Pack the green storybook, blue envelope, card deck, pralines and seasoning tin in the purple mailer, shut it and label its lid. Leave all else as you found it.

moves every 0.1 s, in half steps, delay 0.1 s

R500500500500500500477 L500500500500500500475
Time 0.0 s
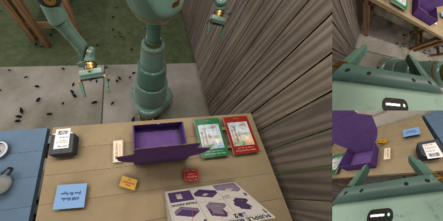C562 R428692365526547415404506474110e403595410 L607694501492568427403477490110e556625575

R524496486504514498500 L482496503494488506500
R564490466507538495485 L455490511485470517465
R590480460513550486500 L442486517481458524500
R599472472518548478490 L442488520480454523487
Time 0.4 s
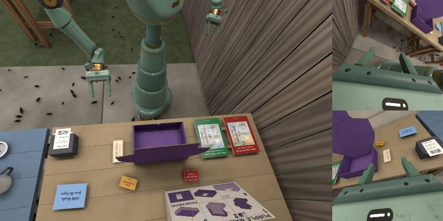C562 R438690360511549414401510493074e404595409 L600692503497562422408468477070e549625577

R603462479518542469500 L448488521480454523500
R603454482518538462491 L452490523479454525488
R604446477518532457500e517506482 L454490524479454525500e404486486
R601440473518526453495 L457490526480454523488e406484478
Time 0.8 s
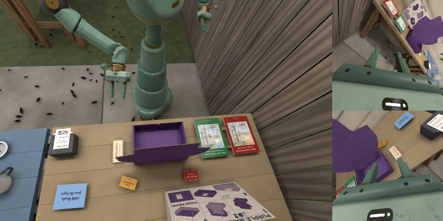C562 R461681356499560420410533527055e408599408 L589690508516551416428447454045e528622579

R596436466516520449500 L459492527481454524500e413482475
R593434459515516446500 L462492526479454525495e419480471
R589432455513512445500 L463492527479454525500
R588428449512508444500 L465492528481454524500
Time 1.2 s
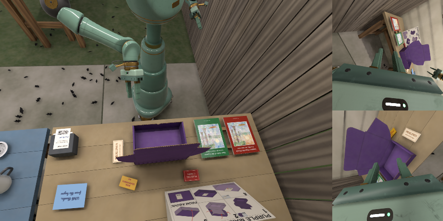C562 R482667347513568428434560545050e411598402 L580688514538543418459429443028e509618574

R583426442512506444500 L466492526480454523500
R578424437510504443500 L464492525480454523500
R555442453505500459500 L473494519485466517500
R522474478501500482500
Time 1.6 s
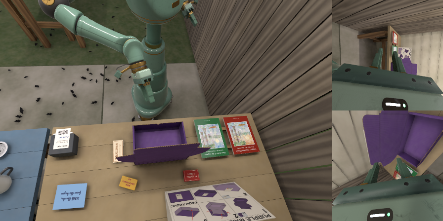C562 R501649334539562432467578553050e414594395 L572686520558541430495416447028e492610565

L499500502
hold
hold
hold
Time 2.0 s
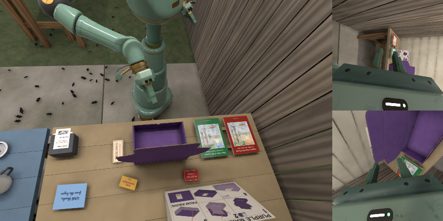C562 R501649334540561432469579553050e414594395 L572686520559541430495415447028e491610564

R498502499
R498502499 L501498498
hold
hold
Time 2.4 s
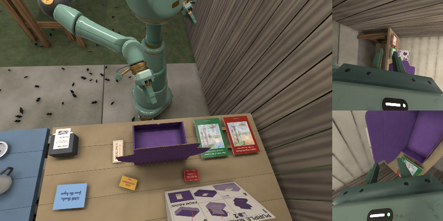C562 R501649333540561432469579553050e414594395 L572686520559541430495415447028e491610564

R500500500
B501500498
B504499494
L500500500 B509498488
B513497482
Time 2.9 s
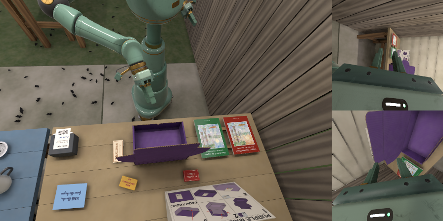C562 R500649333539561432469579553050e414594395 L572686519558541429495415447028e493610564

B517496476
B521494470
B525493465
B528493460
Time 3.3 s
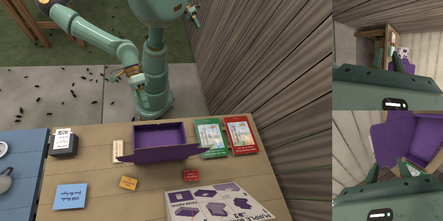C562 R491649326533561428474579555050e410594395 L579686505551541425490415448028e506610555

B530492456
B533491453
B535490450
B537490448
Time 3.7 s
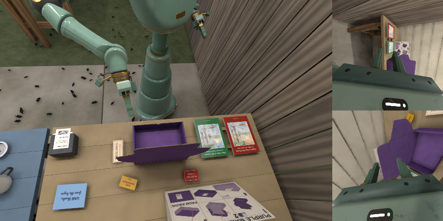C562 R478649318524561425481579558050e406594396 L587686485542541419484415449028e518610545

B538490447
B538489446
B538489446
B537490447
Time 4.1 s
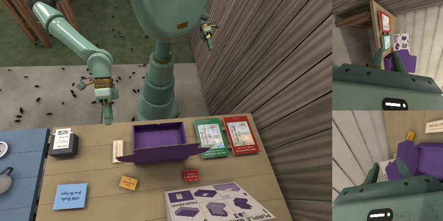C562 R459649308512561422490579561050e401594398 L594686455528541413476415452028e536610527

B536490448
B535490450
B533491453
B531492457
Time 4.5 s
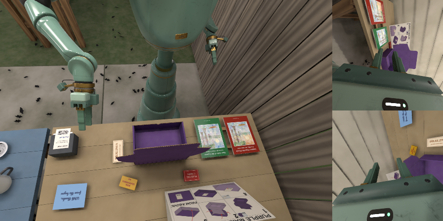C562 R436649303498561421501579561050e394594402 L595686423512541409467415458028e552610501

B528493461
B524494465
B521495470
B517496476
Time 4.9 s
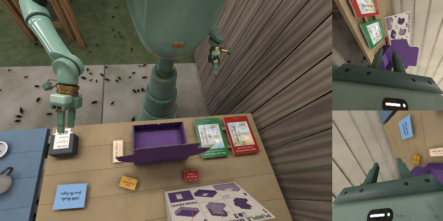C562 R422649301489562422508579561050e392594404 L593686404502541409463416461028e558610489

B513496482
B509497487
B505499493
hold
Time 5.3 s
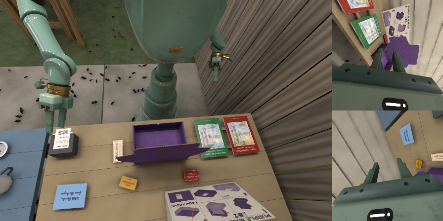C562 R414649301484562423512579560050e390594405 L591686393497541409461416464028e561610480

hold
hold
hold
hold
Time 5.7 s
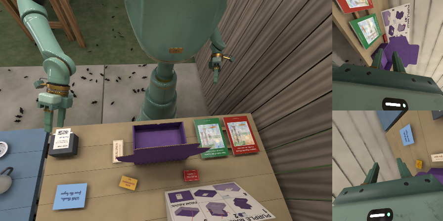C562 R414649301484561423512579560050e390594405 L591686393497541409461415464028e561610479

hold
R502504501 L500504500
R502512501e500514500 L502514501e510512506
R500522500e500524500 L502524501e517522510
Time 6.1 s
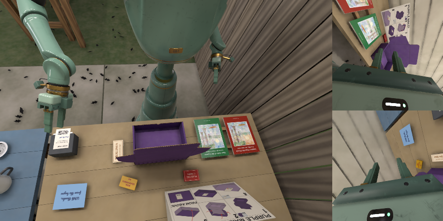C562 R414650301484561423512579560050e390596405 L591687393497541409461415464028e562611480

R500530500e500532500 L500530500e514528508
R500538500e502538501 L500536500e510534503
R500546500e503544502 L498546499e509540501
R500546500e503546502 L500546500e510542499
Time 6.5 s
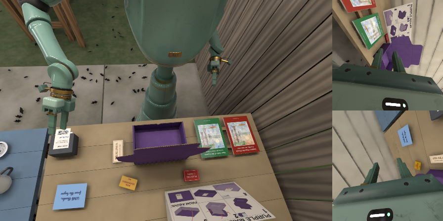C562 R414658301484562423512579560050e391604405 L591695393497541409461416464028e565619481

R500544500e502542501 L502542501e507540500
R500538500e498536499 L500538500e505536503
R500538500e500538500 L500540500e505538503
R500538500e500540500 L500538500e503538502
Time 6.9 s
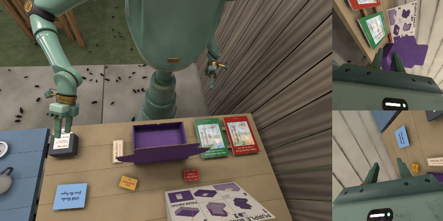C562 R414666301484561423512579560050e391611405 L591703393497541409461415464028e566626481

R502538501e500540500 L500538500e503538502
R502540501e500540500 L500540500e504538500
R500540500e500540500 L500540500e504538500
R500540500e500540500 L500540500e503538499
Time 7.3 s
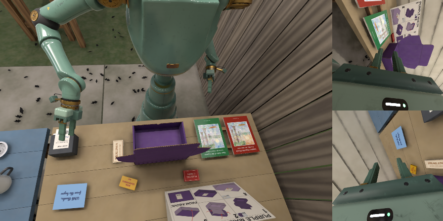C562 R414677301484561423512579560050e391623405 L591713393497541409461415464028e567637481

R500538500e500538500 L500538500e502538501
R500536500e498538499 L500536500e503536502
R500538500e498540499 L502540501e504538500
R500542500e500542500 L502542501e503540499
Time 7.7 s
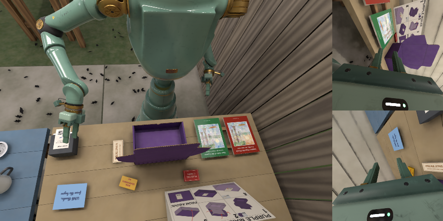C562 R414684301484561423512579560050e391629405 L591721393497541409461415464028e567643481

R500542500e501542498 L500542500e501540498
R500542500e501540498 L500542500e503538499
R500538500e498538499 L500538500e503536499
R500540500e500540500 L500538500e503536499
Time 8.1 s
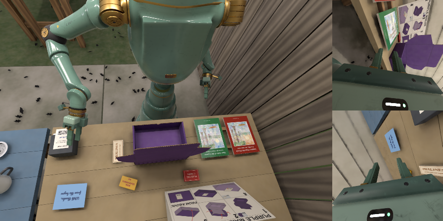C562 R414695301484561423512579560050e391640405 L591732393497541409461416464028e568654481

R500540500e500538500 L500538500e503536499
R500538500e500538500 L500540500e501536498
R500536500e500538500 L500538500e501536498
R500538500e500538500 L500538500e501536498
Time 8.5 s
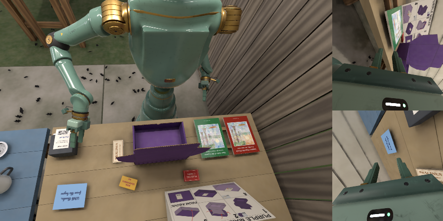C562 R414704301484562423512579560050e391649405 L591740393497541409461416464028e568662480

R500538500e500538500 L500538500e503536499
R500536500e498538499 L500536500e503534499
R502530501e497534498 L500530500e503530502
R500520500e497526498 L500522500e503524502
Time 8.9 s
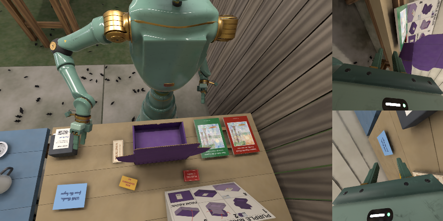C562 R414711301484562423512579560050e391655405 L591748393497541409461415464028e569668480

R500512500e500516500 L500514500e502514501
hold
hold
hold
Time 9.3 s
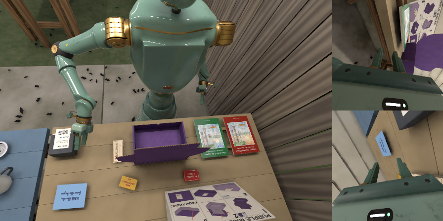C562 R414714301484561423512579560050e390659405 L591751393497541409461416464028e569672480

hold
R500504493 L500498496498504499500
R494516459 L496494484494522490500e517512494
R488528426 L488490472489542482500e541520489
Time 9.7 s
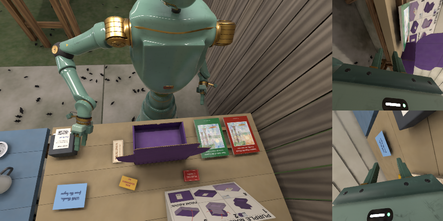C562 R413716297484561423512579560050e391661402 L590750391491539408455416468028e571673480

R485534410500498500500 L483488474489550480500
R486536409 L478490482487552479500
R487536411500498500500 L474490494488552477500
R488534417 L471492502488550477500
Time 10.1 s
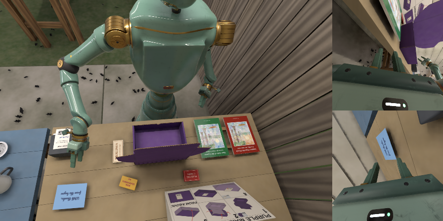C562 R410724277485562423511579560050e399670387 L586748387462535414435424498028e585676478

R493520449 L472494509488550477500
L472496516488552477500
R499498502 L470498527488552477500
L474500533490552478500
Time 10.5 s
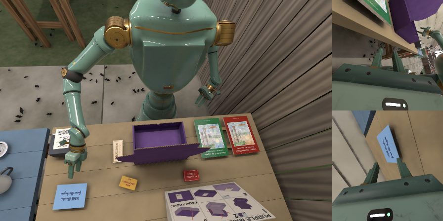C562 R409726271485561423511579560050e402672381 L579747391438536431428438532028e596675476

L476502537490552478500e542494492
L479502541490552478500e536494493
L483504545490552478500
L487506550492552479500
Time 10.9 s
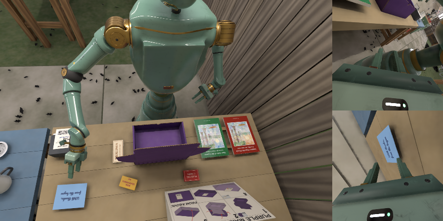C562 R409727271485562423511579561050e402672381 L575747399423543453436452560028e603674475

R500500500 L492508553492552479500
L496508555490552481500
L500510556492552479500
L504510556493552480500
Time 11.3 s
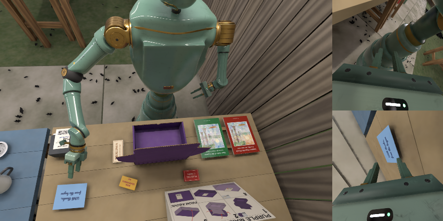C562 R409727271485561423511579560050e402672381 L573749411418554481459466585028e612671473

L510512554493554480500
L514512555493554480500
L521512552493552480500
L525512549495552481500
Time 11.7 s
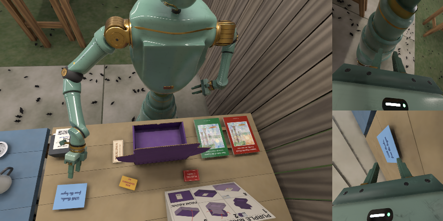C562 R409727271485561423511579560050e402672381 L576752424428568514497477597028e622667470

L527510546495554481500e523494484
L532510544495554481500e519494488
L535510539495554481500e520496486
L538508534495554481500e518498485
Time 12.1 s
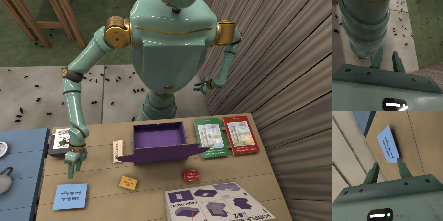C562 R409727271485561423511579560050e402672381 L583755434449578537534479592028e627665467

L541508529495554481500e515498486
L541506524495552481500e513500486
L543504518497552482500e510502487
L543502514497554482500
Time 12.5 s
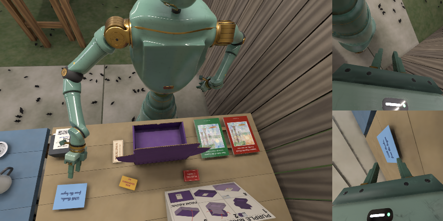C562 R409727271485561423511579560050e402672381 L593756440479585549565475572028e630665464

L543500506495554481500
L543498502495554481500
L541496496495554481500
L537494492492552482500
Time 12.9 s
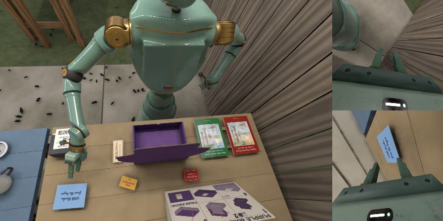C562 R409727271485561423511579560050e403672381 L601756441508587548583468545028e631666462

L536490486492552482500
L532488481493552480500
L527484477492552479500
L522482474489552480500
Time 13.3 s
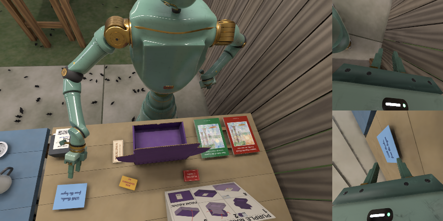C562 R409727271485561423511579560050e403672381 L609753436541586531589455507028e631667461

L519478472489552480500
L514476469487552479500
L507472467485550478500
L500468468484550477500
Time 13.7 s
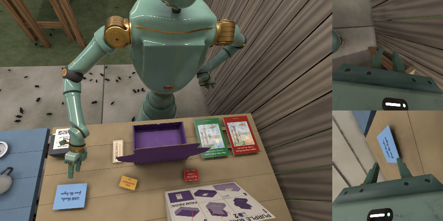C562 R409727271485561423511579560050e403672381 L612748429561579502578441478028e632666461

L493464468483550478500
L488462470480548479500
L481458473476548477500
L475456476475546476500
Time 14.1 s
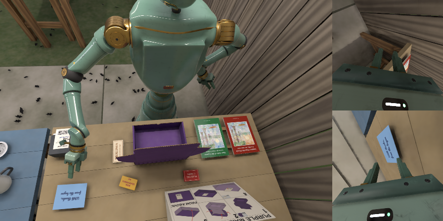C562 R409727271485561423511579560050e403672381 L610741423567568470558427464028e632666460

L470454485472542477500
L468456491473538479500
L480472495484524488500
L494490499493508496500
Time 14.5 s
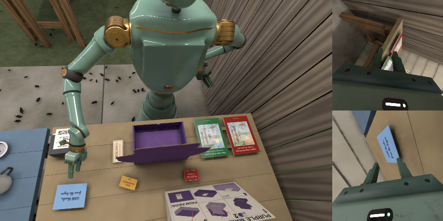C562 R409727271485561423511579560050e403672381 L604731420562549439534413465028e631666461

hold
hold
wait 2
L503502499
R502498501
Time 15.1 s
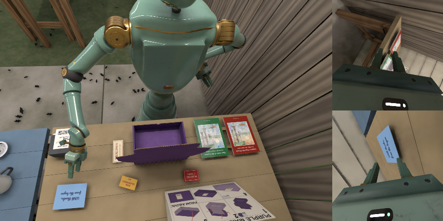C562 R409727271485561423511579560050e403672381 L604731420562547437533412466028e631666462

hold
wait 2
L500498500
L500498500498502499500
L500498500
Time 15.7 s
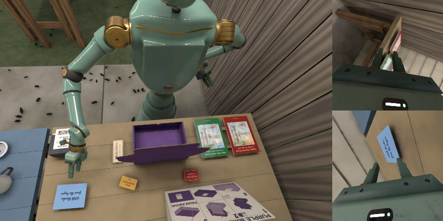C562 R409727271485561423511579560050e402672381 L604731419562547437533412466028e631666461

hold
hold
R495526485
R488552470501500498500
R488560465
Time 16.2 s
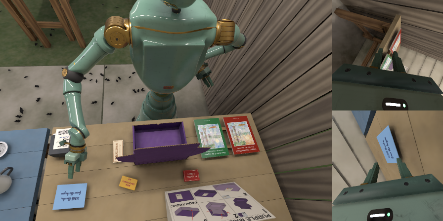C562 R408731269485562423511579561050e406674377 L604731420561547436532411467028e631666461

R488558465
R490550462
R491538460
R495524458
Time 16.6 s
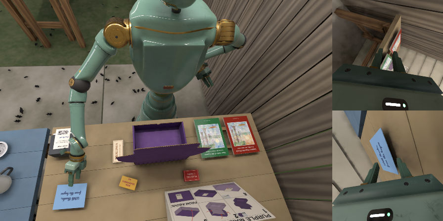C562 R405742261486562423512578561050e413676369 L604731419561547436532412467028e631666461

R496510459498500499484
R499486474485500503500
R500468493469500505462
R495468504464500507500
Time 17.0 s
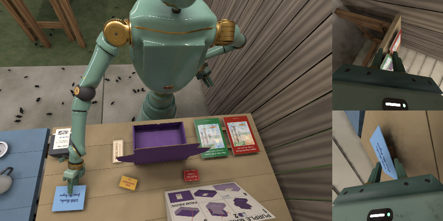C562 R405743253485555418511583554019e422678362 L604731419561547436533412466028e631666461

R492476507465502508500
R493490508478502506500
hold
hold
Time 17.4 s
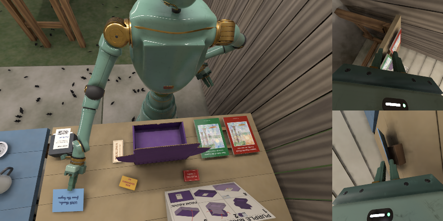C562 R404739254484538409507592538012e428685367 L604731419561547436533412467028e631666461

R500498500498502499488
hold
R500498500500500500500
hold
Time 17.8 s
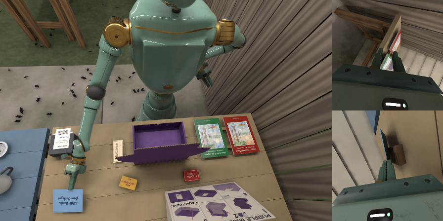C562 R404739254483538409508593537001e429686367 L604731419561547436533412467028e631666461

R497494501
R499468509
R503438515
R512426519
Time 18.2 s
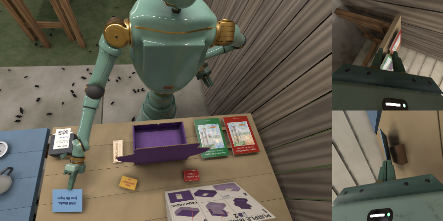C562 R404734256483538409508593537001e423686373 L604731419561547436532412467028e631666461

R527428518
R554434515 L500500500
R576436512
R586438511
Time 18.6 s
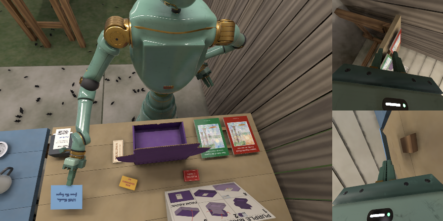C562 R410720259483538409508593537001e419686380 L604731419562547436532412467028e631666461

R580444510
R550466506
R521486500
hold
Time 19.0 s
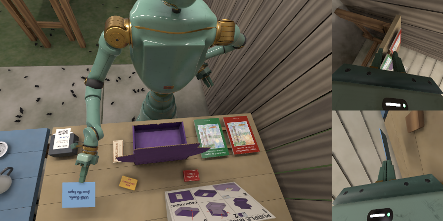C562 R426709261483538409508593537001e423690383 L604731420561547436533412467028e631666461

hold
hold
B500500499
B500500491
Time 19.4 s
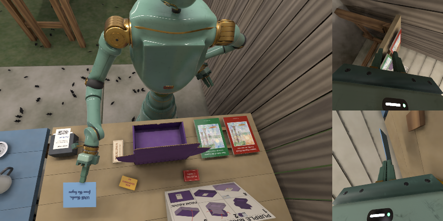C562 R427709261483538409508593537001e423690383 L604731419561547436532412467028e631666461

B500500477
B500500463
B500500450
B500500440
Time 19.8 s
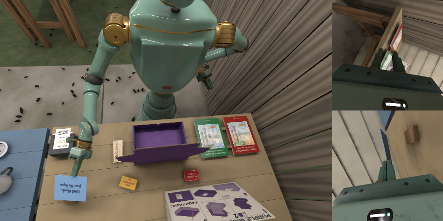C562 R413709270475538411511593536001e421690389 L604731412556547431529412464028e634666454

B500500434
B499500433
B499499436
B500499442
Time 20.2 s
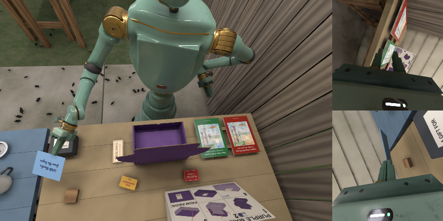C562 R385709294458538418518593533001e417690409 L600731396541547421522412459028e638666431

B500500452
B500500466
B500500481
hold
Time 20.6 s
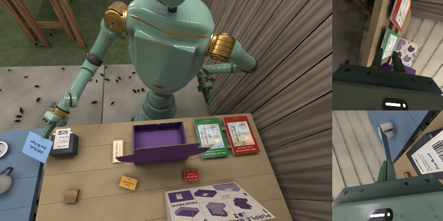C562 R369709313448538424522593531001e416690424 L596731385530547417516412456028e638666413

hold
hold
hold
R551500509502482504500 L484498456
R601500517503464506500 L470494420
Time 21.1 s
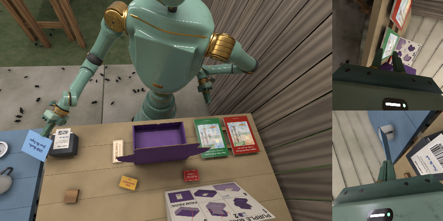C562 R370709313448538423521593531001e415689428 L595731384530547417516412456028e637667410

R616500519503458506500 L479494444
R618500520505456507500 L494498483
R619500523506456506500
R619500523504456505500
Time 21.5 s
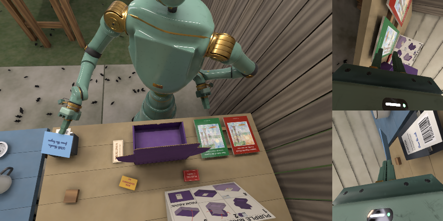C562 R393709317469538413507592538001e411686438 L592730374530547417516412456028e637669407

R620502521503454506500
R620502521505454507500
R618502525506456506500
R607500523504460505500
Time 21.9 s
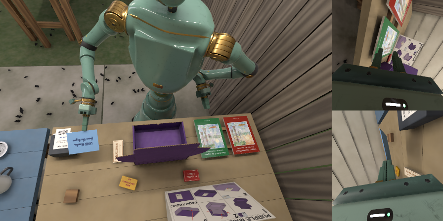C562 R419710322497541409488591541001e405680443 L592730374530547417516412456028e637669407

R568500514502474504500
R526500506
hold
hold
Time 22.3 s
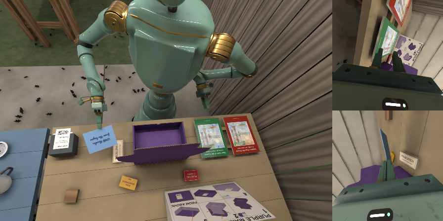C562 R434710326513543411478589540001e401676442 L592730374530547417516412456028e637669407

R500498500500498500500
hold
R500500500
L499504497498502499500
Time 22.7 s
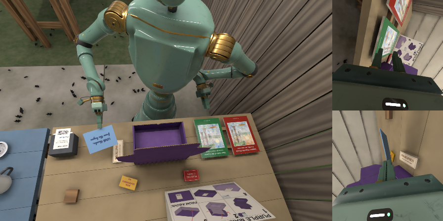C562 R434710326514543411478589540001e401676441 L592730374530547417516412456028e637669407

L498524487482510494500
L496546479466518492500
L497554477459522490500
L498552476461522491500e457548494
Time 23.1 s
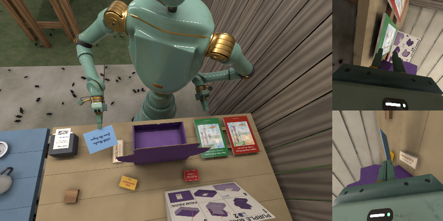C562 R434710326514543411478589540001e401676441 L591737371523529407508404472028e631676408

L498546471467520493500
L500536465476514493500
L503522463488508497500
L505510459
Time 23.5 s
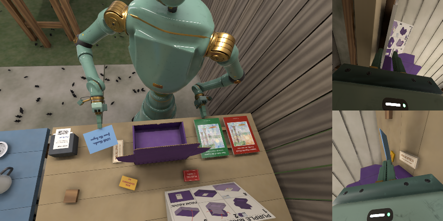C562 R434710326514543411478589540001e401676441 L591746365512507401501400493028e624683406

L506504457
L504504461503498499473
L502502476
hold
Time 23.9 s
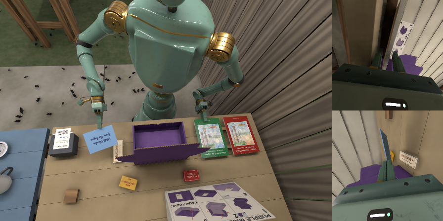C562 R434710326514543411478589540001e401676441 L592748355511505401501400495016e624684401

L503502499
L502500501
L501476505
L500452512
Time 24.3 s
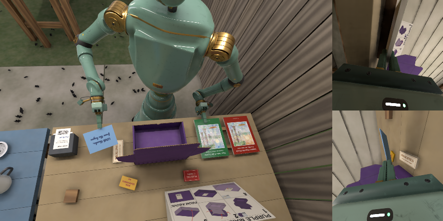C562 R434710326514543411478589540001e401676441 L592746355511504401500400496009e626682401

L499438513
L497438512e525474496
L498460508
L499484502496502500500
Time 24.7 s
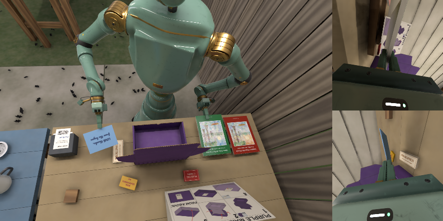C562 R434710326514543411478589540001e401676441 L592734357512507401501400493009e632676400

hold
hold
hold
L471482511495516516500
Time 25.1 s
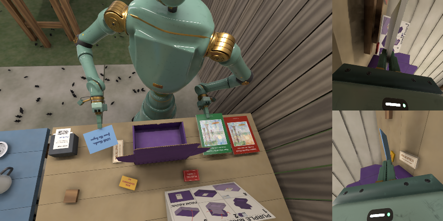C562 R434710326514543411478589540001e401676441 L592734357511507401501400493009e632676400

L442466524492532530500
L434460529490540533500
L434462529491542532500
L437466528489544526500
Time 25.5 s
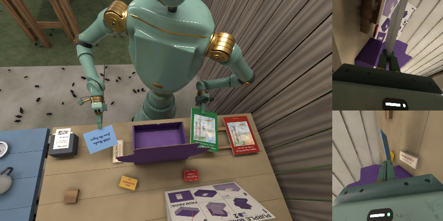C562 R434710326514543411478589540001e401676441 L578726363481501402523403494009e635674396

L437468525487546522500
L436470523487550518500e497500457
L438474519487550511500e497498450
L441476510485550505500
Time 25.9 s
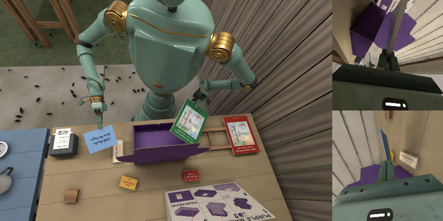C562 R434710326514543411478589540001e401676441 L565721368450490414533406491009e635673390

L443478499486550501500
L445480487487550495500
L446480473486550487500
L449480456486546480500
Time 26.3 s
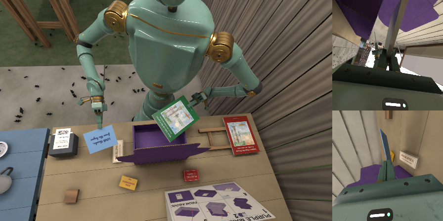C562 R434710326514543411478589540001e401676441 L551716366417487445524404486009e636667373

L452482440486542476500
L458482422489538471500
L461480408490532466500
L466478399491526467500
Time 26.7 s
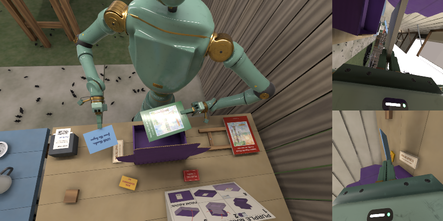C562 R434710326514543411478589540001e401676441 L542714352404503472500401488009e639656364

L473478396494520466500
L476480398496516467500
L479480405496510472500
L489484436496504484500
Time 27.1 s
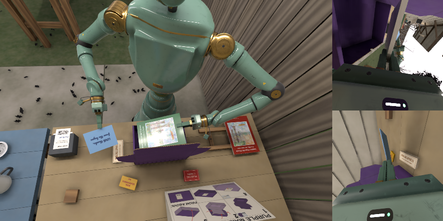C562 R434710326514543411478589540001e401676441 L536710330405530488471405494009e638644355

L497492473498500496500
hold
hold
L500496500499500502500
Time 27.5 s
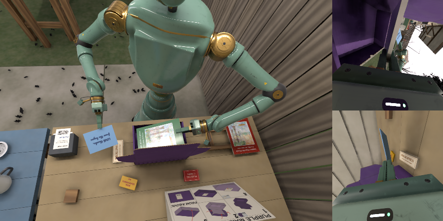C562 R434710326514543411478589540001e401676441 L535709324407535488465406495009e637642351

L500496500
L497500501500500500500
L478516499502502485500e478500471
L460534497505506471500e459492444
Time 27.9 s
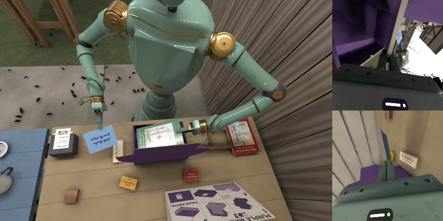C562 R434710326514543411478589540001e401676441 L535710324408538488463407494009e637641351

L463540497505506475500e456502449
L477538496502502485500e467514469
L493536500
L498532503500502500510
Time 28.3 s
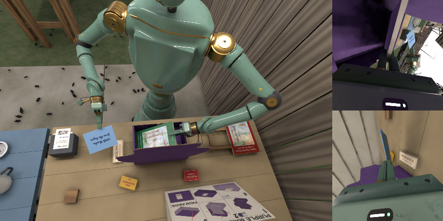C562 R434710326514543411478589540001e401676441 L527720324416554492446416493009e627643340

L502520501499500502503
L502510501500500500500
L509524501501500494509
L513542501501500487534
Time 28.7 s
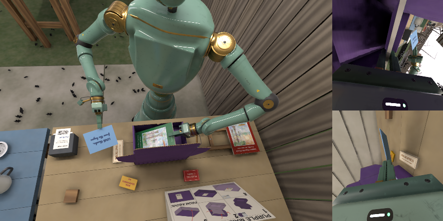C562 R434710326514543411478589540001e401676441 L528724324417555493446416493012e626645340

L511544502501500478500
L502534501503500471538
L491520499503498467500
L485510498505498464525e466494471
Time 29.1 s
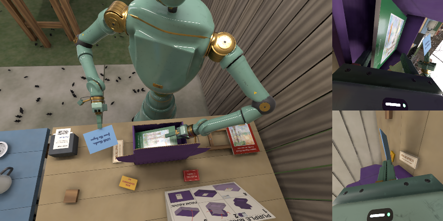C562 R434710326514543411478589540001e401676441 L529733324430571494429430491081e621646336

L485512498506500462500e454492464
L491522499506500462508e443496462
L496532500504500461500e438498464
L502540501504500461500e432500465
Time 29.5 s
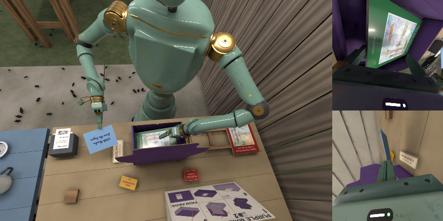C562 R434710326514543411478589540001e401676441 L527739324454589498412454489110e610645328

L504546500505500464500e427502467
L504546500505500464500
L506534501503500463500
L508520502501500463500
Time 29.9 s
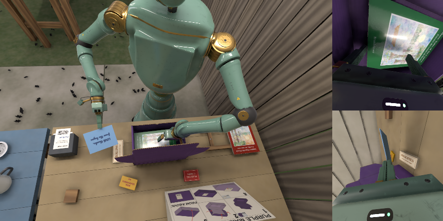C562 R434710326514543411478589540001e401676441 L528747324478597501403478488110e597646323

L511512502500498465500
L512506500500498468500
L507508500501500475500
L504514500500500484500
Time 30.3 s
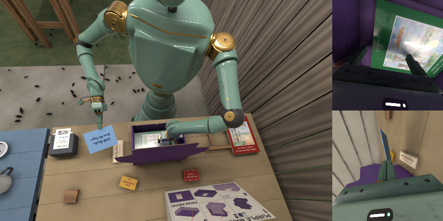C562 R434710326514543411478589540001e401676441 L530750324503600501401503487110e583645319

L510512503500500493500e495514504
L515510502499500497487e515516506
L517510503
L512508503
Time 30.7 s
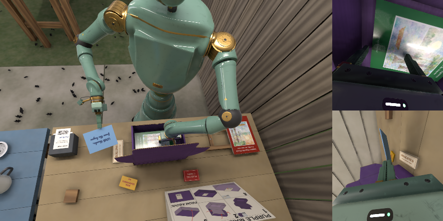C562 R434710326514543411478589540001e401676441 L532751324506600501401506487097e582647320

hold
hold
hold
R553482496510480506500 L503476502
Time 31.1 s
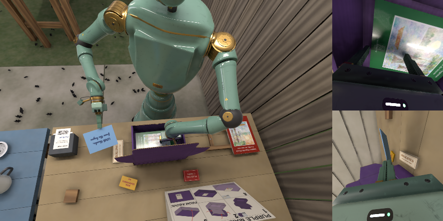C562 R434710326514543411478589540001e401676441 L532751324506600501401506487096e582647320

R604468496521460512500e461466424 L503442502
R618472500522450510500e471468411 L503416502
R593484503516458505500 L508426507502502497500
R542492504508480502500 L504464505
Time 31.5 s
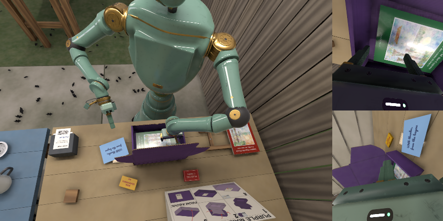C562 R456705325535556425459581541000e395670425 L533736324508600501401508488096e586637318

hold
R502500501
hold
R495506501499502497534 L508482502500502500500
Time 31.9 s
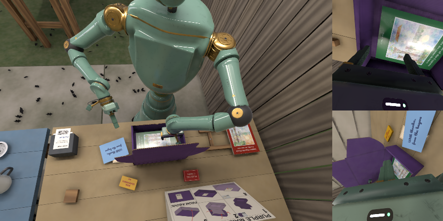C562 R457705325537557427458581542000e395670424 L533736325509600501401509488096e585636318

R476526505493510492500 L524438510498510499500
R458546508487518486540 L538402515497516498497
R442562512484524479532 L545392515496518495500
R434574515484528477524 L548392509497520494500
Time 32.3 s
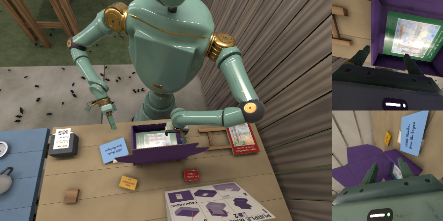C562 R449714326533547418472588539066e398673434 L540717327510599498400510498093e595622319

R429580514482528476500 L547392502498522496500e566432527
R439568513484524479500 L548394493498524499500
R466538510492514490500 L549394484498526499500
L549396475497530498497
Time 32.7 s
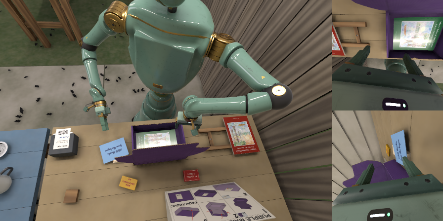C562 R437728329526534410490594533080e407682444 L551693325509599494402510516093e611607327

L548402461496532500500e580478558
R500500500500502500500 L547410447495536504500e576496560
L549422431496540507500e563496558
L545438415494544510497e553514547
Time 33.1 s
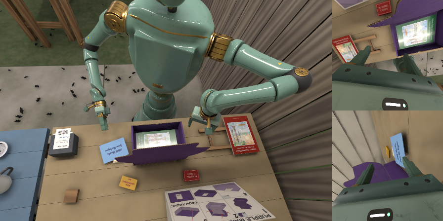C562 R437728329525534409491594533080e408682445 L560675316504599489408508539090e624604338

L540462400495548513500e537530528
L535490393493550517500e521528515
L527520393492550521500
L522544399491546523500
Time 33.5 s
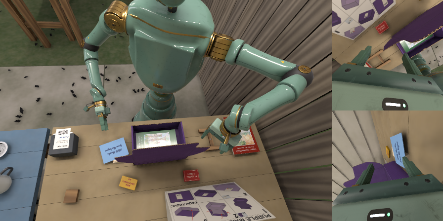C562 R437728329525534409491594533080e408682445 L567670294487598487428500569087e633608345

L515566411490544522500
L509584424489540523497
L506596439489536523500
R500498500 L504604454489532523500
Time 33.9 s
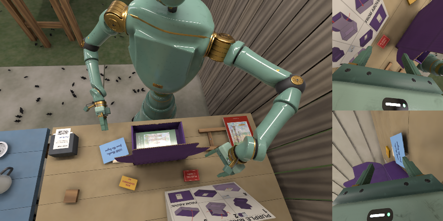C562 R437728329525534409491594533080e408682445 L570689274463592490458494591084e629618339

L501610470489530523500
L500614484488526521500
L500614496488524521500
L498614508489522519500
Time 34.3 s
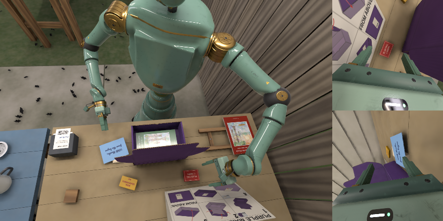C562 R437728329525534409491594533080e408682445 L570713270446584493480495598084e623634334

L499612518488518516500
L500594521489514515500
L499554513495508509500
L499518506
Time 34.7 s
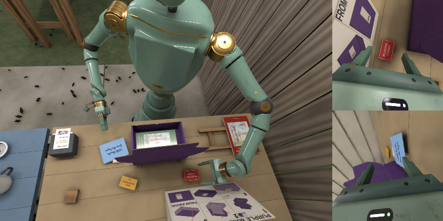C562 R437728329525534409491594533080e408682445 L570732274437578495491500600084e619647334

hold
hold
hold
R504524489495500497500 L488524500
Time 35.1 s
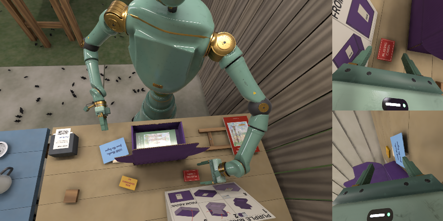C562 R437728329525534409491594533080e408682445 L569732274437578495491500600084e619648334

R507548476487500495500 L477548500
R508554470484500495500 L475558499498500499500
R508550470486500496500 L478556499
R510536471489500498500 L481548501
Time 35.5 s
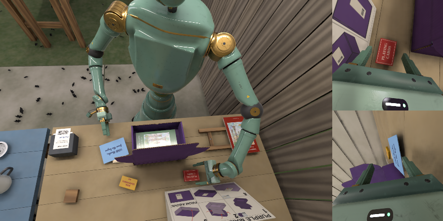C562 R438738324526525407494597524080e414688439 L565743274437578494491500600084e613654333

R510518467494500499500 L486540501500500500500
R511508462 L491536499
R511502462 L493534500
R511500465 L497522501
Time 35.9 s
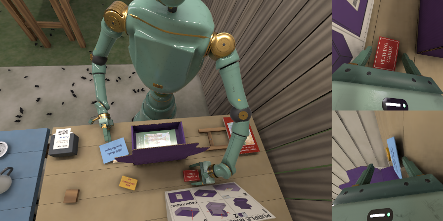C562 R441742316527520406495598519080e420692430 L562752274437578495491500600084e604662332

R509500468
R506500478 L500502500
hold
hold
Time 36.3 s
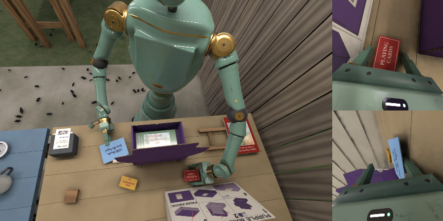C562 R442742310527521406495598520079e422693424 L562753274437578495491500600084e601664332

hold
R501500498506500501464 L500502500498500499464
R501500498512500503460
R500498500514500504460
R499502502511500504472
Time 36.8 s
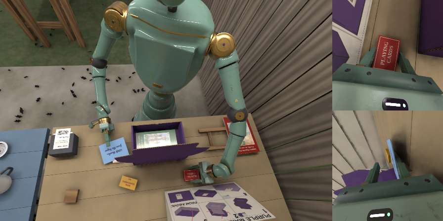C562 R442742310526526407493596526025e419692424 L562753274437578494491500600059e601664333

R500502500506500501500
hold
R500498500
R500498500500500500488
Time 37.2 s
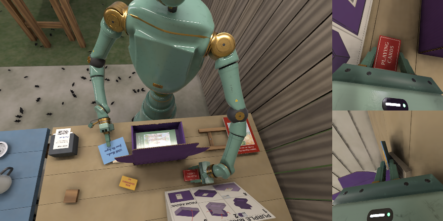C562 R442742310526531408492595530011e418691424 L562753274437578495491500600059e601664333

R500500500
L499496497
L502470497
R499494502502500501500 L504440500e556444496
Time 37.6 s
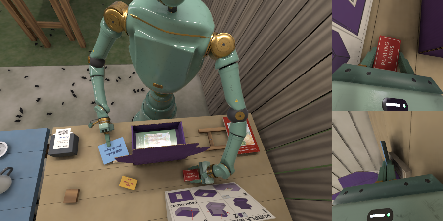C562 R442742310526531408492595530001e418691424 L562753274438578494491500600059e601664332

R498466508503500502500 L509424505
R496440514506500501500 L506428506
R495432516508500502500 L503454502
R496436514508500502500 L502484501
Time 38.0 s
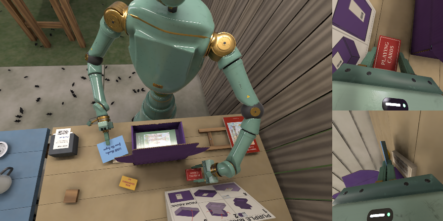C562 R441733312525534409491594533001e411686428 L563738274438578494491501600059e614650332

R499458506
R499484502502498501500
R500496500
hold
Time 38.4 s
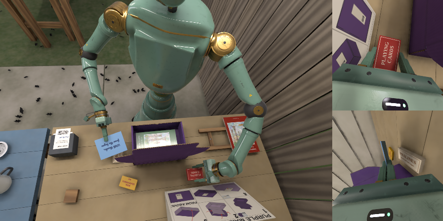C562 R441726313525538411490593536001e407683428 L563737274438578494491500600059e614650333

hold
hold
hold
R520452509510496499500e476480498
R541404517522490499500
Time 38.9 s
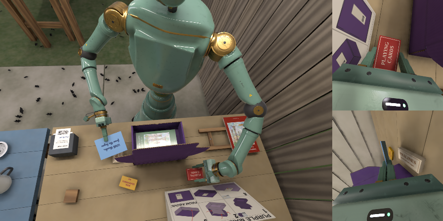C562 R442725313525539411490592538001e407683428 L563737274438578494491500600059e614650333

R552392521525484501500
R560396524526480499500
R573402526527472497500
R582414530528464500500e476444430
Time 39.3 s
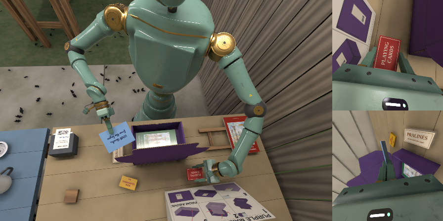C562 R456699318538556426484583554001e394667418 L563737274438578494491500600059e615650332

R594434529525454501500e494460423
R607456527522446499500e510474415
R608486521515442497500
R605514515508440498500
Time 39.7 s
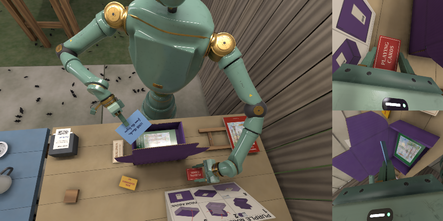C562 R478690324560565455463574556001e395662401 L563737274438578494491500600059e615650333

R603534509501440498500
R599548505497440498500
R594560497489442498500
R592566489482446499500
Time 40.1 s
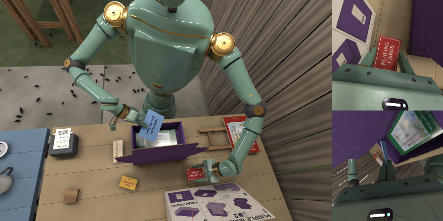C562 R497698324574565481444574536001e405666389 L563737274438578494491500600059e615650332

R591564479474450501500
R585562473469454501500
R562568476474468501500
R538576483481484501500
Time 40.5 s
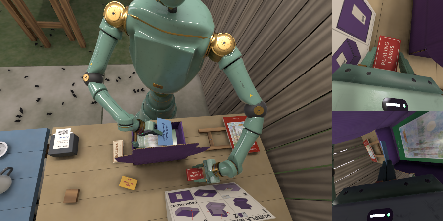C562 R518715319577563499437577496001e431676377 L563737274438578494491500600059e615650332

R516582493488494500500
R503584499
R498572499
R500552500500504500510
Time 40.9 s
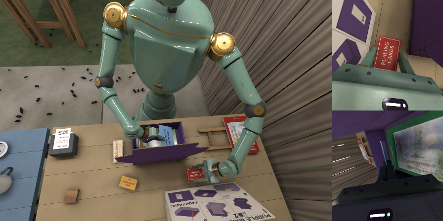C562 R520733318578563498437577490001e440682379 L563737274438578494491500600059e615650333

R500528500500502500508
hold
hold
R497504501501502503517
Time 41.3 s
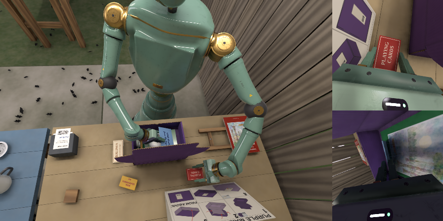C562 R520737318578563498437577491008e442683380 L563737274438578494491500600059e615650333

R487522499499502509500
R480540498498500515538
R488532500496500523500
R500514500495500529500
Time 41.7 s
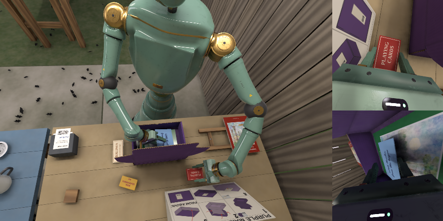C562 R517743318572569497431571491055e443683379 L563737274438578494491500600059e615650333

R502504501497500521500
R500498500499500509500
hold
hold
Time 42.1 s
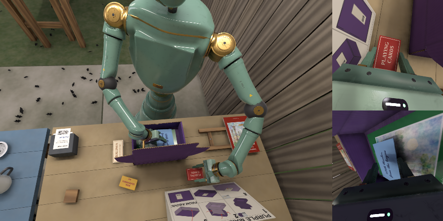C562 R517743317563578495422562489055e443681377 L563737274438578494491500600059e615650333

hold
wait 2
R487478502 L538504527494504518500
R477454503 L575508553487506534500
R484428500497500501500 L585500573486504540500
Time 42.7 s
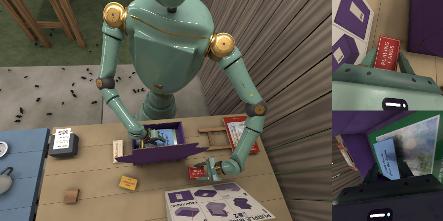C562 R514738317563578495422562489055e439679377 L571738279428569492493504600059e621654339

R493408496495504501503e455464485 L571488585491502539500
R489394482490510501500 L545474598496500535500
R482386471486514501500 L516464604499496530500
R482382467484516500500 L483456601503492523500
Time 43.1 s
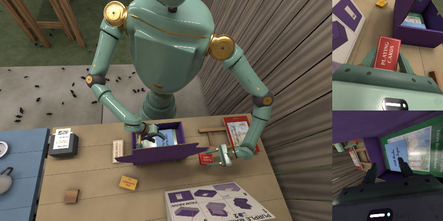C562 R512719315561578487421561490058e431673375 L581735297414551489491507599059e631654350

R482382464484518500500 L456452595509490517500
R477384464481520501500 L434454582512488507500
R477384464481522501504 L417458567512486500500
R475382464481524501500 L404464553512484495500
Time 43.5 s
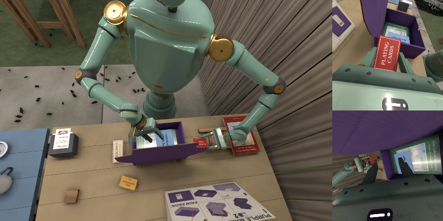C562 R508693307557575467419559493058e423663372 L570725316412544484482500598059e642644362

R475382464481524501500 L397472542514482492500
R470384464480526502500 L393480528514482487500
R467384465480528502503 L391488513511482485500
R462384466481530501500e492450486 L392498499510480483500e460554458
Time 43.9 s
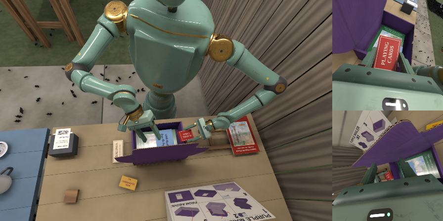C562 R502666299548569446418558501065e418651368 L547720323418553477468492594059e643643362

R456384468479532500500 L392506490508480482500e442572452
R449388468478536501500 L395516481508480479500
R440392472480542502505 L396524467505480480500
R423412481480548502500 L401532459503480479500
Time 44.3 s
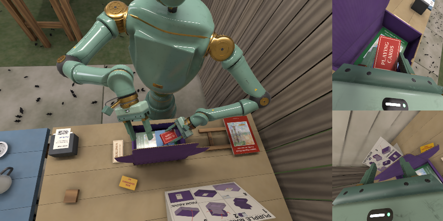C562 R491641291531559425420558513070e416638365 L523722320431566469453492588059e630658351

R410442492481550505504 L408538451503480479500
R404496509487548506500 L416546446502482480500
R406548522493542508500 L426556448499484481500
R422582531497530510500 L454570464498490487500
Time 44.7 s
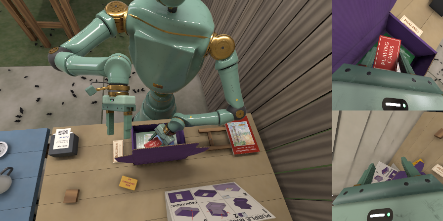C562 R471633291499550413427559535074e412631367 L503732310446576463441498581059e605672340

R438602535502520513504 L484578484
R454612536506510513500 L500568496
R463616536506504513500 L505552499500500500515
R466618534508500514500 L503528499
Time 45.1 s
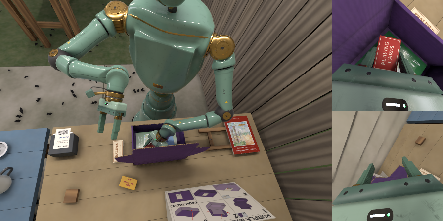C562 R458655298484550415427552544078e404641375 L498747306450578461438500579059e593678341

R472618532508496514503
R476618533507490516500
R481618533509486517500
R486616529508484518500
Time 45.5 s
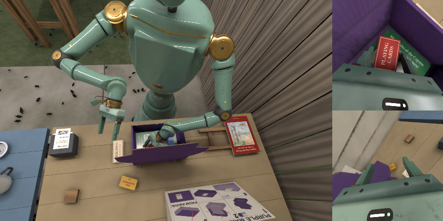C562 R452685306482553417418539542081e399653388 L498749306450578461438500579074e592679342

R488618525508480518500
R493620524508474521500
R499618522507466523500e497512517 L502500501
R503614518507460523500e499504506
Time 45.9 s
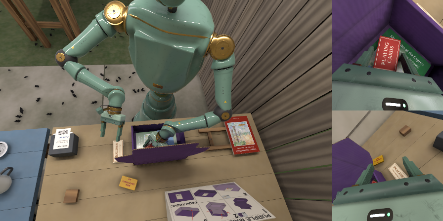C562 R450709311488555417408524529081e398658393 L498749306450578461438500579074e592679342

R508606514508454526500
R515590506508450526500
R518568501506454522500
R512538500504470514500
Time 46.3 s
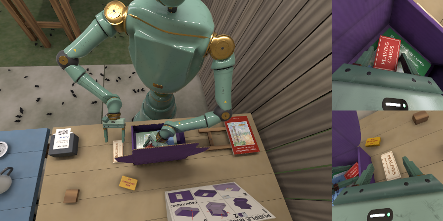C562 R452731313506559419400504496081e399659392 L499750306450578461438500579074e592679342

R504512500
hold
hold
hold
hold
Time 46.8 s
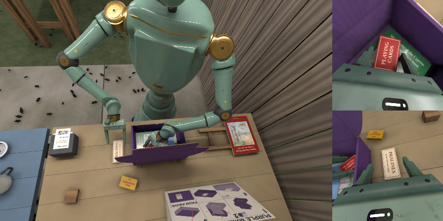C562 R453734313511560421401500487081e400659391 L499750306450578461438500579074e592679342

hold
R501498498 L499498502
hold
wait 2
R502524480 L500450500
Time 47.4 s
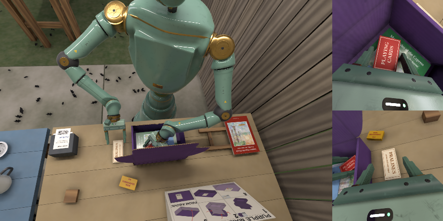C562 R453734313511560421401501487081e400659391 L498749306450578461438500579074e592680342

R503548463 L501402503500500500490
R503554463 L505388512498508503500e539464481
R503552471 L507388523495518509479
R502546480 L507390539495530516500
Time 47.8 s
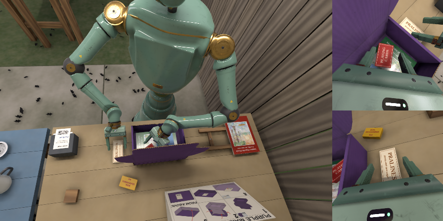C562 R454744306511560421401501487081e406664387 L499730308447576462442500581052e597674338

R503540488501502503465 L510390550496540519495
R500524496 L513392554498540515500
R500506500500500500500 L514400552500536512500
L509438533500522507500
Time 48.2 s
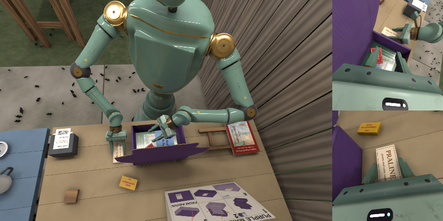C562 R454750303510560421401500488057e412669385 L502703320429567479469497595046e613657335

L501478510
hold
R499498502
R497470505
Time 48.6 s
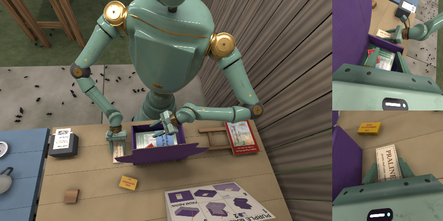C562 R454750303510560421401500487057e412669385 L503701321428567482472496596046e614655334

R498436511
R500418516500498500500e459444499
R507416523501492503500
R520422542501482503500
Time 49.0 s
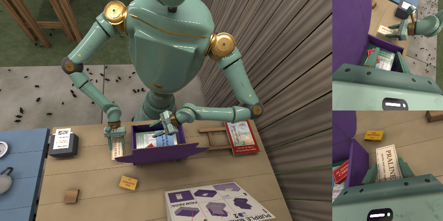C562 R454737306511560421401499486057e405661385 L503701321428567482472496596046e614655334

R534428561501472503500
R545438573501462503500
R556450579500456500500
R559466581500454496500
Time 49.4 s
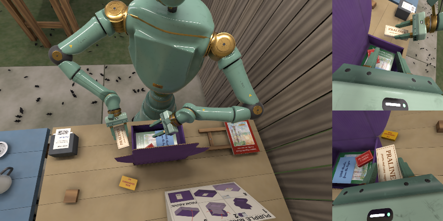C562 R463722320527561426407497463057e396650389 L503701321428567482472496596046e614655334

R555480576500456496500
R535490551500472496500
R516494521499488497500
hold
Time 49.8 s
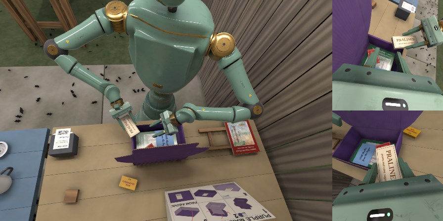C562 R472719333546561435419500441057e392645393 L503701321428567482472496596046e614655334

hold
hold
B500499502
B500497510
B500494520
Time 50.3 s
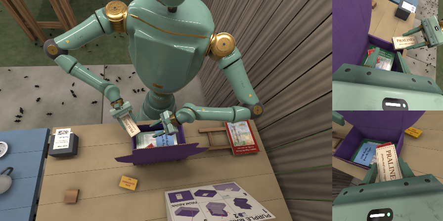C562 R473719333548560436420500440057e392645392 L503701321428567481471496596046e615655336

B500491530
B500489540
B501486550
B501483558
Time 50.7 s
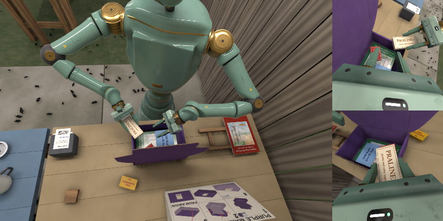C562 R477719330553560440425500433057e392645383 L508701321430567475463496593046e618655345

B501481564
B501480570
B501479574
B501478576
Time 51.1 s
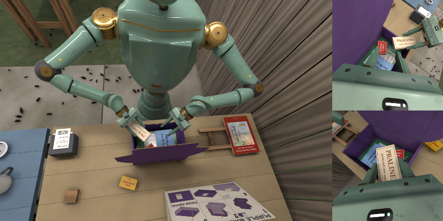C562 R489719325565560454442500418057e395645354 L522701323437567460443496582046e624655374

B501478577
B501478577
B501478575
B501479572
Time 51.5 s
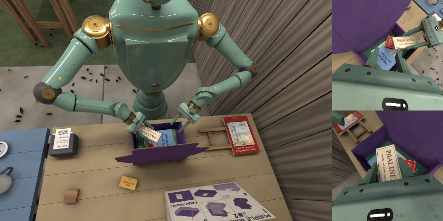C562 R504719322574560470463500407057e405645328 L535701328448567446425496566046e622655402

B501481567
B501483560
B501484552
B500487544
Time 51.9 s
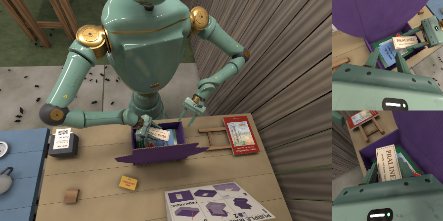C562 R514719323578560484480500402057e414645313 L545701334459567438415496552046e618655420

B500490535
B500493525
B500496514
hold
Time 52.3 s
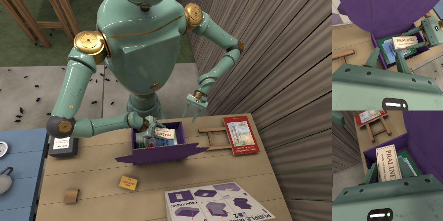C562 R521719324579560493492500400057e423645303 L550701339466567433409496542046e613655433

hold
R522534506499484502500 L550500518477492503500 B500500500
R542568511499468502500 L599500537455484506500
R540576514500470500500 L615496544450486506500
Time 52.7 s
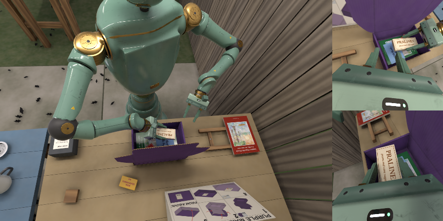C562 R525724325579561501501499400057e429649303 L557701341469558425407499537046e613655447

R525576512501482498500 L614488539453490505500
R509574505501492498500 L613482529460496502500
R500566500 L612476522468504500500
R500548500 L599474505484512500500e510470506
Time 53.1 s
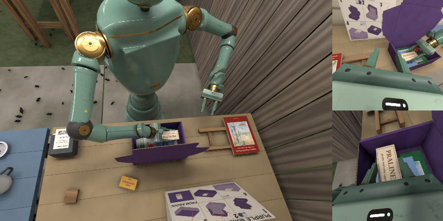C562 R529739327579560511514500401057e432660307 L579698348472532409405506531046e610654464

R500534500 L579476491499518497500e521464475
R498526499500500500515 L570480483509520496500e524464463
R497514501 L566486474525524496500e524468442
L564496466540526495500
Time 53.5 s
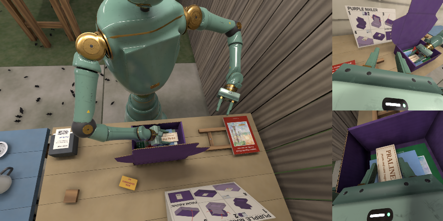C562 R529748327579561511514500401072e432668312 L598693347462529412410508542046e613647461

R500500500 L547502474533516496500
L519500490515506497500
hold
hold
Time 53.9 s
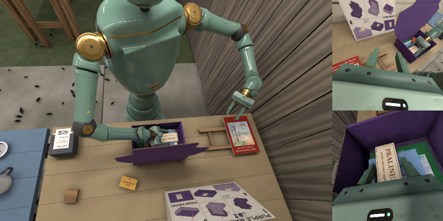C562 R530749327579560511514500401072e432669313 L608693342451547426416500555046e617642449

hold
hold
R500500500
hold
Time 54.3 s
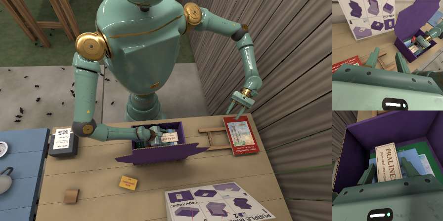C562 R529749327579560511514500401072e432669313 L608693342452547426416500555046e617642449

R500468500
R500420500
R480406495501500498500
R450422487501498494500
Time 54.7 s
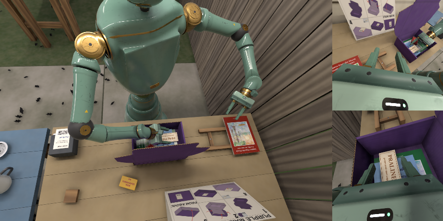C562 R528735326579560511513500401072e430657306 L608693342452547426416500555046e617642449

R423444481502496489500
R404466474504496486503
R393482470505498484500
R385488463501500487500e369524590
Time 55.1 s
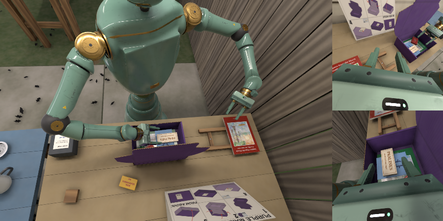C562 R511727322584553513515501401075e411655310 L608693342452547426416500555046e617642449

R383490459500500488500e395502580
R387490460501502487500e422488563
R389492456501506487500e438474547
R391492453501508487500
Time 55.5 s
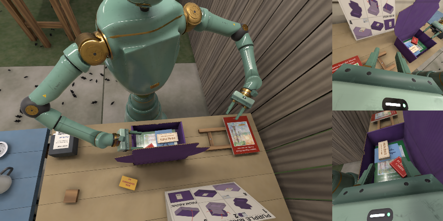C562 R483725312589545512513500401075e384654329 L608693342452547426416500555046e617642449

R391494448502510489500
R392498444502514492503
R397500435502520492500
R404504426501524494500
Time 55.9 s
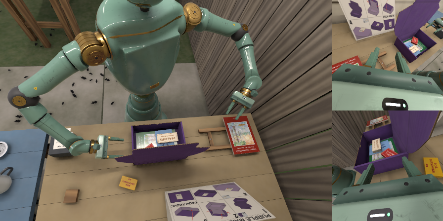C562 R462724302592539505505501400078e379648333 L608693342452547426416500555046e617642449

R422514411502530501500
R445522396502536508500
R487528395503534518500
R538534407504526525503
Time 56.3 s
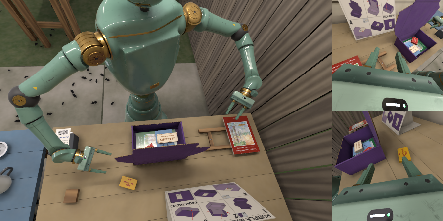C562 R448727281589542484482502402078e378649333 L608693342452547426416500555046e617642449

R575530423503514527500
R592524442503502527500
R572514463501496519500
R533504482499498509503
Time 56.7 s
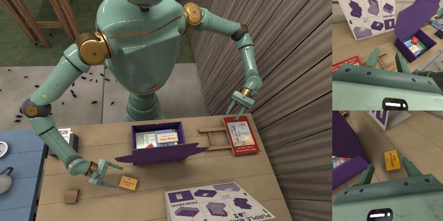C562 R466734265578559480476500403081e391656323 L608693342452547426416500555046e617642449

hold
R499498502
hold
hold
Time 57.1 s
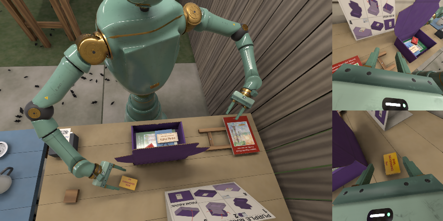C562 R467734265578560480475500403081e392656323 L608693342452547426416500555046e617642449

hold
hold
R517526491
R532552484499500502500e551542484
R535560483
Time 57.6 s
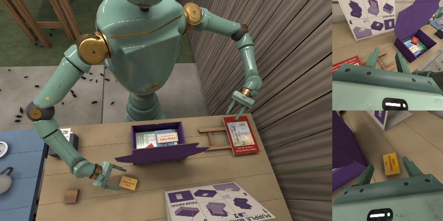C562 R469738264578560480476500403081e397661321 L608693342452547426416500555046e617642449

R529556487
R520550493
R513542498
R505526499
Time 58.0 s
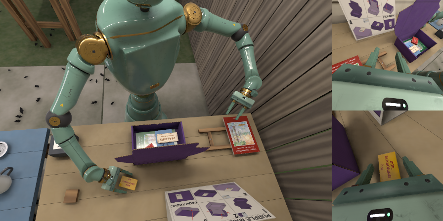C562 R475750261578560480476500403081e409670321 L608693342452547426416500555046e617642449

hold
hold
R500502500502500501463
hold
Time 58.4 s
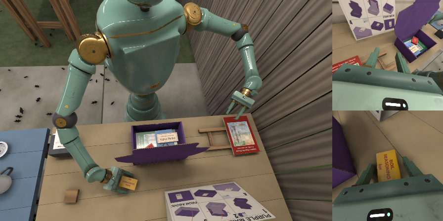C562 R475752261577560480476500403081e410671321 L608693342452547426416500555046e617642449

R501502503
hold
R500496504
R496470502
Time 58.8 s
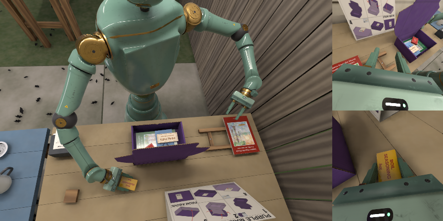C562 R475752261577560480475500403055e409670321 L608693342452547426416500555046e617642449

R493440500
R491428504
R493432505
R496458502
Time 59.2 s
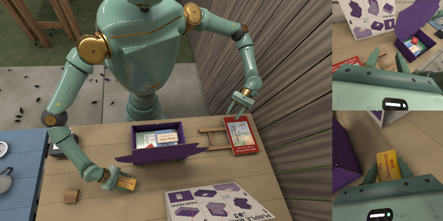C562 R474740262577561480475500403055e399660319 L608693342452547426416500555046e617642449

R500484500
R500496500
hold
hold
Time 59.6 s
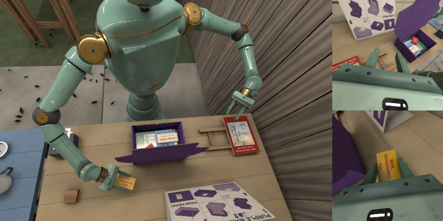C562 R473736262577561481476500403055e398659319 L608693342452547426416500555046e617642449

R458498533508484493500
R416496564518466485500
R404484578517464480500
R413474586514468476500
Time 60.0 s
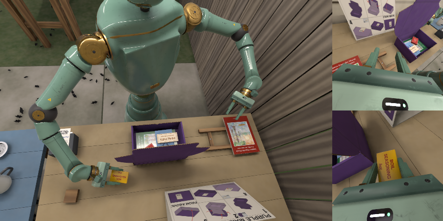C562 R462735271583556498491509401055e394658322 L608693342452547426416500555046e617642449

R435462596511474474500e459472522
R458452603503482474500
R499448601497492477500
R539450597492498482500
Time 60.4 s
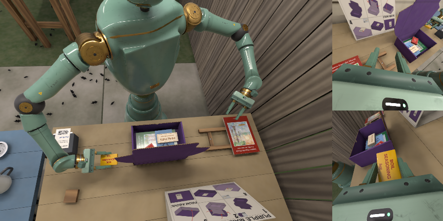C562 R451725294591539513509512401055e382648329 L608693342452547426416500555046e617642449

R570460582490502489500
R591472570489506496500
R603484558490506501500
R605492550493504505500
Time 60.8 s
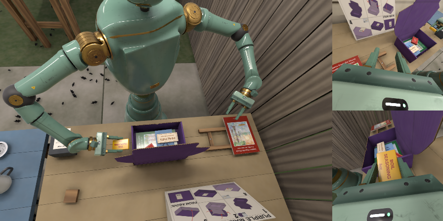C562 R467720309593536508507505400055e378644331 L608693342452547426416500555046e617642449

R609498543492502509500
R612504538493500512500
R613510536495498513500
R614514532495496516500
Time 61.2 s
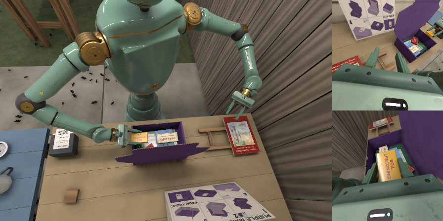C562 R495721319590544506506500400055e387655327 L608693342452547426416500555046e617642449

R613518529497496517500
R609524527499494518500e620508424
R608530526500492521500e634502432
R600538523500490521500
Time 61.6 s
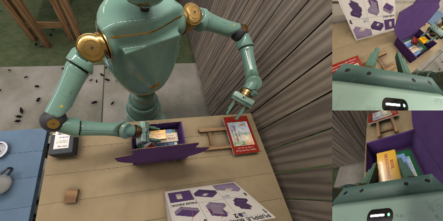C562 R517726324584553508510499400055e406658314 L608693342452547426416500555046e617642449

R565558515499494513500
R528574507499498506500
R505566503
R497550501500500500515
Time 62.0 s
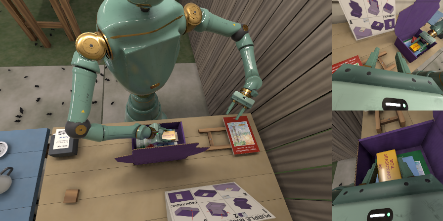C562 R530739327579560511514500401055e428663309 L608693342452547426416500555046e617642449

R496528502
hold
hold
hold
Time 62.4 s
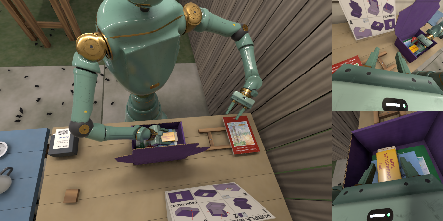C562 R529745327579561511514500401070e429668312 L608693342452547426416500555046e617642449

hold
hold
R500462500
R500422500500500500487
R500412500
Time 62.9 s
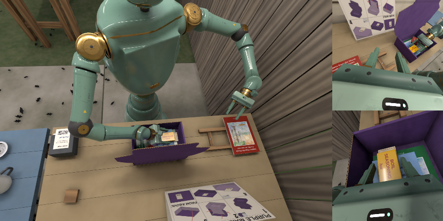C562 R529739327579560511514500401070e428662309 L608693342452547426416500555046e617642449

R500412500500500500485
R500410500
R500416500
R499448502
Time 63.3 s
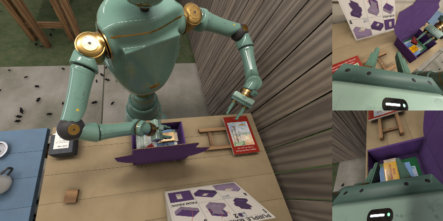C562 R529719327579560511514500401046e427647303 L608693342452547426416500555046e617643449

hold
hold
hold
B500500499
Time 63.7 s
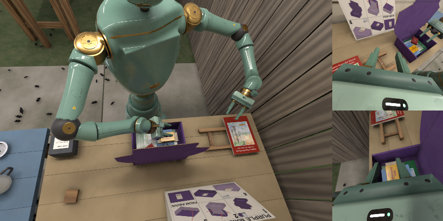C562 R529715327579560511514500401046e426645302 L608693342452547426416500555046e617643449

B496502492
B489507478
B483512463
B477516450
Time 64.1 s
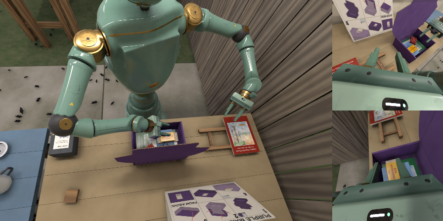C562 R525715328579560507509500400046e423645307 L604693340448547429419500559046e618643447

B473519440
B471521434
B469522431
B470521434
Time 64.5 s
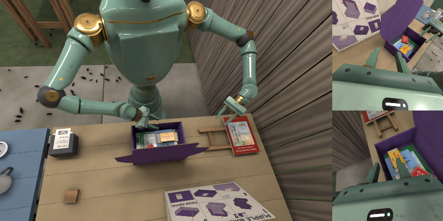C562 R509715337579560492490500400046e405645333 L589693334436547440432500573046e622642437

B472519440
B476516449
R501500498 B483512462
B489508477
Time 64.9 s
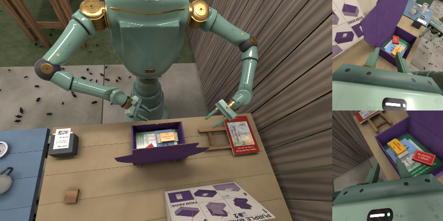C562 R495715350577560478472500404046e391645369 L573693331426547452446500584046e625642424

hold
hold
hold
hold
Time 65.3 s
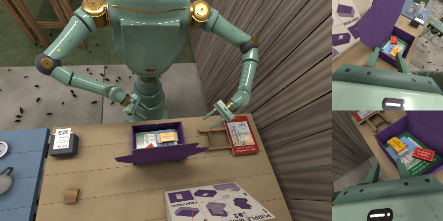C562 R494715350576560477471500404046e391645372 L572693331425547454448500585046e625642424

hold
R478476459489508480500 L505498464
R450456415477514461500 L508500426
R427460399473512463500 L505500412
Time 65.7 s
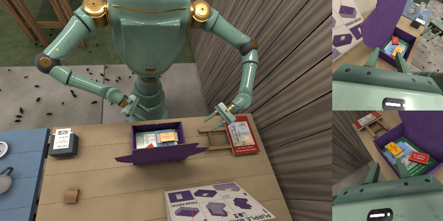C562 R492711344581551470467498406046e387648375 L573693325425547454448500585046e624643421

R420468400475508471500 L507498412
R423474402478504478500 L511500414
R425478403482500483500 L510502420
R426482401487498490500e512498484 L504500449
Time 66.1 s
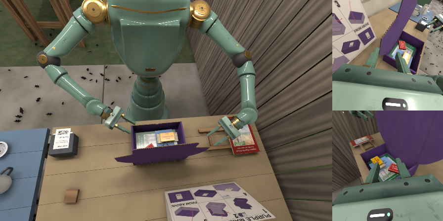C562 R475705323588528461462489408046e379659389 L575693306424547454448500585046e613647403

R431484400492494498500
R443478400500492507500 L503500499
R455474402512490516500
R474464406525492524500
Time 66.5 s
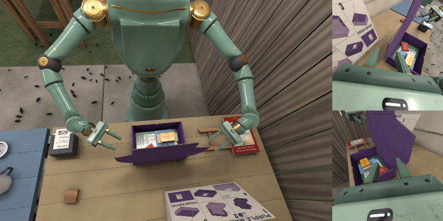C562 R460700298589530467469488406046e387653377 L575693302425547454448500585046e607647396

R488456417533494526500
R495466449524498519500
R497484482508502510500
hold
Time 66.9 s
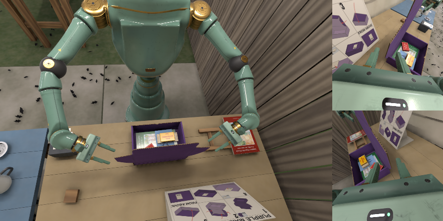C562 R458693286585546476472500404046e398643366 L576693302425547454447500585046e607647396

R497500501
R500500500500500500500
hold
hold
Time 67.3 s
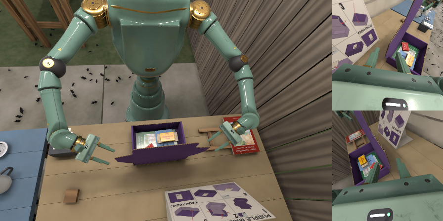C562 R458693286585547475472500404046e398642366 L575693302425547454447500585046e607647396

hold
hold
R499500502
hold
R499500502
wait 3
R533514496 L469516486
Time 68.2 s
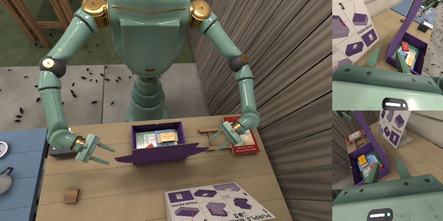C562 R458693286585547475472500404046e398642366 L575693302425547454448500585046e607647396

R562530490 L440534472
R566536485 L439538466
R554528487500500500497 L452530472500500500497
R531514506500502500496 L471514497500500500496
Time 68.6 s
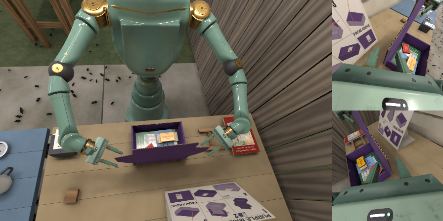C562 R468699284585547476472500404046e407647363 L566699297425547454448500585046e599651391

R508502526500502500497 L485502521500498500497
R500498535 L491496532
R502498532499502502497 L489498531499498502497
R503500523501516505500 L490500522499484502500
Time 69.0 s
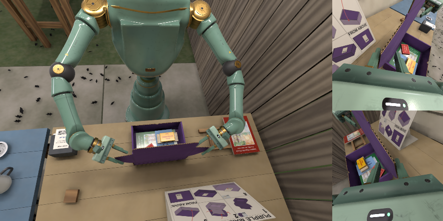C562 R472701287585547475471500404040e404647365 L561701299425547453447500585040e601652394

R503500518503532506497e449468516 L491500516498468503497e550496550
R502498520503540506500 L493494517495460504500e545490545
R504500521505540507497 L493496517496460502497e534484536
R506500517502538504500 L488498512498462503500e522466510
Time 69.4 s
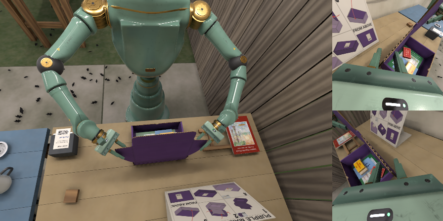C562 R473701292573552456449500414031e394638367 L559701303438545436428500569032e613650405

R508504514502538501497 L483500509498462503497
R510506515502538501500 L481502510499462502500
R508504514499540502497 L487502511499460502497
R511504513497540501500 L489504510500460500500
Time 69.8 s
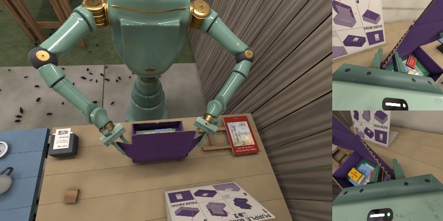C562 R474702295560553440429501430029e396630365 L556701305456543421413499549029e614640401

R514502513495540497497e525520489 L488506512501460498497
R515502514493542496500e523540493 L485506510498458499500
R515504514492542498497 L482506508498458499497
R519504511491540499500 L481504505498458499500
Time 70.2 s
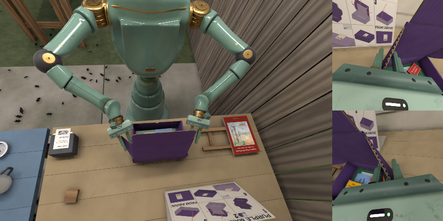C562 R476702298536549421409501459021e403634362 L554702308485542410401499516021e607637393

R520502509489540498497 L481504505498458499497
R520502509489542498500 L480504502498458499500
R521502508491542499497 L478504501498460499497
R515502506494528499500 L486504501498472499500
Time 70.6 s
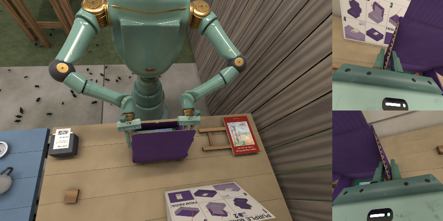C562 R479703300514543411401500485018e411642361 L550703309510541409401499488018e600644389

R508502502497510501497 L493502500500488500497
hold
R502500501500502500497 L497498501499500497497
hold
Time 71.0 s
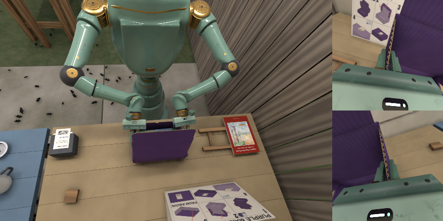C562 R481703301503541409400500497010e417647361 L549704310522541411403499476009e595648387

R502500501500500500497 L496498500500502500497
hold
R505500503500498500497
hold
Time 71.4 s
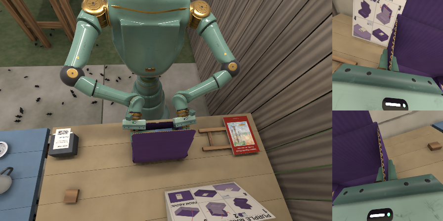C562 R481703300502541409400500498005e416647361 L549703310522541411403500476004e595648387

L490500501500502500500
R505506515488498500500 L488506512488502497500
R503514527473498498500 L488516525473502496500
R503522534465498496508 L488522532465504496500
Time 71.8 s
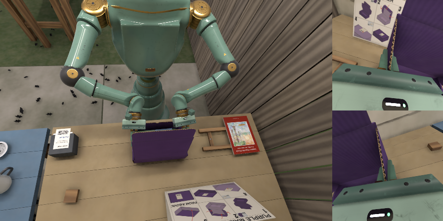C562 R480704302502534406400501499002e416653363 L549704311524534409403500474004e594653389

R503524534467498497500 L488524532465504496500
R501528533469498498500 L489526531465504496500e477552516
R502530532467498497500 L487530530465504496500
R503530527470498496508 L488528525468504495500
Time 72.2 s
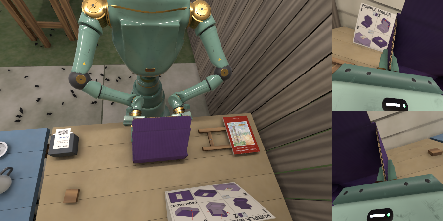C562 R479709309502506400400504498003e419666369 L548710318524507403403496475004e590666393

R504526521476498498500 L489526519474504494500
R504518514485496498500 L489518510484504495500
hold
R505504503 L491504499500502500500
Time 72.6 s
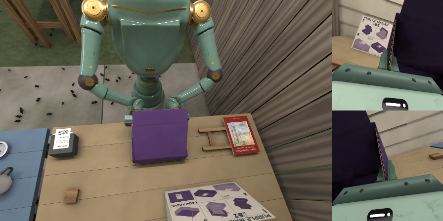C562 R479713313503490401400505497003e422673373 L548714322524490403403494476004e586672396

R506504501502498501500 L491502499
R506502501
Re506494494
hold
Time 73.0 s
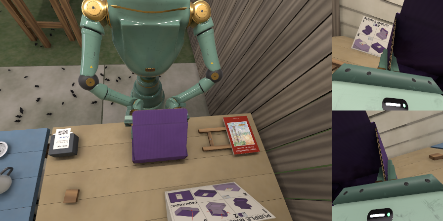C562 R479713313503489401400505497003e422673373 L548714322525489404403494476004e585673396

hold
R506502501500498500511
hold
R504502500502498501500
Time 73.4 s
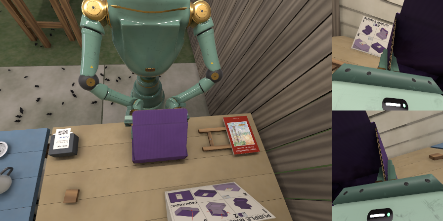C562 R479714313503489401400506496014e423672373 L547714322524489404403494477004e585673396

hold
R502500501
R500502507
R502506517
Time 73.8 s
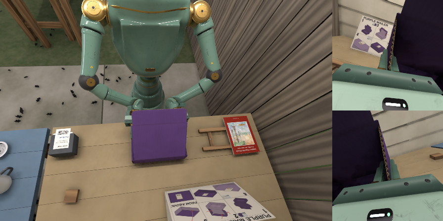C562 R479714314503490401400505496014e423672373 L547714322524489403403494477004e585673396

R500508523
R502508524
R503504515
hold
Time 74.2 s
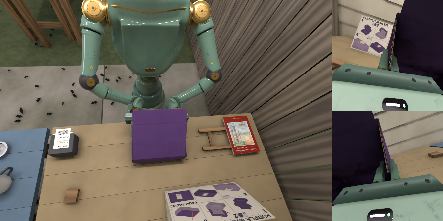C562 R479715318503490401400505496014e422674374 L547714322523490403403494477004e585673396

R501500503
R501500503500500500497
R501500503500500500496
hold
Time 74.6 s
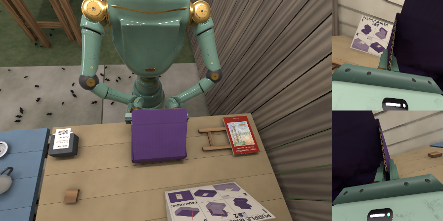C562 R479715318503490401400505496010e422675375 L547714322523490403403494477004e585673396

R502500501500498500497
hold
R503500502500498500497
hold
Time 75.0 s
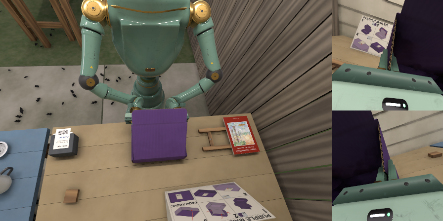C562 R478715318503490401400505497003e422675375 L547714322524490403403494477004e585673396

hold
hold
R508500502
R508500502500496500508
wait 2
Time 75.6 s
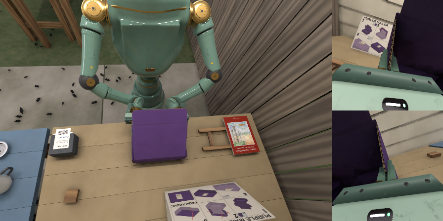C562 R479715318502490401400506497003e422675375 L547714322524490403403494477004e585673396

hold
hold
R508500502500496500490 L494500499501502498518
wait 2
R502500501 L500500500
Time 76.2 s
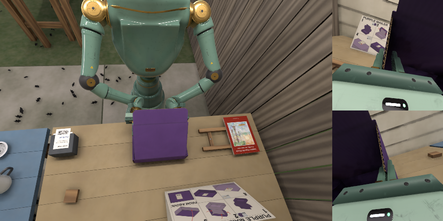C562 R479715318503490401400505497002e422675375 L546714322523490403403494477022e585673396

R502500501500498500500 L498502511
L492508534
L485514561
L482514582
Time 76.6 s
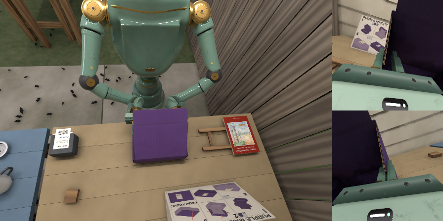C562 R479715318503490401400505496002e422675375 L545715327523490403403495478022e586676400

L488514592501498503505e510532543
L511516585501492510500e515528546
L543518565504484521511
L587514534509476536500
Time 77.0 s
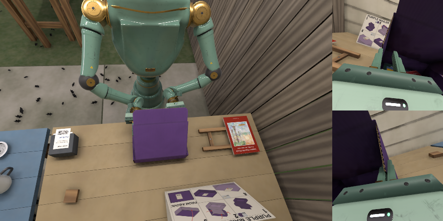C562 R479715318504490401400505496002e422675375 L544718344526492404404492475027e589680407

L610502511512470544508
L607482500511470548500e568464530
L594462494512474551507e569450524
L577442487513476554500e567440520
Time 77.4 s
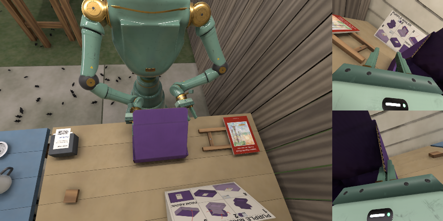C562 R479715318504490401400506496002e422675375 L565719348544512411418466455047e602677416

L557426482513478554507e558438515
L537412476510482554500e549438508
L515402470510484554506e535442495
L490396466513488554500
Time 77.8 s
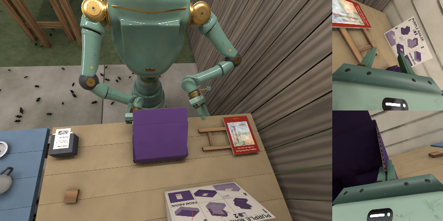C562 R479715318504490401400505496002e422675375 L579703344547540421447442439061e615663420

L464396463514490552507
L441406463514492548500
L420420463516494544504e460480421
L403434464516496540500e444478409
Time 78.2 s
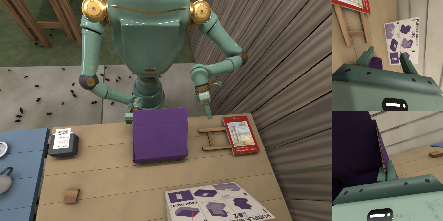C562 R479715318504490401400505496002e422675375 L571681336533563430478433429074e615655412

L390450466517496535500e431480409
L383470471517496531500
L376486474515496525500
L374502478516498521500
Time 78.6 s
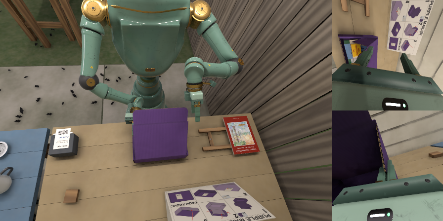C562 R479715318504490401400505496002e422675375 L544669328515580442500441419078e595650388

L377518484515498518500
L388530493513498514500e413512463
L411538506508498510500
L452542523
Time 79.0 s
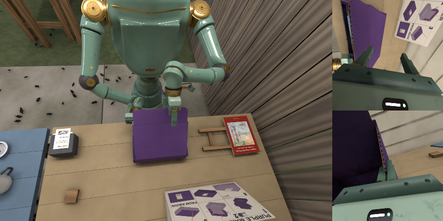C562 R479715318504490401400505496002e422675375 L521672325507586450508450414078e580650379

L485542538
L498544538
L498550531
L500560521500500500500
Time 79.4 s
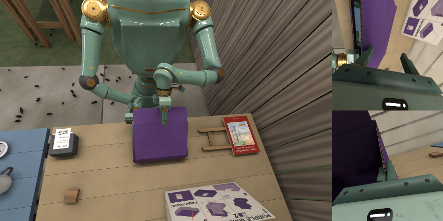C562 R479716318504488401400505495002e422675375 L514682332505587451509451414077e577656381

L499564509
L503562495
L503558488498500499493
L504552486
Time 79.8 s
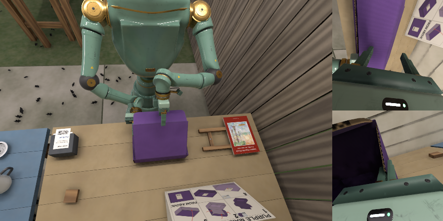C562 R479716318504488401400505495002e422675375 L514693333505587451510450414077e577662384

L505544484498502499485
L504538486496500500500
L504530489494500499500
L503520495
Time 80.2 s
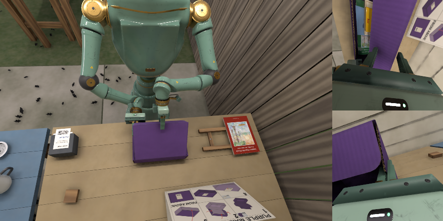C562 R479715318503490401400505496002e422675375 L514702330505586449510449415054e577666387

hold
hold
R501498503500500500520
hold
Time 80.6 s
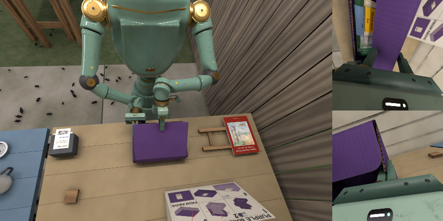C562 R479715318503489401400505496004e422675375 L514703330505585448509448415055e577667387

hold
hold
R500502500
R500506521
R499512546
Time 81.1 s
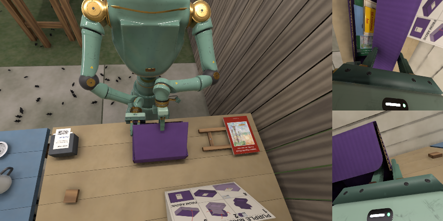C562 R479715318503489401400505496022e422675375 L514703329505585448509448415055e577667387

R498512571e489524526
R496512586500500500500
R482510587
R464508578
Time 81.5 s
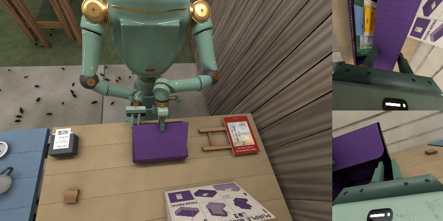C562 R479718333504490401400505496022e420680381 L514704329505585448509448415055e577667387

R434506550500502496500
R406506519502504489503e426486519
R390508498506508474500e420476518
R385508486511514458500e421474524
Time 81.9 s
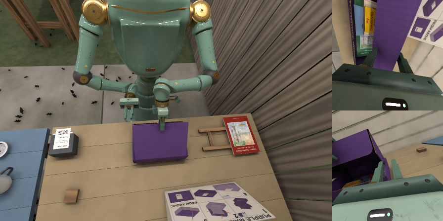C562 R462720344501492400401512498025e402680389 L514704329505585448509448415055e577667387

R385510486513516450500e421468528
R386510494514514448504e421460528
R384508500512510447500e418450529
R387508503512506444500e422442531
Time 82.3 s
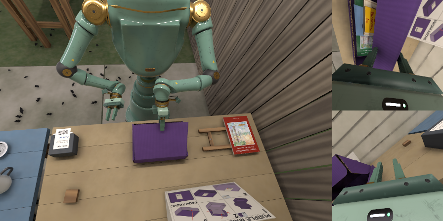C562 R436722342490504401413548511029e384671395 L514704329505585448509448415055e577667387

R387508508512504444500e424434535
R386506512511502446503e429428538
R390506514512500447500
R391504513513496445500 L504504498500500500497
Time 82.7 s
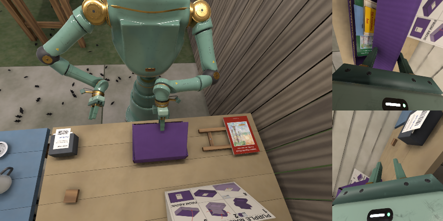C562 R413724344492515402437576517032e372660401 L514704329505585448509448415055e577667387

R394502507515496446500 L504504498500500500496
R394500503519496448500
R399496487520496449500 L504502498498500499503
R404496474524498451500
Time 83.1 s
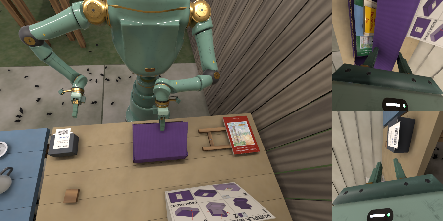C562 R386724346506530405476593528032e359640414 L514704329505585448509448415051e577667387

R436498479518500469500
R475498492507500488500 L503502499500498500497
R495498497502500497500
hold
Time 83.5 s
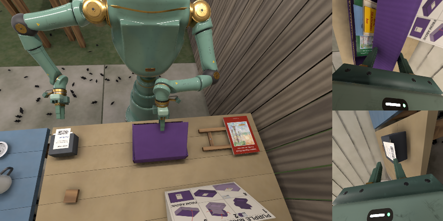C562 R375723342512537408495593537032e358636417 L514704329505585448509447416052e577667387

hold
hold
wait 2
L503502499501500498503
R503500499
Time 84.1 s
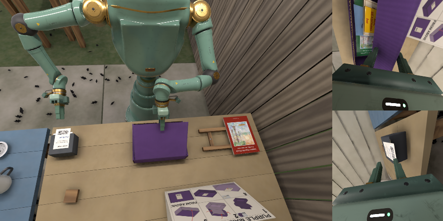C562 R375723342512538408495593537032e358636417 L514704329505585448509448415054e577667387

hold
R503498499 L501502498500500500497
R502498501
hold
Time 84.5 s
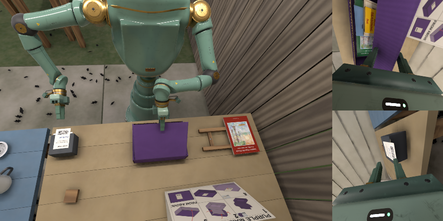C562 R375723342512538408495593537032e358636417 L514704329505585448509448415053e577667387

hold
hold
R499524486480500498500 L503522511482500499500
R502548473462500494500 L503544523467500497500
R506552469459500495500e556612440 L504552525464500495500
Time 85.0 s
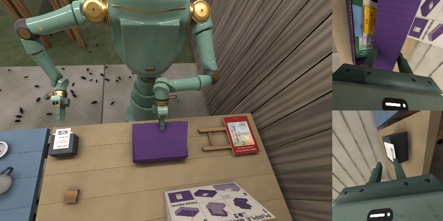C562 R375729339514524404497597523032e362646410 L514708332506578438508438422053e579671391

R508542466465502496500 L501552522465500496500
R511526458479502497500 L501552519467502497500
R507512456494502499468 L499550518471502497500
R505504471 L501544514485500498500
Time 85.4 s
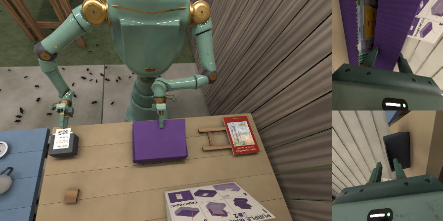C562 R377735330514507401499600507017e372661403 L514719336507560421506420440053e580678398

R502502489 L500534512500500500500
L501520510520500502500
L500508507535500504503
L500504507542498504500
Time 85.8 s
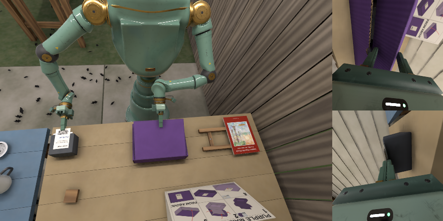C562 R377735329513507401499600507000e372661403 L514723339507567426507426434055e580679400

R501500498 L499506509544500505507
R500490500 L497516512539500504500
R500474507 L498526515533500503506
R497458517 L500538516522500501500
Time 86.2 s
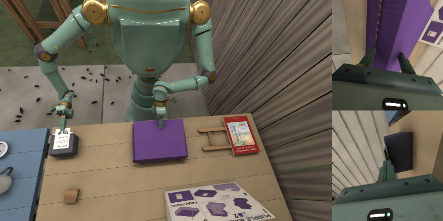C562 R377733329513507401499600507000e371660403 L514726341505586449509449415070e579677397

R497448526 L500544516511500502500e497504501
R497444529 L498544511506500501500e498506503
R497448526 L500534504
R498466515 L501520503
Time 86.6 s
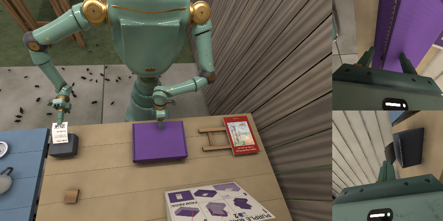C562 R376722335513508401499600508000e364650408 L514735344504590456509456411070e577678397

R499486506
hold
hold
hold
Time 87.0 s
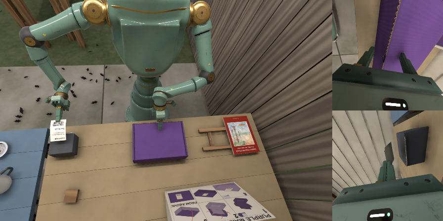C562 R376719336513507401499600507000e362646410 L514736344504590456509456411070e577679398

R553500501 L500458500
R607498500e512514479 L503420495500504500476
R624496498 L522416466498522499500
R624498498500502500500 L539430437496542500461
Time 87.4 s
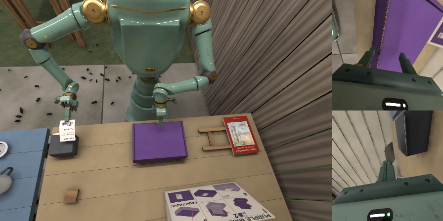C562 R391719336513507401499600507000e363647408 L514726343502590456506456410052e579676396

R623498500 L542446427494552503500
R620498501e535542465 L537458429493556505485
R621498499e542546460 L528468436488558509500
R621498499500500500500e549552464 L524478442484556512487
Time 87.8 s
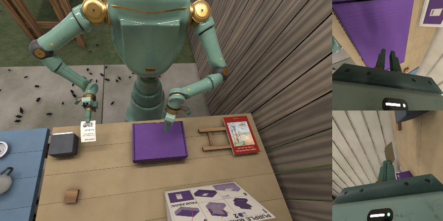C562 R418719336512507401499600507000e369655402 L522715327482587455472451417014e591665393

R623498500e556556468 L520494449480554514500
R620498501e563556467 L518506453476552518500
R610498502500500500500e564552473 L519516456475546520500
R601498501e564548477 L521524459474540517500
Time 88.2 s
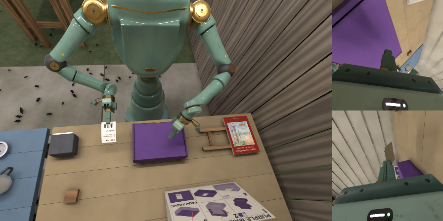C562 R445718335512507401499600507000e381667394 L527715316454576455450436442000e597662396

R602498499500502500500e572546480 L518522469479528513500
R612498498e584548479 L509510484
R618498500e593546483
R620498501e599542488
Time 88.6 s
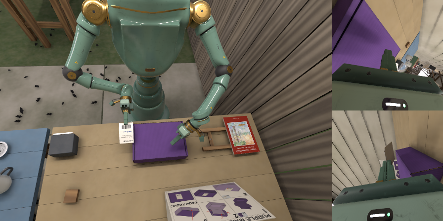C562 R473718335510507401499600507000e403681388 L530719310441567455447426459000e596665397

R622498502e605534492
R622498502500500500500e610528495
R621500499e611520500
R619500498e614512504
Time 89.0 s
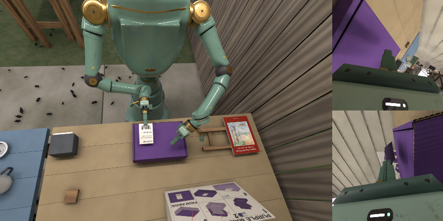C562 R500718334510506401499600506000e428687387 L530719310441567455447426459000e596665397

R594510490e595502504
R547524474e558494499
R512536472e530494497
R498538483
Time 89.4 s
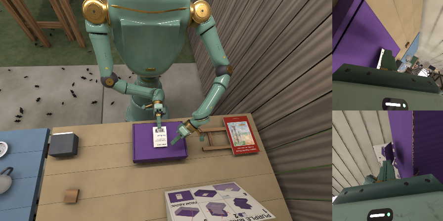C562 R513722331509506401499600506000e442687388 L530719310441567455447426459000e596665397

R498528492
R499514497
hold
hold
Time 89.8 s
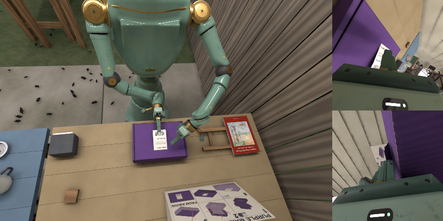C562 R513727329510507401499600507000e445687389 L530719310441567455447426459000e596665397

hold
R499500502
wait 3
R498498499
R498498499500502500500
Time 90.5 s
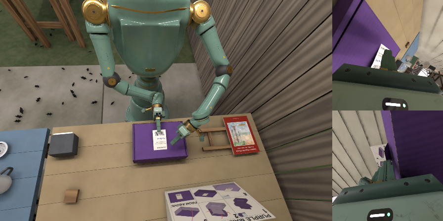C562 R513727329510507401499600507000e445687389 L530719310441567455447426459000e596665397

hold
hold
R499500502 L463512492
L427526485
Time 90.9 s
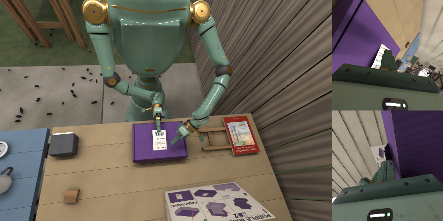C562 R513727329509507401499600507000e445687389 L530719310441567455447426459000e596665397

L424534483
L438536487
L465536493
L488534500
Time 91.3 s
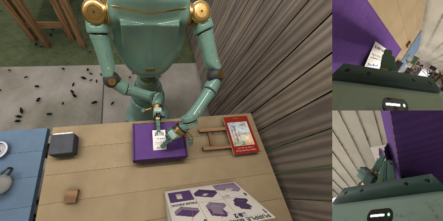C562 R512727329509507401499600507000e445687389 L515726307441567455447426459000e583669392

L499522502
hold
L500500500498500499500
hold
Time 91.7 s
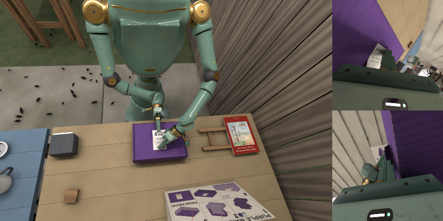C562 R513727329509507401499600507000e445687389 L513730307441567455447426459000e580671392

hold
R499498502500500500510 L500504500
R499496502500500500512 L500506500
hold
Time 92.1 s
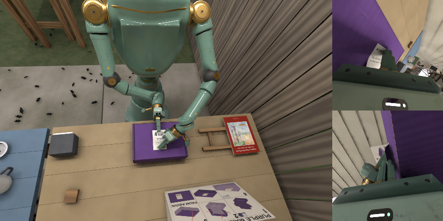C562 R512727329509507401499600507012e445687389 L513731307441567455447425459000e580671392

R498498503
R490496522
R479494541500500500510
R461488547
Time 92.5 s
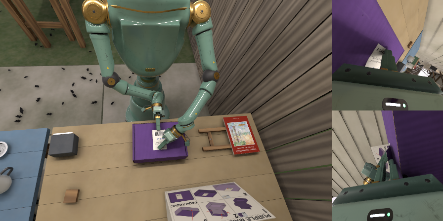C562 R511726333509507401499600507022e441689390 L513731307441566454447425460000e580671392

R445482539500500500520
R430476529502500501500e422498499
R419474520504500500521e412488493 L500502500
R418466510513500501500e407478489 L500490500
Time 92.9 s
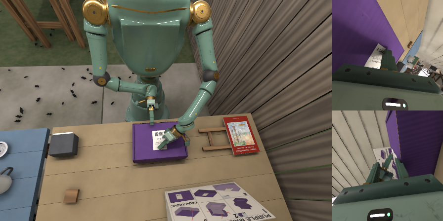C562 R500723340510509401499600509042e428690391 L513731307441566454447425460000e579671392

R418464501522500501523e407468489 L500476504
R419462497527502502500e408460491 L498476531
R420462495530502504524e411452490 L495488557
R422462494532500505500e414444492 L495504548
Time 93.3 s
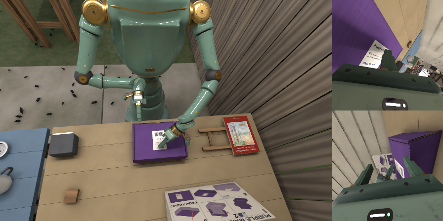C562 R482715341510524404498597524086e407683389 L513727310441567455447426459000e584670393

R427464494530500504500e423442497 L497516526
R454478496518500501500 L496522511
R485492498 L498520503
L501512503
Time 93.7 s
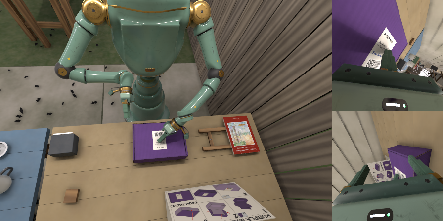C562 R467708341509544411496590544110e391672388 L512730317441567455447426459000e587672397

hold
hold
hold
hold
hold
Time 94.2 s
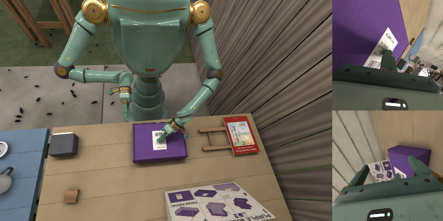C562 R467708340509544410496590543110e392672388 L512731317441566454447425460000e587673397

hold
L502500501
L502488501
L501474505
L498474531
L494488554
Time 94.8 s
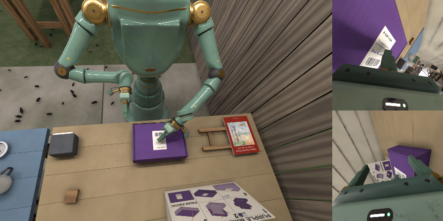C562 R468708340509544410496590543110e392672388 L512728318441567455447426459000e588672397

L494504545
L497516526
L498524511
L500522504
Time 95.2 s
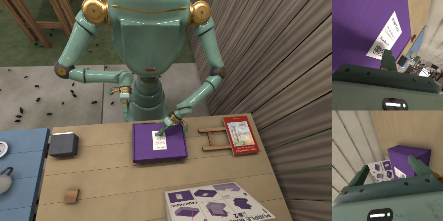C562 R468708340509544410496590543110e392672388 L511729326441567455447426459000e592674402

L499512502
hold
L500502500
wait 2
L503472502
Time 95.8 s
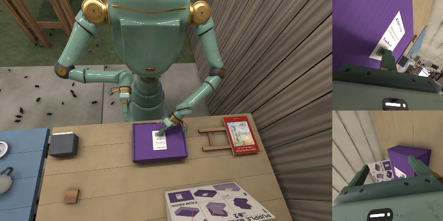C562 R467708340509544410496590543110e392672388 L511731326441567455447425459000e591674402

L510444503
L522430510
L536430521500500500517
L555434532
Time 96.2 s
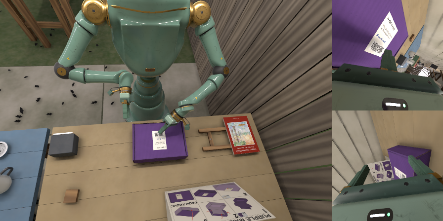C562 R467708340509544410496590543110e392672388 L515720328441567454447426459000e600669404

L570440539500500500535
L578452541
L581464540501502503534
L578472536
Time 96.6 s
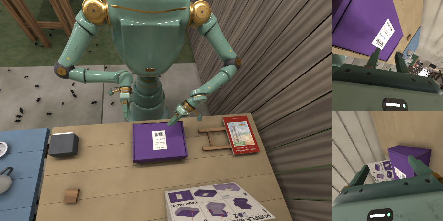C562 R468708340509544410496590543110e392672388 L531708337442567454447426459057e615659415

L575476534500500500538
L573478533
L568480530
L540488519
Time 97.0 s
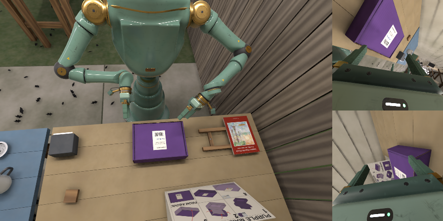C562 R468708340509544410496590543110e392672388 L546703343441567454447425459110e622651424

L513496505
hold
hold
hold
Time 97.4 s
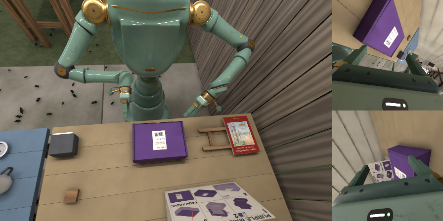C562 R467708340509544410496590543110e392672388 L551702345441567454447425459110e625648428

hold
hold
hold
hold
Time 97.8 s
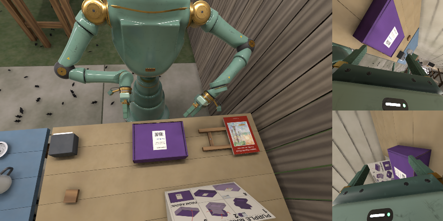C562 R468708340509544410496590543110e392672388 L551702345441567454447425459110e625648428

hold
hold
hold
hold
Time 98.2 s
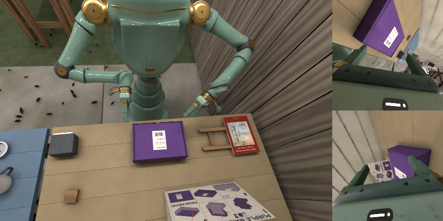C562 R468708340509544410496590543110e392672388 L551702345441567454447425459110e625648428

done
